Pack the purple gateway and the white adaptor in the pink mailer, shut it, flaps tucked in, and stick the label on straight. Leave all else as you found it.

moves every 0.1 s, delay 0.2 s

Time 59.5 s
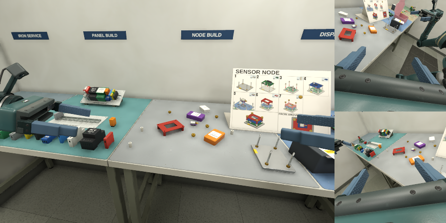C525 R564541322436524573577508564110e607600264 L449544333593530520524490403110e392580269

hold
B504498498
B513494493
B525489486
B537483479
B547478474
B552476471
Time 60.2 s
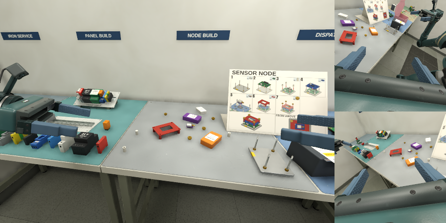C525 R564541322437524573577508564110e608600265 L449544333593530520524490403110e392580269

B555474469
B554474469
B551476471
B544479475
B535484480
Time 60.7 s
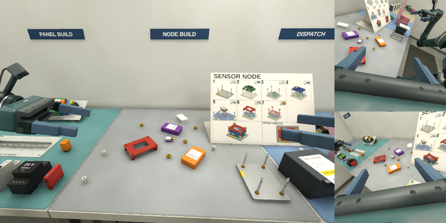C525 R564542322436525573577508564110e607600264 L449544333593531520524490403110e392580269

B524489486
B511495493
hold
hold
hold
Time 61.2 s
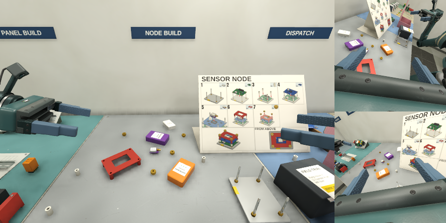C525 R564541322436525573577508564110e607600264 L449544333593531520524490403110e392580269

hold
hold
L508501510499495503500
L517503522497489506500
L527503534495483509500
L533504542493478511500
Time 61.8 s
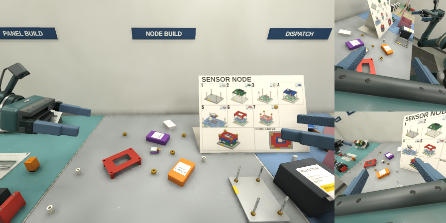C525 R564541322436525573577508564110e608600265 L451544336591534524529489405110e393578271

L535505546493476512500
L535507547493476513500
L535512546493475513500e533474531
L534520545494475513500
L531533540494478512500
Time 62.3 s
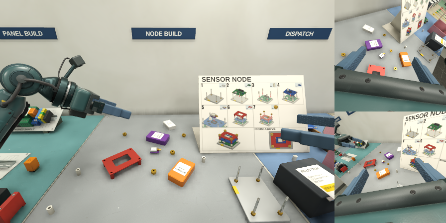C525 R564541322437525573577508564110e608600265 L469547359566556551567489426110e404565286

L526545534495481510500
L520551527496484508500
L516550522497487506500
L512541515498491504500
L508529509498494503500
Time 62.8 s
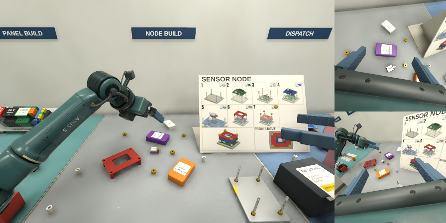C525 R564541322437525573577508564110e608600265 L484568378533571563590497456110e422563294

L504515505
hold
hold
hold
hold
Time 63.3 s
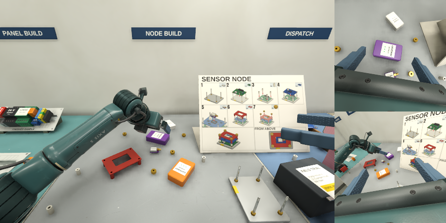C525 R564541322436525573577508564110e608600265 L487578382526573563593500463110e427565294

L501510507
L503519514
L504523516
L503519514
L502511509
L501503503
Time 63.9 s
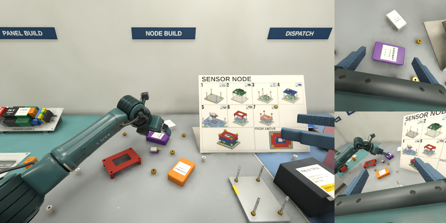C525 R564541322436524573577508564110e608600265 L488586388526573563593500463110e431566295

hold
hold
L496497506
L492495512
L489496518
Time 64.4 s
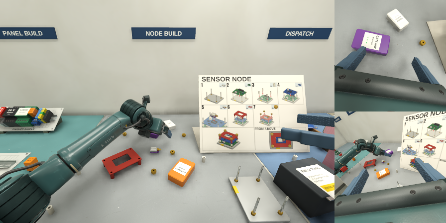C525 R564541322436525573577508564110e608600265 L488588390526573563593500463110e432565295

L488500521
L489503518
L492505512
L495503506501499501500
L499501502
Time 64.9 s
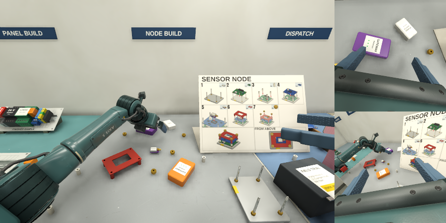C525 R564541322437525573577508564110e608600265 L483587398526573563593499463110e437561297

L500500500500500500500
hold
hold
L492496508
L484493516500501500500
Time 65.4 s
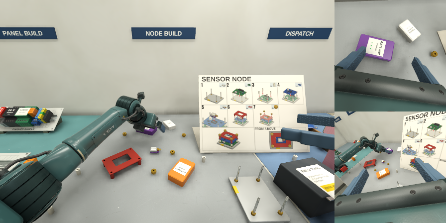C525 R564541322436525573577508564110e608600265 L481588400525573563593500463110e438560297

L482497517
L485504515
L490506509
hold
hold
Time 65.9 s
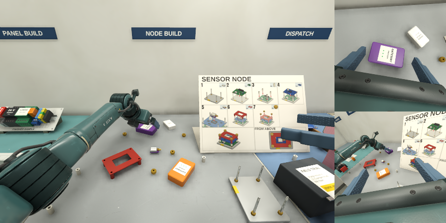C525 R564541322437525573577508564110e608600265 L474587407526573563592500462110e448550298

hold
L502504504505500498500
L503508507510501496500
L502511506510501496500
L503509505508500497500
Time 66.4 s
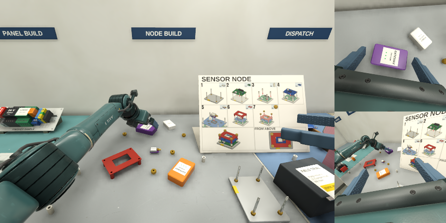C525 R564541322436524573577508564110e607600265 L474589408527569567592500462110e443556298

L503507503504500498500
L501505501501500499475
L500502500
hold
hold
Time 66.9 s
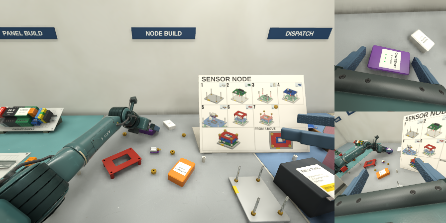C525 R564541322436524573577508564110e608600265 L475593410530562573592500461101e441561297

hold
hold
R499500501500500500465 L499498500500500500494
R491499509499498498500 L498488497
R481497519497497497500 L498474493
R470495530496495495500 L496465488
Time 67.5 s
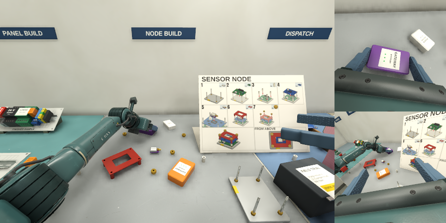C525 R563541322436525573576508564104e609599265 L475592410530562572592500461089e439561297

R464495537495493494500 L494462484
R468496533495494494500 L493468482499500500500e477500496
R477497524497496496500 L493476481
R481497519498497497500 L494481482
R481497519498497497500 L494482482499500500500
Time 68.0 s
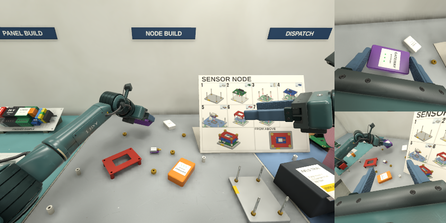C525 R549540337432536564571506571075e619580273 L472576403530562572592500462089e429561296

R482497519497497497500e507461511 L494482482
R484497519497497497500e496478521 L494481482
R485497518498497498500e483499532 L494482482499500501500
R483497518498497498500e475509538 L494483483
R482498518498497497500e474507536 L494483483
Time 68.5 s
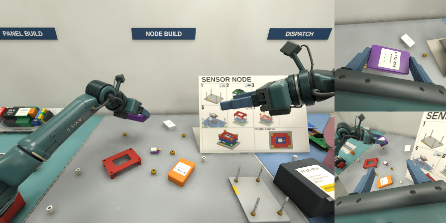C525 R539539348431544558567506574075e623562280 L469566393530563572592500462089e419561293

R481497519498497496500 L493482481499500500500
R473496528496495495500 L490474470498500500500
R463494540494493494500 L486465457498500500500
R456493545494492492500 L481468447497500501500
R455493545494492492500 L479477441497500501500
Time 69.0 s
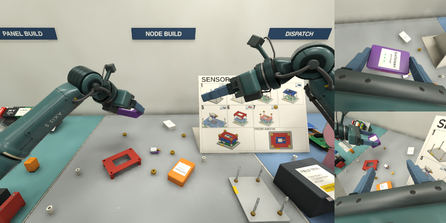C525 R525537362430553548560506580075e601561306 L464553378529565571593500462089e407558289

R458494543494493493500 L480490442497500501500
R461495541495494494500 L481500445497500501500
R467496536496495494500 L484505453497500501500
R475499528496497495500 L488506464
R481502524497499497500 L491505471498500500500e487507486
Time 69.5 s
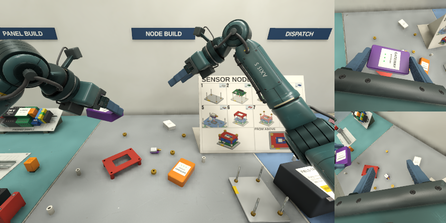C525 R502534385433567532549508587075e570544322 L454546348527568568593500463089e391558277

R482503524498500497500 L492505474498500500500e490507488
R483510526498503496500 L491505474498500500500
R488529530498512495500 L491505475
R496547532498520495500 L493505478499500501500
R506554525500524496500 L497503488
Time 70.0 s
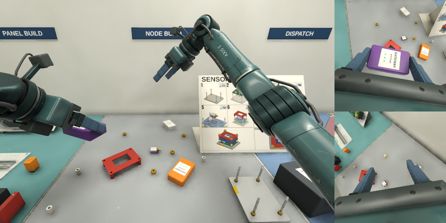C525 R492537398440575528551509586075e550532322 L448548332527570566593500463089e384561269

R514555516502526497500
R518555511502526497500
R517555509502526497500e516538499
R513543507502521498500e507528499
R510530505501514499500
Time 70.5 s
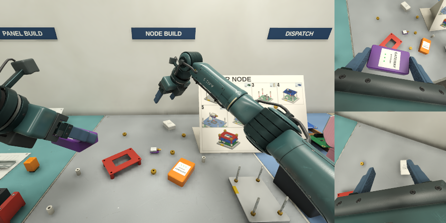C525 R497566408465578551584502554075e558551323 L447549328526571566593500463089e382561267

R507515503501508499500
R502505501500503500500
hold
hold
R500500500
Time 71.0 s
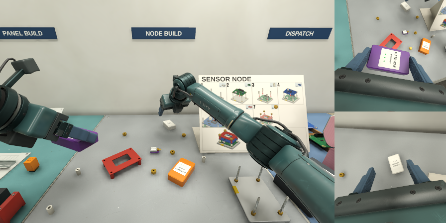C525 R500577410476578558593500538075e560556323 L447549328526571566593500463089e383561267

hold
R500503501
R501510504500499500500
R502518507
R503523510500498500500
R503523510500498500500
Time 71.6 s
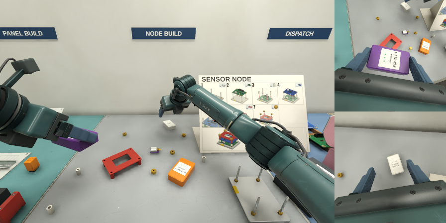C525 R501582412476578558592500539075e559557323 L447549328526571566593500463089e383561267

R503519508500498500500
R501512505
hold
R500502500
hold
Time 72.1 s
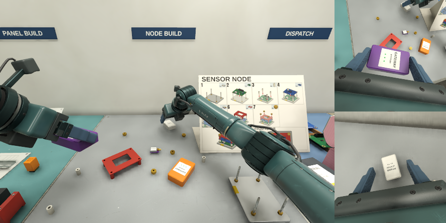C525 R502590415474578557591500541075e557560322 L447549328526571566593500463089e383561267

hold
R499504503
R498509506
R497511506
R498509504
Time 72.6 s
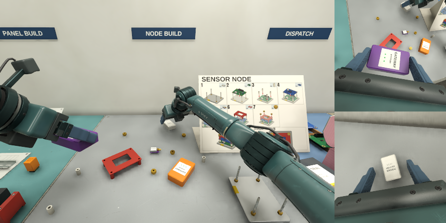C525 R501592416474578557591500541075e556560322 L447549328526571566593500463089e383561267

R499506502
R500504501500500500460
hold
hold
hold
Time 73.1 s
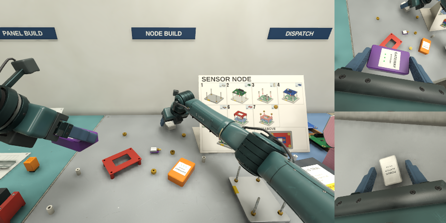C525 R501595418474578557591500541060e553560322 L447549328526571566593500463089e383561267

hold
hold
R500498500
R497488498
R493476495500500500495
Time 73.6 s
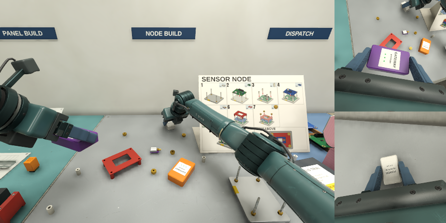C525 R501595418474578557591500541039e553560322 L447549328526571566593500463089e383561267

R491467490
R492463485500499500500
R497462473501496500500
R501463460501493501500
R504465450501492501500
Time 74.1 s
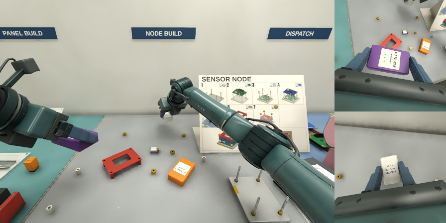C525 R497578410473577557590500543039e558555323 L447549328526571566593500463089e383561267

R505465446501491501500
R505466446501491501500 L499500500
R505465446501491502500
R506465445501491502500
R506464445502491501500
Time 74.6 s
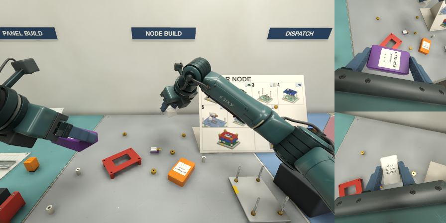C525 R500560385463575555583500556039e574555320 L447549328526571566593500463089e382561267

R505465445502491501500
R505466445501491501500
R505466447501491501500
R505469452501492501500
R503476463500493501500e501491500
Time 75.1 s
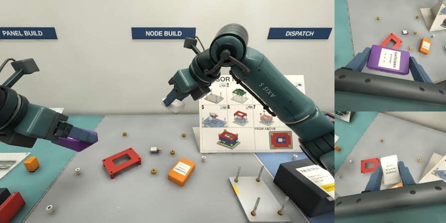C525 R503541356453572551573500568039e585550317 L447549328526571566593500463089e382561267

R502484474500495501500
R500493487
R500497496
hold
hold
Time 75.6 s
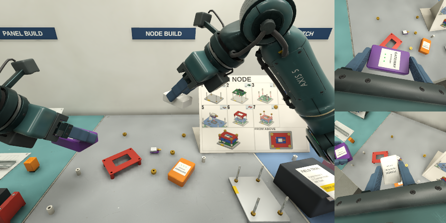C525 R504532341448571548567500574039e587546316 L447549328526571566593500463089e382561267

hold
B499499500
B499497500
B498495499
B498493499
B498490498
B497488498
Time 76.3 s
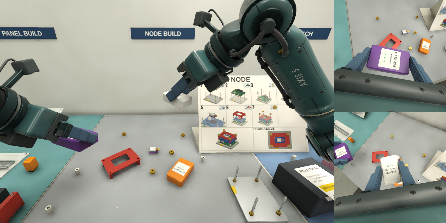C525 R504532341448571548567500574039e587546316 L447550328526571566593500463089e383561267

B497486498
B496485498
B496483497
B495481497
B495479497
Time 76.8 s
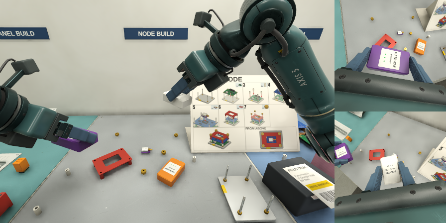C525 R504532341448571548567500574039e587546316 L447550328526571566593500463089e383561267

B494477496
B494475496
B493473496
B493472496
B492470495
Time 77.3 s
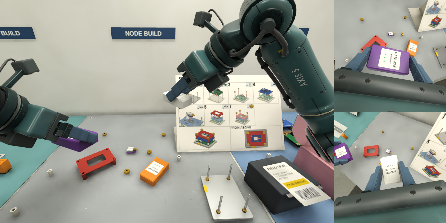C525 R504532341448571548567500574039e588546316 L447549328526571566593500463089e384561267

B492469495
B492468495
B492466495
B491465494
B491464494
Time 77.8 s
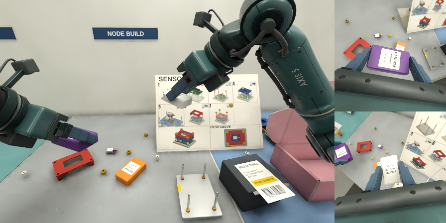C525 R504532341448571548567500574039e589546316 L447550328526571566593500463089e385561267

B491463494
B491462494
B490462494
B490462494
B490461494
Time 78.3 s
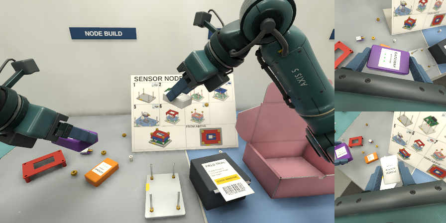C525 R504532341448571548567500574039e589546316 L447550328526571566593500463089e385561267

B490460494
B490460494
B490460494
B490460494
B490460494
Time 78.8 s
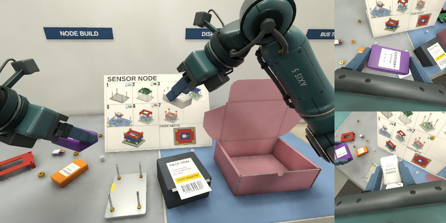C525 R504532341448571548567500574039e589546316 L447549328526571566593500463089e385561267

B490460493
B490460493
B490461494
B490462495
B491462494
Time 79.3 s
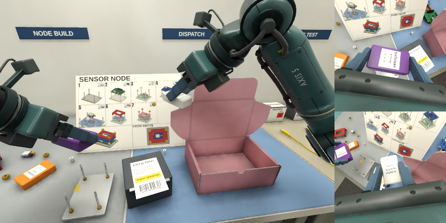C525 R504532341448571548567500574039e589546316 L447549328526571566593500463089e385561267

B491463494
B491463494
B491465495
B491466495
B491467495
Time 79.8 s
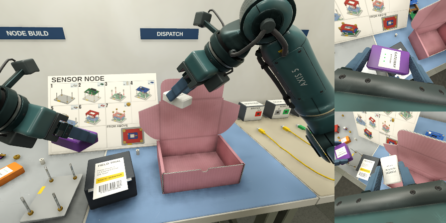C525 R504532341448571548567500574039e587546316 L447549328526571566593500463089e382561267

B492469495
B493470495
B493471495
B493472495
B494475496
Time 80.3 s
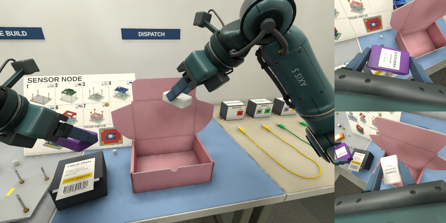C525 R504532341448571548567500574039e587546316 L447550328526571566593500463089e383561267

B494476497
B494478497
B495479496
B495481497
B496483498
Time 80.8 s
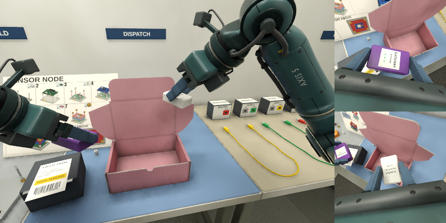C525 R504532341448571548567500574039e587546316 L447549328526571566593500463089e382561267

B496485498
B497488498
B498490498
B498491498
B498493499
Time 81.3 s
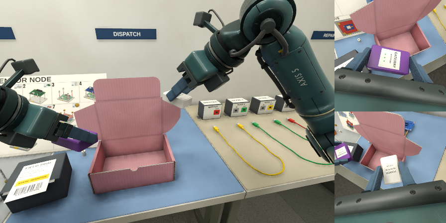C525 R504532341447571548567500574039e587546316 L447549328526571566593500463089e382561267

B499496499
hold
hold
hold
L501501501500499500500
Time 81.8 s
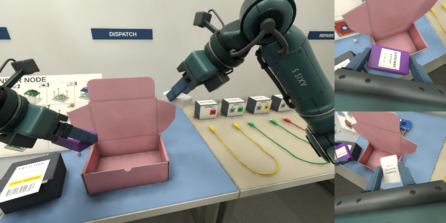C525 R504532341448571548567500574039e587546316 L447550328526571566593500463089e382561267

L506506508498493500500
L513512515496487500500
L520518522494481501500e525489529
L524522527493476501500e529477532
L525525530492474501500e531470531
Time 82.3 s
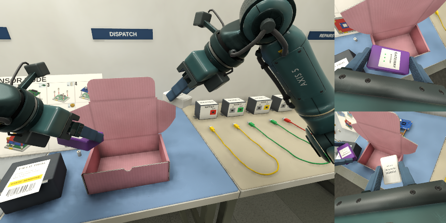C525 R504532341448571548567500574039e587545316 L451553332517574566597499476089e389559275

L522528530492475501500e534476528
L514532530492481500500e530493521
L507537529492489499500
L501541525493495499500
L498540518495498499500
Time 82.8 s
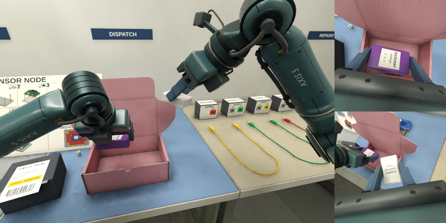C525 R504532341448571548567500574039e586545317 L461568349490583555598500517089e405552288

L498537510
L499533504
L499526500
L500520499
L500510500
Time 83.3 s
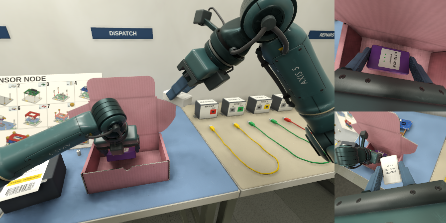C525 R504531341448571548567500574039e586545317 L461587356490586549598500521089e407559288

hold
hold
L500506500498501500510
L500506500498501500509
hold
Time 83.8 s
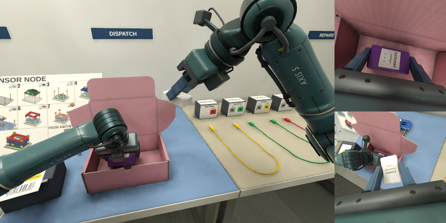C525 R504531341448571548567500574039e586545317 L461591356490586550598500520092e406561288

hold
L500498499
L500488499
R499502500499501500500 L500475498
R494510501496505498500 L500462496
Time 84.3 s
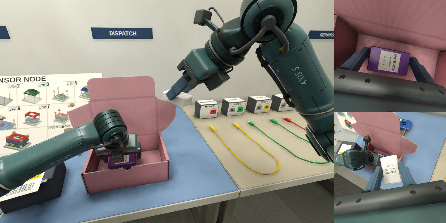C525 R504531341448571548567500574039e586545317 L461591356490587549598500520098e406561287

R487521502493511496500e487492505 L496455494500502500460
R480531502489517493500e486480505 L481457492500510499460
R476539502486520492500e479476506 L465463489501519499460
R474541502485521492500e471479507 L456469486501525498460
R475541502485522492500e466482507 L454472485502527498460
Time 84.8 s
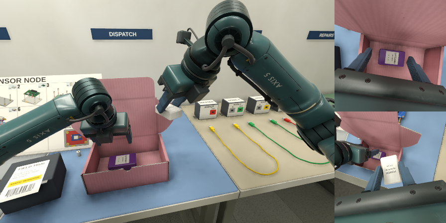C525 R498543342463581546580503559039e582541318 L455571352496586550600499509079e402552287

R475541501484522492500e462485506 L453474485502527499467
R476541501484520492500e463488504 L454475486501527499500
R483542504486513494500e472498503 L460478491501527499500
R491542507489506496500 L469483497502526499500
R497543506493502498500 L477487504502527499500
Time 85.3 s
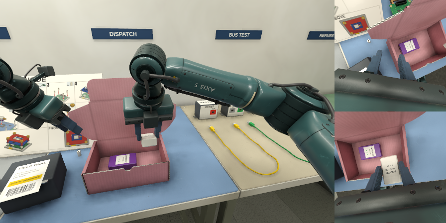C525 R484568343494596527597500522039e561532322 L429555344526584547589497455032e380550266

R499541503 L483491509502527499500
R500538501499500500500 L489493513502528499500
R500532501 L494495516502528500500
R500526501 L496497518502527500500
R500519500 L497498519502527499500
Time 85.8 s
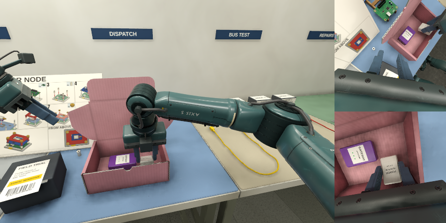C525 R483590345496598520598500520039e559543323 L420550349549582530555498417032e384547271

R501512500 L497498517502523499500
R501511501 L497500515501518500500
L497500508501510500500
L499500503
L498501501500500501500
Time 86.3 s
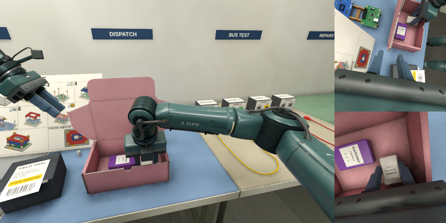C525 R483594345495598521598500520040e560545323 L419548356558580512520500402032e398537284

hold
hold
hold
hold
L500501502
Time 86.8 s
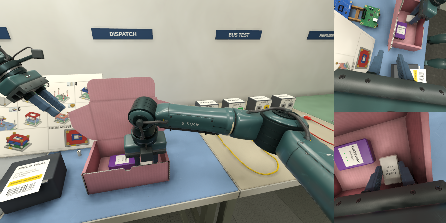C525 R483594345496598521598500520040e560545324 L418548356557581512520500402032e398537284

hold
L500501502
hold
hold
hold
R500505502500500500510
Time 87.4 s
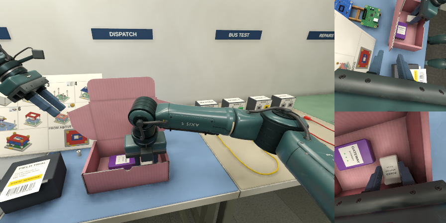C525 R483594345496598521598500520039e560545324 L418549357557581512520500402032e398537284

R500505502500500500509
R501503501
hold
R500492499
R500481500
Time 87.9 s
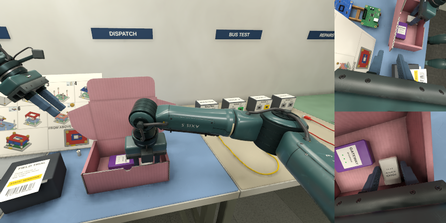C525 R483595345496598521598500520048e560546323 L418548357558581512520500402032e398537284

R500467500
R502455500500498500500
R510453503500492501484
R522460509502483503500
R532467513503476505500
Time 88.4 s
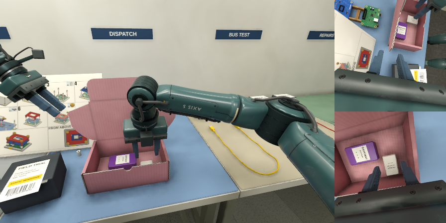C525 R484579345495598521597500523048e560539323 L418549357558581512520500402032e399537284

R535471514503473505500
R535473514504472505500
R535474514504472504500
R535475513503472504500
R535474514503472505500
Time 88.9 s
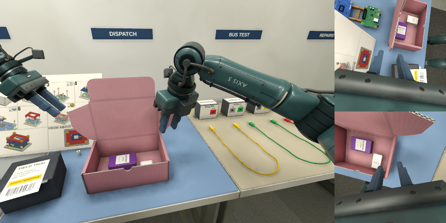C525 R503560353475595519573506568032e582536318 L418549357558581512520500402032e398537284

R535474514504472505500
R533475513504472505500
R523479515504472505500
R509485519504472504500
R492492523504473504500
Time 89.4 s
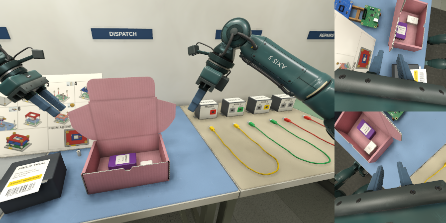C525 R520547361458590507528506596032e591536314 L418549357558581512520500402032e398537284

R477499527504474504500
R471502526503477504500
R474504521502483503500
R483503513502489502500
R493502506
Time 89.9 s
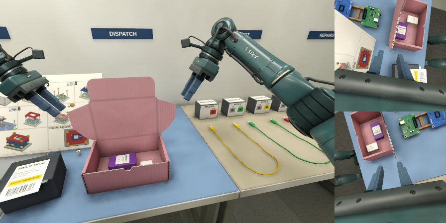C525 R511545374451587490484502599032e570532320 L418549357557581512520500402032e399537284

hold
R500500500
hold
R497506500 L503504501
R494516499 L509511503
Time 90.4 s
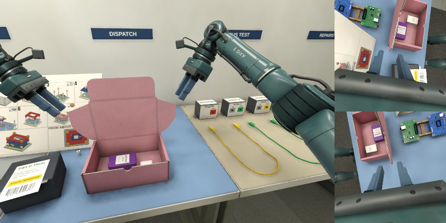C525 R509546375451586490480500598032e567531321 L418549357558581512520500402032e398537284

R490525498 L513518505
R488528498 L515522506
R487527498 L515521505
R488523498 L513518503
R492515498 L509512501
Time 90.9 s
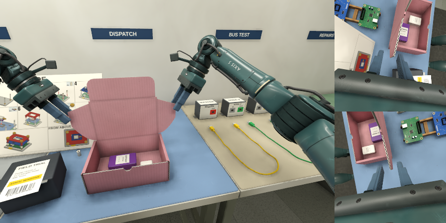C525 R504558374451587490480500598032e569539322 L425558359557581512520500402032e398544284

R496506499 L504505500
L501501500
R500500500
hold
hold
hold
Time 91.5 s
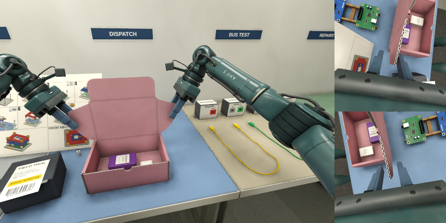C525 R501562374451586490480500598032e569541322 L427561360557581512520500402032e398546284

L500499499
hold
hold
hold
R500500500500500500468 L500500500500500500468
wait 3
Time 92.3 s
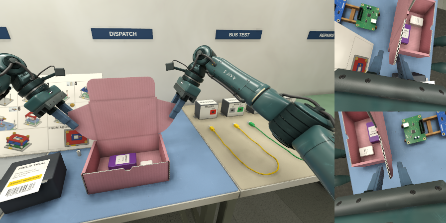C525 R501562374451586490480500598026e569541322 L427561359557581512520500402024e398546284

hold
hold
hold
hold
R500500498500503500500 L500500499500497500500
R500500496500508500500 L501500497500491500500
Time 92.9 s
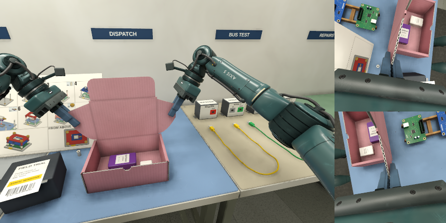C525 R501562374451586490480500598002e569541322 L428561360557581512520500402002e398546284

R500500494500515500500 L502500494500484500500
R500500491500522500500 L504500490499478500500
R499500489500527500500 L506500488499473500500
R498500489500530500500 L508500488499470500500
R497500489500532500500 L510500489499469500500e486509483
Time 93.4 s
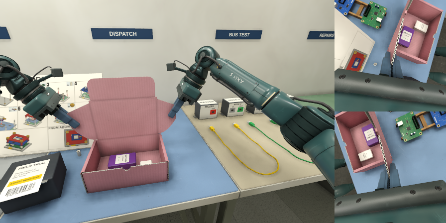C525 R502562370450586504507500600002e580544319 L429561356552581528547501412002e387553274

R495500489500533500500 L512500490499468500500
R494501489500532500500e504491498 L513500491500469500500
R493501489501532500500e498487500 L514501491500469500500
R492501490501531501500e491491503 L515501493501469500500
R491502491503531501500e486493505 L515502494503470500500
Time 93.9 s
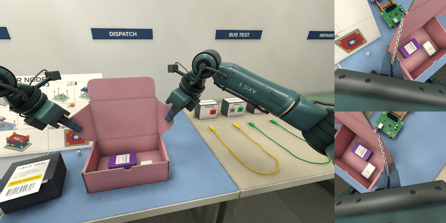C525 R500562365459586530558500582002e585542317 L433561351530580551586501449002e382555268

R491503492504528502500e485493505 L515503495504473500500
R492503492505525503500 L514503496505476499500
R493504493506522503500 L513504497506479499500
R493505493507519504500 L511505497508482499500
R495505493508515504500 L509506496509486500500
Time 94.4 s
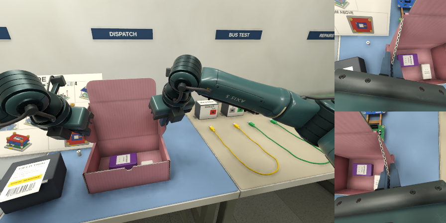C525 R495563359480581555594499535002e577538320 L441562348495574567600501506002e387554275

R496506494509511504500 L508506496509490500500
R497507494510508504500 L507507496510493500500
R498508494512506504500 L506508496512495501500
R499508494512503503514 L504509495512497502500e496505496
R501509494513500502500 L503510495512500503500
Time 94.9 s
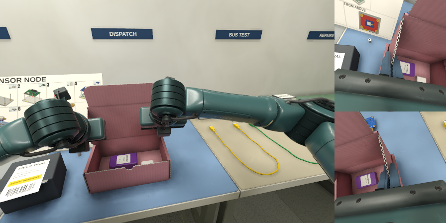C525 R493566356489568573599503512002e573540321 L444565346479560577596497528002e390558277

R502509495513498501500 L502510495512502503500
R501509496511499502500 L502509496511502503500e494503493
R500506497508500502500 L501507497507501502500e494492496
hold
L501502500500500500500
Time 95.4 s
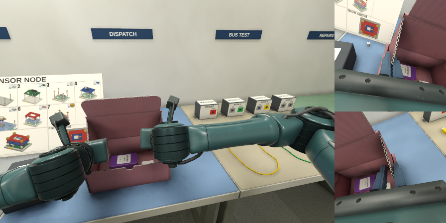C525 R493570353486550585599505513017e575544321 L445569344476540589596495528002e387560273

hold
hold
R502494489e500492500
R504487479501499499500e500479499
R506481477502492496500e513475495
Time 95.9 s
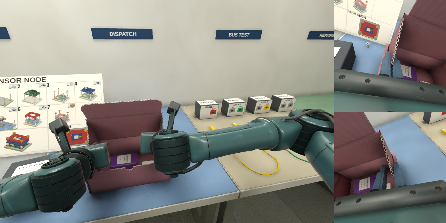C525 R494571352486547587599505513017e575543321 L445570343476537590596495528002e387559273

R509479483502484492500
R510480491502479489503
R510482499503476488500
R510483502503475488500
R511483502503475487500
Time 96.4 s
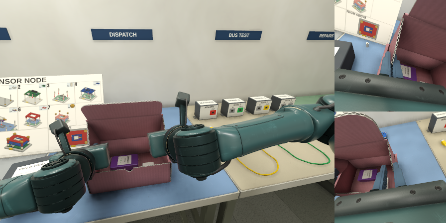C525 R498561343470547583592492537019e590534314 L445570343477537590596494527002e387559273

R510483501503474487500
R511484502503474487500
R511484502504474487500
R510483502504474487535
R507481505504474488500
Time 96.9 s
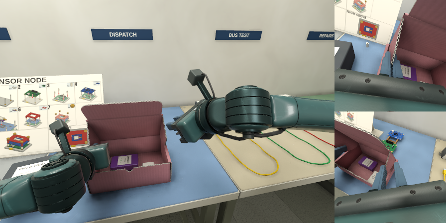C525 R504552344446553566560470574019e609533299 L445570343477537590596494527002e386559273

R503480510503475488500
R498478518503475487500
R490476523504475487500
R476474527504476488500
R463475527503478490500
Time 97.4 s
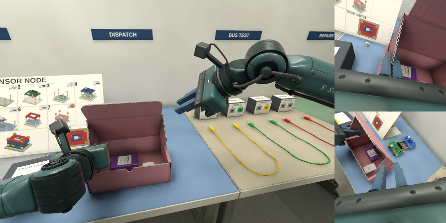C525 R506541351434563540512456589023e606530302 L445570343477537590596495527002e386559273

R450485515502486493500
R443496501501494497500
R454506487501498499500
R471513477
R489521472498503501500e506500497
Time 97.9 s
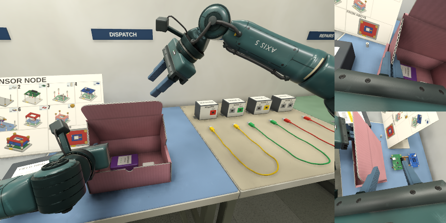C525 R482533358433571523481454587054e581523315 L446570343477537590596495527002e387559273

R500528473495506502500e516503494
R501531483490511504500
R497535491485515505500
R494533499484516505500
R493527504486514505500
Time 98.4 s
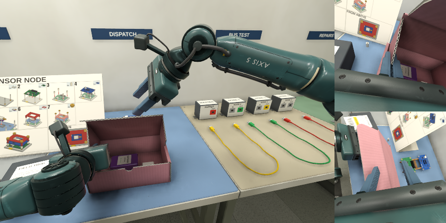C525 R478543346433570525491459591054e585523313 L445571343477536590596494527002e386559273

R495517504492508503500
hold
hold
hold
R499503501 L503497500502502502500e499474503
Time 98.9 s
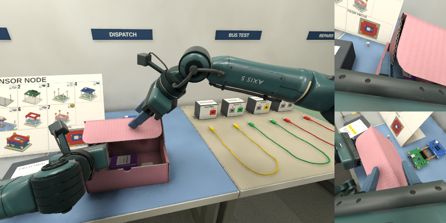C525 R476551346433570524511477597054e585526314 L445571343477537590596494527002e386559273

R500497499501500500500 L500497500505503503500e497447502
R499494498504499499500 L499495501507504505500e502432501
R499495497506498498500 L497494501507504506500e510428500
R498498497506498497500 L496493502505503505500e512443498
R498499497506498497500 L495492503504502504500e510462497
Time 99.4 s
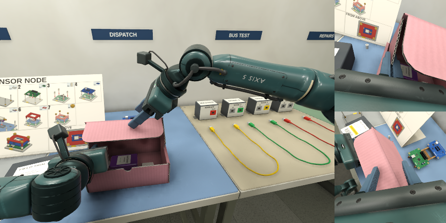C525 R477550345433570524510476597055e585525314 L445571343479531593597496523002e385541273

L497495502502502502500e505482497
L498497501501500501500
hold
hold
R500502501 L498500502497500500500
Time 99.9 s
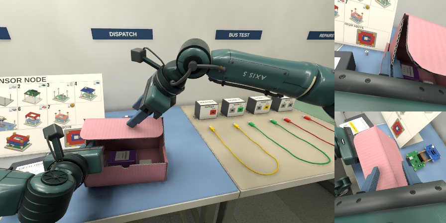C525 R476548344435571527506469595054e584523314 L444568344482525595598501519002e389523271

R499501503 L498500504494502500500
R499500504501501499500 L497500505491503499500
R498500504 L497501506490503499500
R499500503 L497501505491502500500
R499502503500501500500 L498501504493502500500
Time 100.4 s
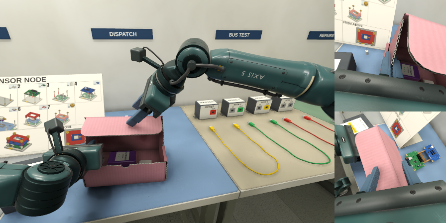C525 R475548345435571529507468594054e583523314 L443568346485534593599502515002e387520268

R499508503497504501500
R499513503495506502500
R499510502496504502500
hold
hold
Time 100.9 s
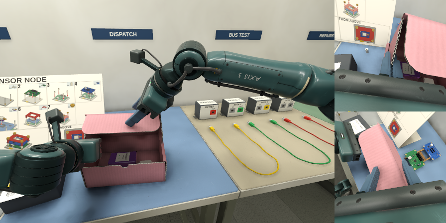C525 R475550346435570530513472595054e583524315 L442568347488541590599502513002e386520266

R498506502498503500500
R496508503497506501500
R496509504497506501500
R498508503497504501500
R499506503
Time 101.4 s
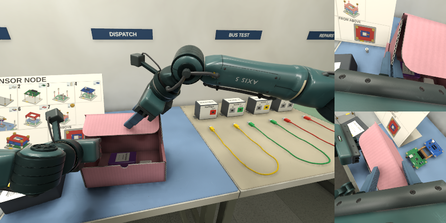C525 R474552347436570531519476595054e582524315 L442569347488542590599502513002e386520266

hold
hold
hold
R499508501499502500500
R498511502498503501500
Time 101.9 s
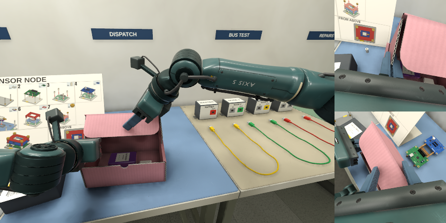C525 R473553347436570531521478595055e582525315 L442569347488542590599502513002e386520266

R498512504
R499511505 L501500500499500501516
R500509504
L501500500
L501500500
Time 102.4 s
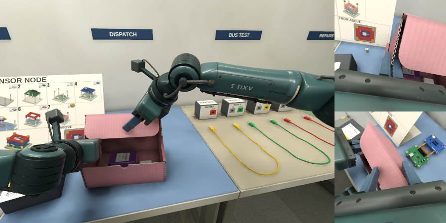C525 R472555348436570531524479595055e581526316 L442569347488542590599502513008e386520266

L501500498
L502498487
L502495477500501500500e494494489
L494493475498509500500e480497468
L485492479495517499500
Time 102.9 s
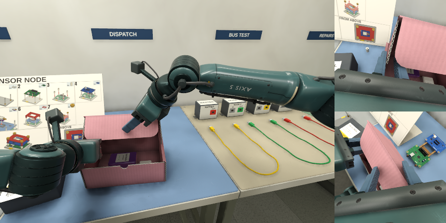C525 R472556348436570531524480595055e581526316 L443568343488542590599502512018e385518264

L479493487493522499500e463518437
L477494493492524500500e471519440
R502504501501499498500 L475494495491521500500
R503506499503497497500 L476492496491517502500e492503468
R503507498504496497500 L478492497491514503500e495506482
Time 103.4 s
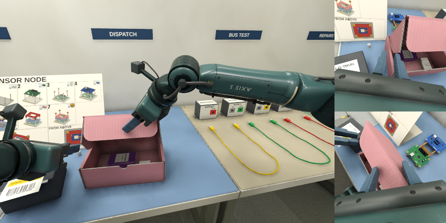C525 R472556349436570531524480595055e581526316 L435564335515550585598502482018e371523240

R504509497506494496496 L478493496489513504500e496507490
R505512494510489494500 L478493495488512504500
R507515492513486493495 L484494495491510504500
R507517493514485492500 L493497497495506502500
R507517493514485492494e507501497
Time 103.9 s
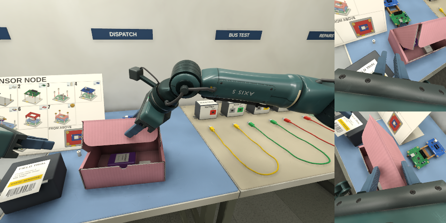C525 R474559345436570531508466594049e584527315 L420559333534567566589500455018e368526230

R506517494513486492496
R505516496511488493497
R504515497508491495500
R503514497505495497500
R502514498502498498500
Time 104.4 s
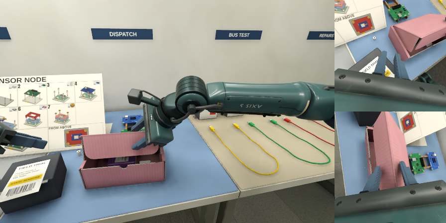C525 R476566341436570531480446582041e587529314 L420559332535570563587500452018e368526230

R502513499
R501511500
R501508502
hold
hold
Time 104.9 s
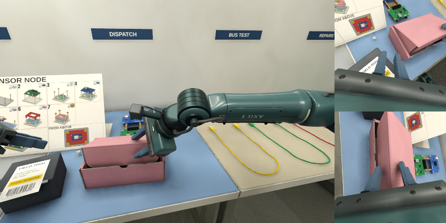C525 R477571339436570531476444579042e587530315 L420559332535570563587500452018e368526230

R501502502
hold
R500502500497504501509
R499502498490512505500
R497502495484518508515
R496504491481520509500
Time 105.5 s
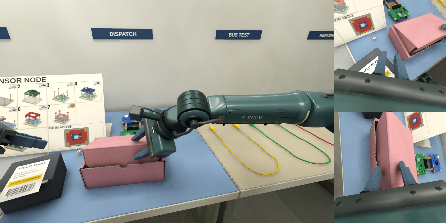C525 R477572338436571531481447582050e587531315 L420559332535570563587500452018e368526230

R495507491482519508500
R496510493484517507500
R497512495488513506500
R498513496493508504500e497506502
R499513497496504502500e499503501
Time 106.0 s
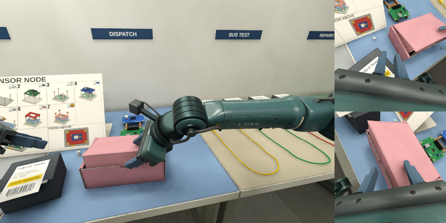C525 R475575335436571531518474595062e585535316 L420559332535570563587500452018e368526230

R500513499e499505501
R500511500
R500508500
R500505500
hold
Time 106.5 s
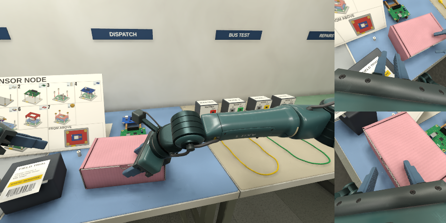C525 R474581334436570531524479595062e585537317 L420559332535570563587500452018e368526230

hold
R500505501
R500507501
R500508501
R500508500498500499500
hold
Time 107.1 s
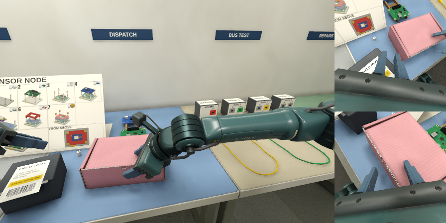C525 R474581334436569532524478595062e585538317 L420559332535569563587500452018e368526230

hold
R502497500 L501498513500505500489
R504486498498499499466 L502495528500510500500
R499472494502497500500 L503492542500515501500
R492467488506494501500 L504489551500519501500
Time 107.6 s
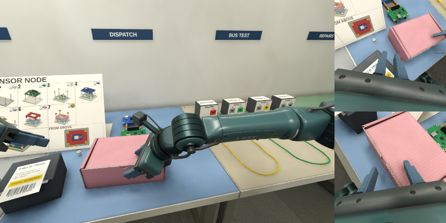C525 R475579333436570531523479595061e586536316 L420558338539570560584500445008e370524235

R479479483510489501500e486487503 L504490553499519500500
R468493479513486501500e476493508 L504491549500518500500
R461500475515484502500e469499510 L503491540501515500500
R458501473517483503500 L502493531501511500500
R456503471518482502500 L501496520500507501500
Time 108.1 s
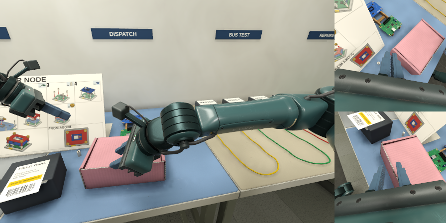C525 R462570324428563530505461592028e576531319 L422553363557570543561499421004e383524266

R455503470518482502500
R457502471517482503500e461504505
R459502472516483503500 L498499500501499500500
R467501477514486502500
R476502483510490501500
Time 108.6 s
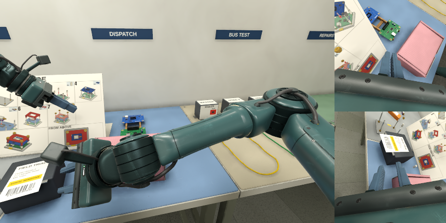C525 R439571308416550522479433571028e555534323 L423551368559571539556500417004e389525273

R486501491506494501500
hold
R499500500
hold
hold
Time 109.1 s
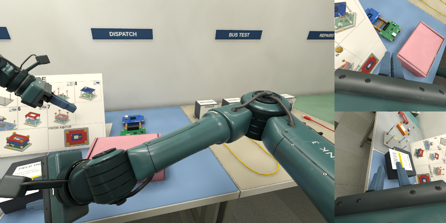C525 R431571303413546519473426561028e548535322 L422551368559571540556500417004e389525272

R495505502
R487513505
R481518507e483510499
R480518510500501500500
R483513513
R488506516500500500494
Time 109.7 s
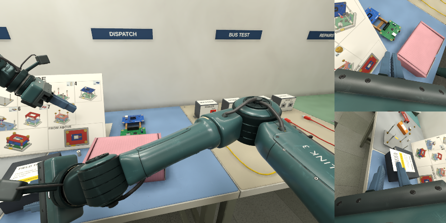C525 R425577305413546519473426561028e541539322 L422551368559571540556500417004e389525272

R492502516
R494498514
R496495511
R497493508
R497494509
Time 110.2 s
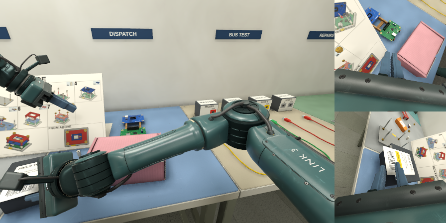C525 R420579312414547519473426562023e539540322 L422551368559571540556500417004e389525272

hold
hold
hold
hold
R500500500500500500478
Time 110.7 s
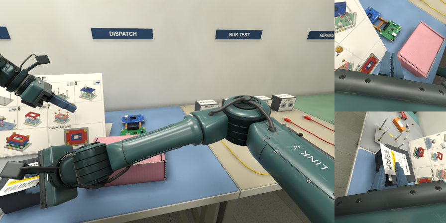C525 R419577315414547519473426562022e539537321 L422551368559571540556500417004e389525272

hold
hold
hold
hold
hold
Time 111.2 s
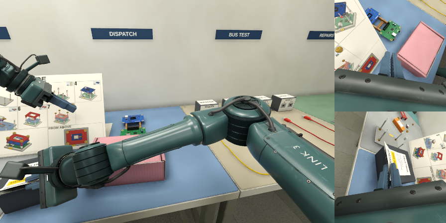C525 R419577315414547519474426562000e539537321 L422551368559571540556500417004e389525272

hold
R500495502
R499488504
R497481507e499481497
R496479509e499479496
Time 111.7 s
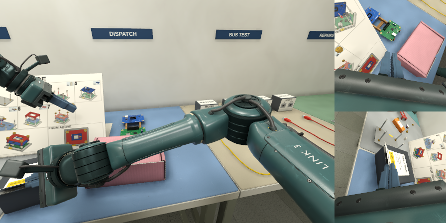C525 R419576315414547519473426562000e539537321 L422551368559571540556500417004e389525272

R495479510e497476494 L500501500
R494478513
R493475515
R493473516
R496469512
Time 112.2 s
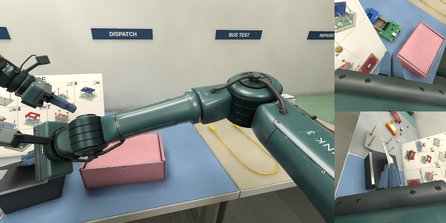C525 R416563322414547519473426562000e537522318 L422552368559571540556500417004e389525272

R501465506e503475490
R517473507501502501500e517479494
R539487514503505501500e537490502
R555499520504507501500e551501507
R560503522504508502500e557507505
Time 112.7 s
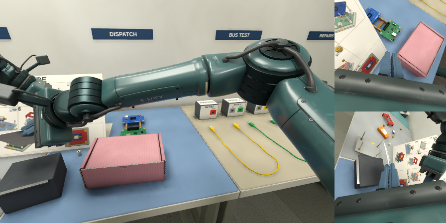C525 R423549328414546523476424561000e545512315 L423552368559571540556500417004e389525272

R563504523504509501500
R564505524504509501500
R561504523504508501500e555513493
R557504522504507501500e551511488
R547503517503506500500e541509487
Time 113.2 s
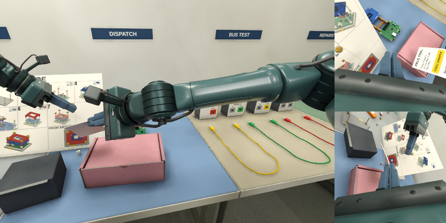C525 R457551341418541540488419557000e576517314 L422551368559571540556500417004e389525272

R534503512502505500500e529508490
R519502507e516504494
Re506503498
R501501501
hold
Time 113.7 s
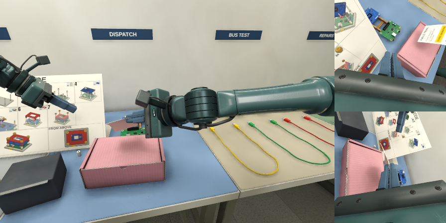C525 R472552346421539547492417555000e590521310 L423552368559571540556500417004e389525272

hold
R500505499500502503500 L504501495
R501513497499505507500 L511504487
R502518498499506508500 L518507478500499500500
R501520501499505507500e501530506 L524509471500498500500e482494474
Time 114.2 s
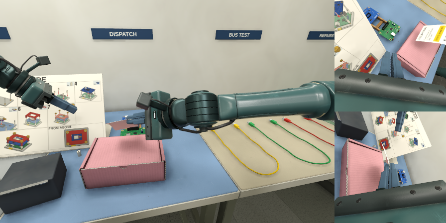C525 R472554346420536548496417556000e591523311 L424552366558571540556500417004e388525271

R500521501 L523509471500498500500e485493476
R500519499498500500500 L519507477
R501518495496498497500 L512504486
R501516492494497495500
R501514491494497495500 L500500499
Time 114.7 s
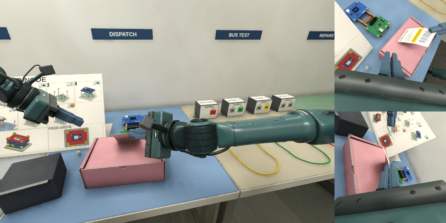C525 R473565345421534550503419559000e591537313 L435556353557571541558500419004e380523260

R501514492496497495500
R501514493497497495500
R501513495498497496500
R500510497499498497500
hold
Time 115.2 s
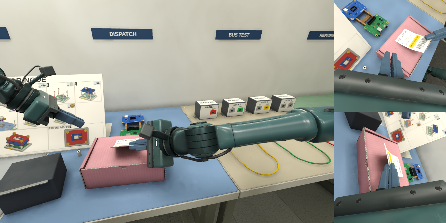C525 R474573341421544543493424565000e591534313 L435556353557571541558500419004e380523259

hold
R501500500500500500512
hold
R500500500
hold
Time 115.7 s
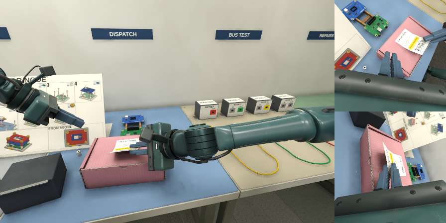C525 R474574341422545543491424565012e591534313 L435556353557571541558500418004e380523259

hold
R503499494e503496498
R508497484 L500500500500500500495
R508498474499499500500 L507503502
R504502466 L517507505
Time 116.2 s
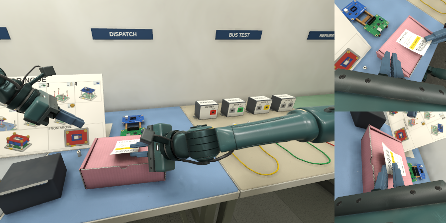C525 R475574339422545543491424565012e591534313 L435557353558571541558500418004e380523259

R500511468498499501500 L530512510
R498522476498498501500e498520504 L543516514
R497528488498498501500e496521504 L549518517
R498527498e498524503 L549519517
R499521507499499500500e501522500 L540517513
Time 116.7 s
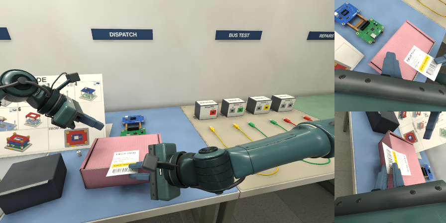C525 R476581324420545539491426567013e593542313 L453563359558571541558500418000e388522270

R499512513e502516499 L529514509e512502510
R499505511e501510499 L517515505e511503509
R499501505e499503500 L508514503
L502515501
L500514500
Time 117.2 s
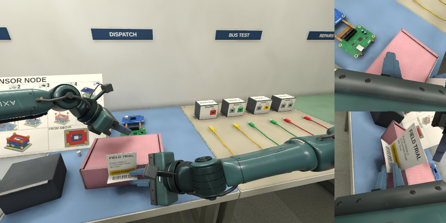C525 R475587328420546538490427567012e593549313 L467571363557571541558500419000e396523278

L499512500
hold
L499503500500499500500
hold
hold
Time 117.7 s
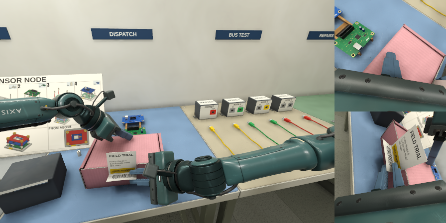C525 R475587328420546538490427567012e593549313 L468576364558570542558500419000e396525279

L500503499
L500503493
L501503486
L503503478
L504503474
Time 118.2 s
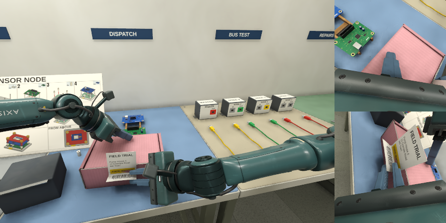C525 R475587328420546538490427567012e593549313 L468576361557570543559501419000e395524277

L504503473
L503502474
L503502474
L504502475
L504501476
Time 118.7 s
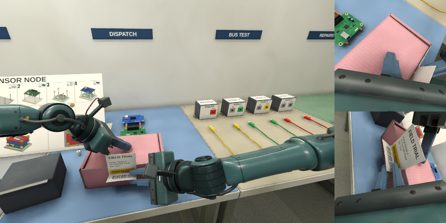C525 R475587328420546538490427567012e593549313 L470576348557570542559501419000e390518271

L503501479
L501501487
hold
hold
hold
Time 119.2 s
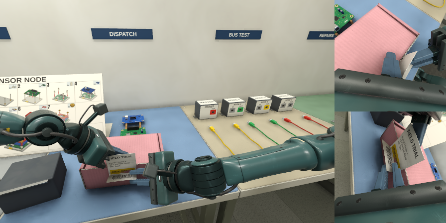C525 R475587328420546538490427567012e593549313 L471577340557570542559500419000e389514267

R500500500500500500494
R500500500500500500494
R500500500500500500494
hold
hold
hold
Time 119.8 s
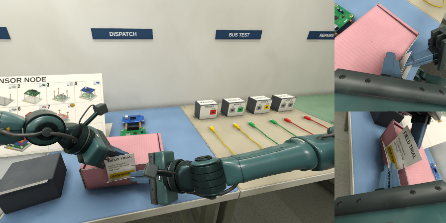C525 R475587328420546538490427567001e593549313 L471577340557571542559500419000e389514267

hold
hold
hold
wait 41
R500500498
R501499493
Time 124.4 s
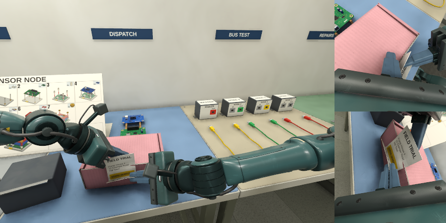C525 R475587328420546538490427567001e593549313 L471577340557571542559500419000e389515267

R502497490
R502494489
R503491490
R504489491
R503491493
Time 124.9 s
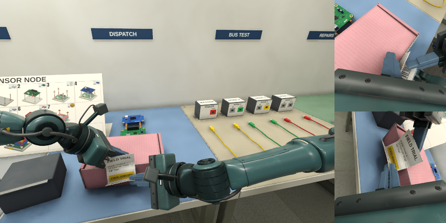C525 R476585323420546538490427567001e594548312 L471577340557571542559500419000e389515267

R501495497
R500499499
hold
hold
R501495497
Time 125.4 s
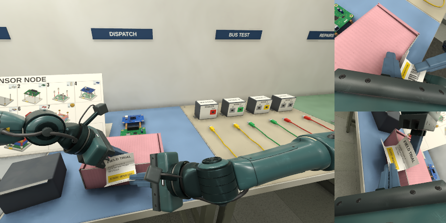C525 R477582321420546538490427567001e595547312 L471577340557571542559500419000e389515267

R503488494
R504485493
R505485493e503487496
R506482495e507484495 Le501498500
R508479497e510483492
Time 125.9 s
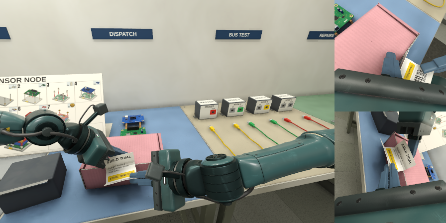C525 R478577319420546538490427567001e597543311 L471576340557571542559500419000e389515266

R511477499e513483489
R513476500e516484486
R513474501e516482484
R513475501
R511478501
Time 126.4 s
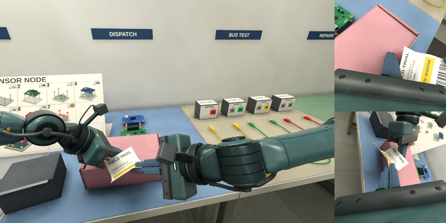C525 R484565318420546538490427567001e604534304 L471577340557571542559500419000e389514267

R509482500
R505490500
hold
hold
hold
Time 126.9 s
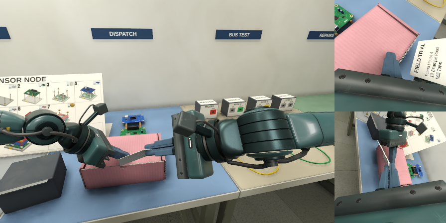C525 R489555318420546538490427567001e608530299 L471577340557571542559500419000e389514267

hold
R500500500
hold
L498496500
L494487502
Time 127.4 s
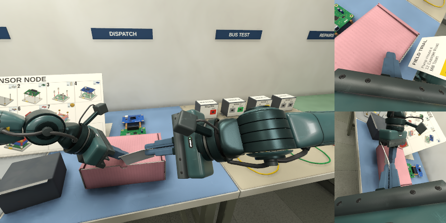C525 R489555318420546538490427567001e608530299 L471577340557571542559500419000e389514266

R498497507501501502500 L485480507
R493491518504503503500 L475479513
R487489527506505504500 L466481519
R482493535506505505500e481502517 L459481524
R478499537505504505500e477506520 L459482525
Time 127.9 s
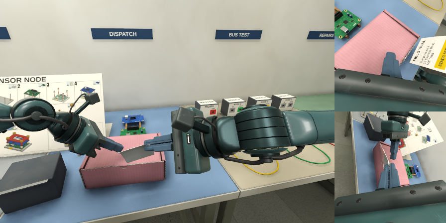C525 R486553323420542542495424565001e605530302 L462568344557571542559500419000e384518263

R476506537505504504500e476509521 L462484524
R478508533504504503500e476513519 L469487520
R482507527503503502500e480513515 L477491514
R489505518503502501500e488509509 L487494508
R496502507 L495498503
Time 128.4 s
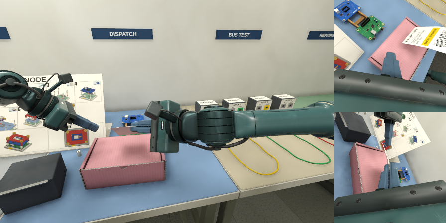C525 R475555342420532551505419558001e593535312 L442560355558570541558500419000e383522263

R499500501500500501500
R500499499
hold
R499504501500499501500
R497512502500497503500
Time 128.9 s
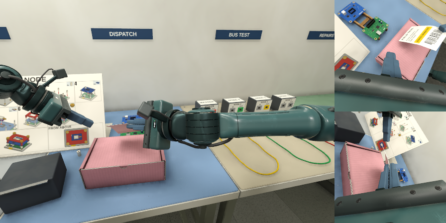C525 R473555345421530553506418557001e592537313 L440559357557571542559500419000e383522264

R497518503500496503500
R499521502499497501500
R500520499497498499500 L505502502
R501518494495498496500 L514506504
R502516491494497494500e501486499 L521510506
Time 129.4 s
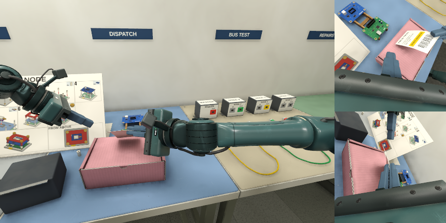C525 R472563346417528549506419558001e592544314 L440559357557571542559500419000e383522264

R501515490495496494500 L524512507
R501515492497496494500 L523512507e512497513
R501514494498496495500 L522511506
R500510496498497496500 L515507504
R500505498499498498500 L506503502
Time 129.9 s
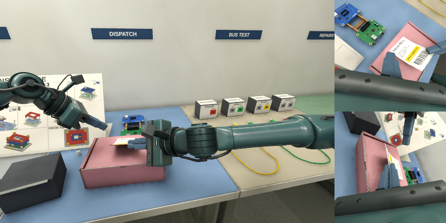C525 R472571342418539541496423564001e592539313 L450564360557571541559500419000e387522269

hold
R500500500 L500500500
hold
R501500500500499500500
R502500501500497500500
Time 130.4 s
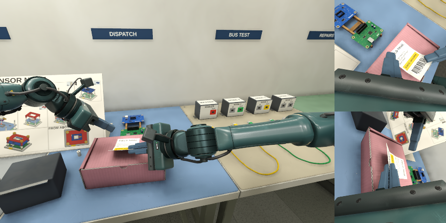C525 R472574341418543538491424565001e592538313 L454566361557571542559500419000e390522271

R503500502500495500500
R504500502500494500500
R503499501500496500500
R502499501500498500500
hold
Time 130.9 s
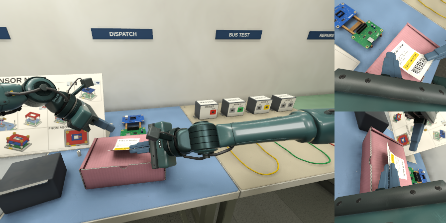C525 R474574341415543532486424564001e593534312 L454566361557571542559500419000e389522271

hold
hold
R500500500500500500511
hold
hold
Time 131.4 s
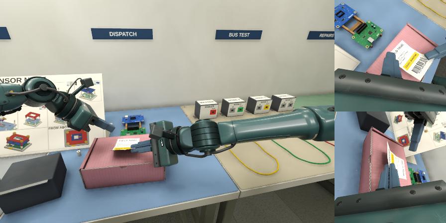C525 R474574341415543531485424564004e593533312 L454566361557571542559500419000e389522271

hold
R498500499
R495500499
R493499499
R493499499
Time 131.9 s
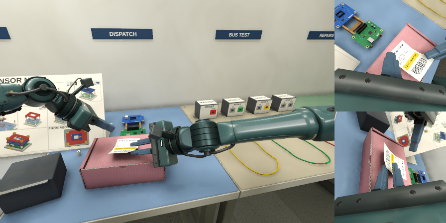C525 R473574341415543531485425564012e593534312 L454566361557571542559500419000e389522271

R495499499
hold
R499499500
R500500500500500500488
R500500500
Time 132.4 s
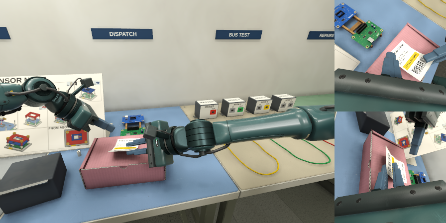C525 R471574341415543531485424564012e591534313 L454566361557571542559500419000e389522271

hold
hold
hold
hold
hold
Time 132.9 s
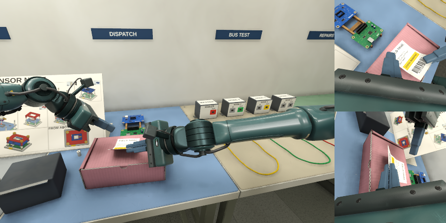C525 R471573341415543531485424564000e591534313 L454566361557571542559500419000e389522271

hold
R499497503 L494497499
R499493506 L487495498
R499491508 L485494498
R500492508499500500500e495482498 L488495499
R500492507498500500500 L493496500
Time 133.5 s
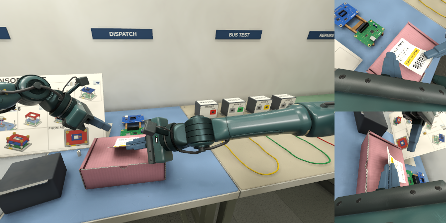C525 R471571343415543531485424564000e590531313 L450564360557571542559500419000e388522270

R499491507498500500500
R499492507497500499500 L500500500
R499492507497500499500
R498492506497500500500
R499492506497500500500
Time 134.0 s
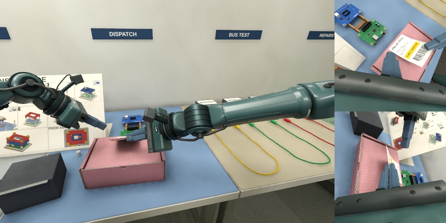C525 R470567347416545529485428567000e586518311 L448563360557571542559500419000e387522269

R501494505
hold
hold
hold
R500502493501500500500e517525508
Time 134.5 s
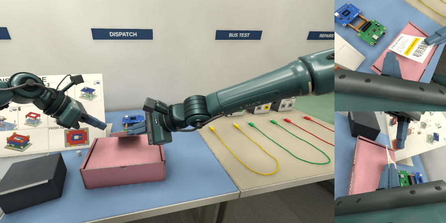C525 R470565349416546528485429569000e579506307 L448563360557571542559500419000e387522269

R501505487e526541512
R504509489502500500500
R502512490504499500500
R501513493504499501500
R501512495
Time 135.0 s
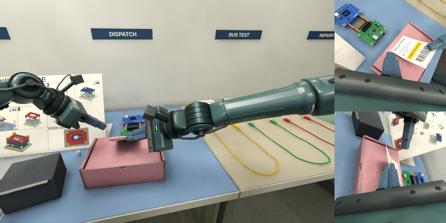C525 R471568344415545529484427566000e588522311 L448563360557571542559500419000e387522269

R500511495502499500500
R500510496
R500507498501500500500
hold
hold
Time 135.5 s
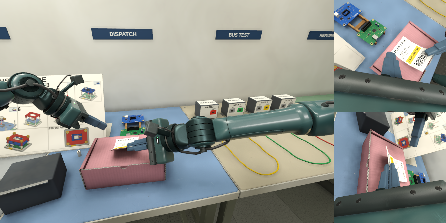C525 R471573342415543530484425564000e590531313 L448563360557571542559500419000e387522269

hold
L511504502
L522508504
R501500500 L530511506
L532512507
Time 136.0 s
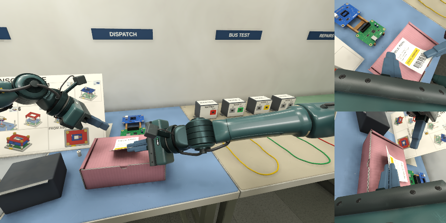C525 R471574342415543530484425564000e591532313 L452565361557571542559500419000e388522270

L527512506
L519512504
L510513502
L506514501
L504513500
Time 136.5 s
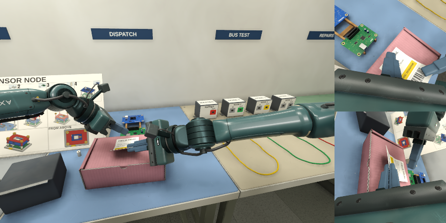C525 R471574342415543530484425564000e591532313 L465571364557571542559500419000e395523277

L503512500
L502508500
hold
hold
R500500500500500500512
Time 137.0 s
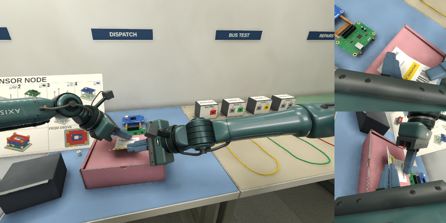C525 R471574342415543530484424564000e591532313 L467576364558570542559500419000e396525279

L500504500
hold
hold
R501500499
R504499493
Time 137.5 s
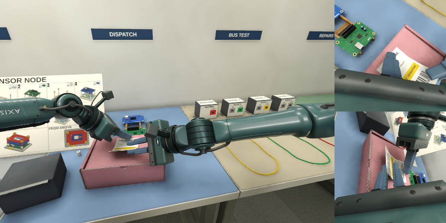C525 R471573342415543530484424564012e591532313 L467576364557570542559500419000e396525279

R508497486
R509496483
R508496485
R505498491
hold
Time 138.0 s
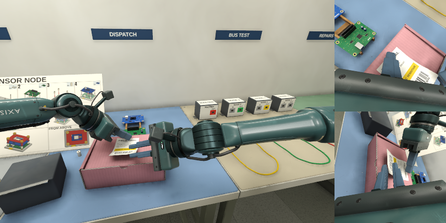C525 R475572335415543530484424564012e596534311 L467576364557570542559500419000e396525279

hold
hold
hold
R500503491499501500500
R501507481499502500500
R502513476499504499500e501517502
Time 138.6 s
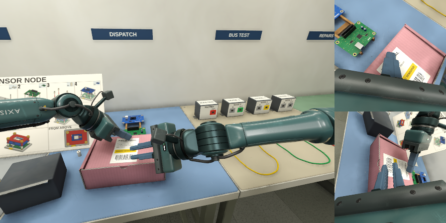C525 R476572334415543530485424564012e596535310 L467576364557570542559500419000e396525279

R502517476499505499500e499518503
R500523485499505499500 Le502498501
R498528496498505499500
R498525504
R498518509499502500500
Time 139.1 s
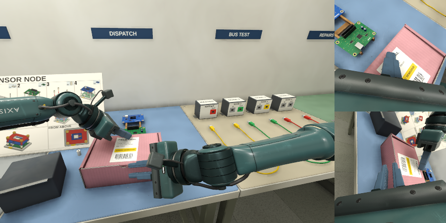C525 R476580323418545536489426566012e595546312 L467576364557570542559500419000e396524279

R499510511
R498506511 L500504499
R499503508 L500503494
L501503486
L502503479
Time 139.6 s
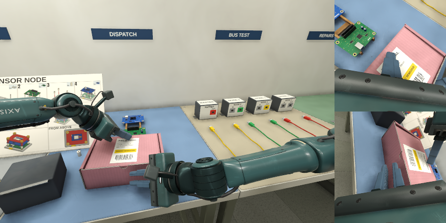C525 R475587328419545538491427568012e594550313 L467576364557570542559501419000e396524279

L503503475
L503503474
L503502473
L503502474
L503502474
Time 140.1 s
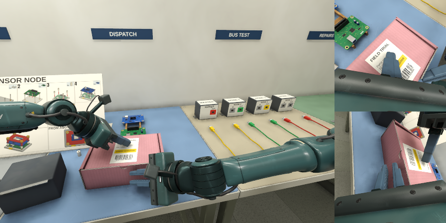C525 R475588328419545537490427568012e594550313 L468576353557570543559501419000e391519272

L503502477
L503501480
L502501487
hold
L500501499
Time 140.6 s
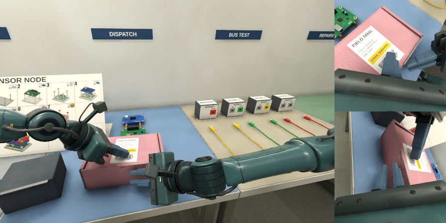C525 R475588328419545537490427568012e594550313 L469577341557570542559500419000e389514266

hold
L500500501
L499496508
L498491517
L497492528e507507512
L496497535
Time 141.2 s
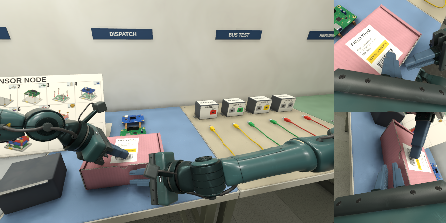C525 R475588328419545537490427568012e594550313 L469575344557571542559500419000e389515268

L496500536
L496502529
L498505515
L500508501
L501506488
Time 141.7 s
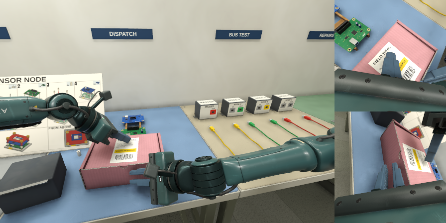C525 R475587328419545537490427568012e594550313 L467574359557571541559500419000e394521275

L502504480
L503504476
L503504476
L503504476
L503504475
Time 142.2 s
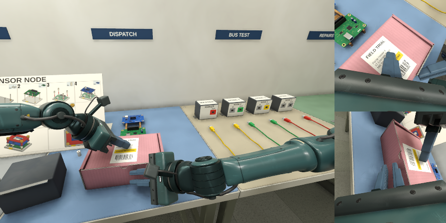C525 R475587328419545537490427568012e594550313 L468576350557570543559501419000e391518271

L503504476
L502504480e498489491
L502504486
hold
hold
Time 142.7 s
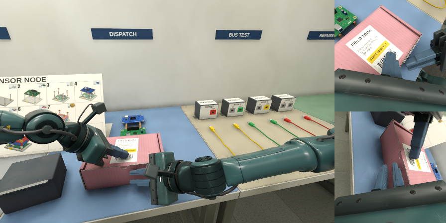C525 R475588328419545537490427568012e594550313 L469577341557570543559501419000e389513266

L500503498
R501499499 L499501498
R505493494 L496491498
R508483490499501500540 L490479497499500500540
R506469492493506501540 L477470492500500500540
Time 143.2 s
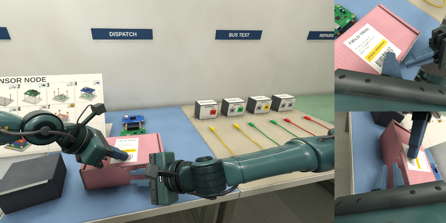C525 R476587327419545537490427568012e594550313 L469577340557571542559500419000e389513266

R501458499486511502540e496467501 L465469486500500500540
R496454504483514502534e490461503 L457471481500500500540
R495455506483514503500e487466502 L456475479500500500540
R496465505486511502500 L465481483499500500534
R497475504490508502500 L475486489
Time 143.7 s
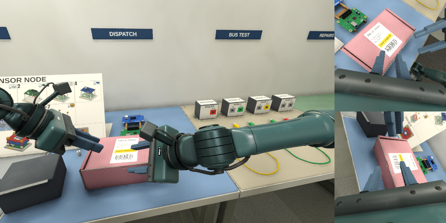C525 R476565327425552541507445583054e593533312 L450560332557570542559500419034e377516247

R498488502495504501500 L487494495
hold
R500500500500500500500
L501500500
R500500500 L501501502500500500460
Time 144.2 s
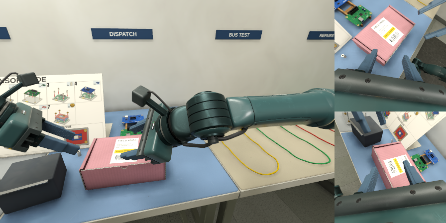C525 R476558328428555542514453587061e590529312 L443556328557571541559500419059e373518241

L505504511500500500460
L510508523500500500460
L516513537500499500460e517493535
L521518547501499500460e524495545
L523520551501499500500
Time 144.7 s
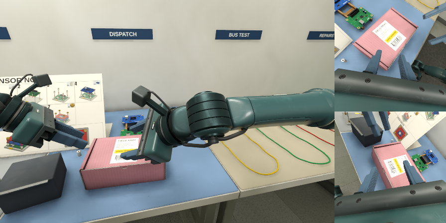C525 R476558328428555542514453587061e590529312 L446558336557571541559500419036e376518247

L522518548
L518516538500499500500
L512514526
L508514515
L506516507
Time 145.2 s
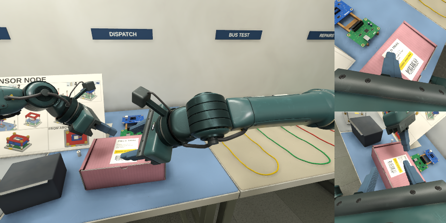C525 R476559328428555542514453587061e590529312 L458569360557571542560500420000e391520272

L504515503
L503514501
L502509500
hold
L500502500
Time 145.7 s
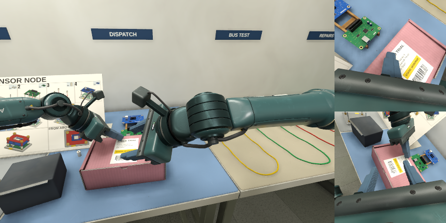C525 R476559328428555542514453587061e590529312 L460576363557571543560500420000e393524275

hold
L500500500
L498492499
L495482496500500500540
L489474488500500500540
L484474478500500500540
L478477467500500500540e478486466
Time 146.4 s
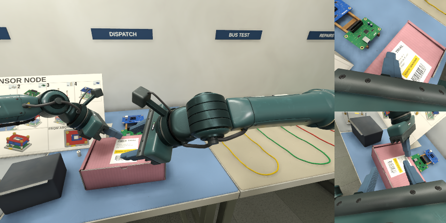C525 R476559328428555542514453587061e590529312 L458571361556571543560500420006e390521272

L474480460500500500540e475489458
L475482459499500500532
L478485464499500500500
L483488472
L488492481
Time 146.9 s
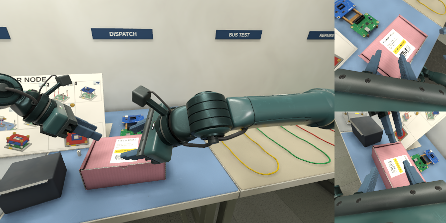C525 R476558328428555542514453587061e590529312 L448560344556571543561500420046e380516255

L494497491
hold
hold
hold
hold
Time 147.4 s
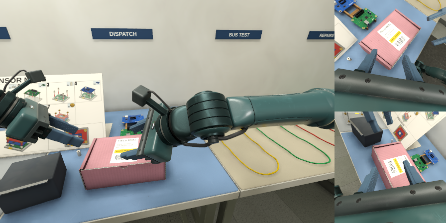C525 R476558328428555542514453587061e590529312 L442556335556571543561500420060e375517246

hold
hold
hold
hold
hold
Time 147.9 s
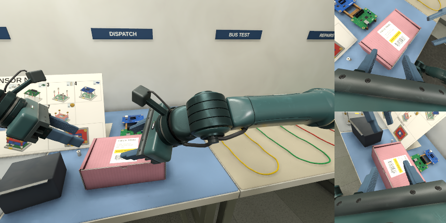C525 R476558328428555542514453587061e590529312 L442556335556571543560500420060e375517246

hold
hold
hold
hold
hold
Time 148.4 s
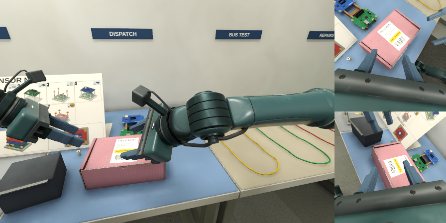C525 R476558328428555542514453587061e590529312 L442556335556571543560500420060e375517246

done
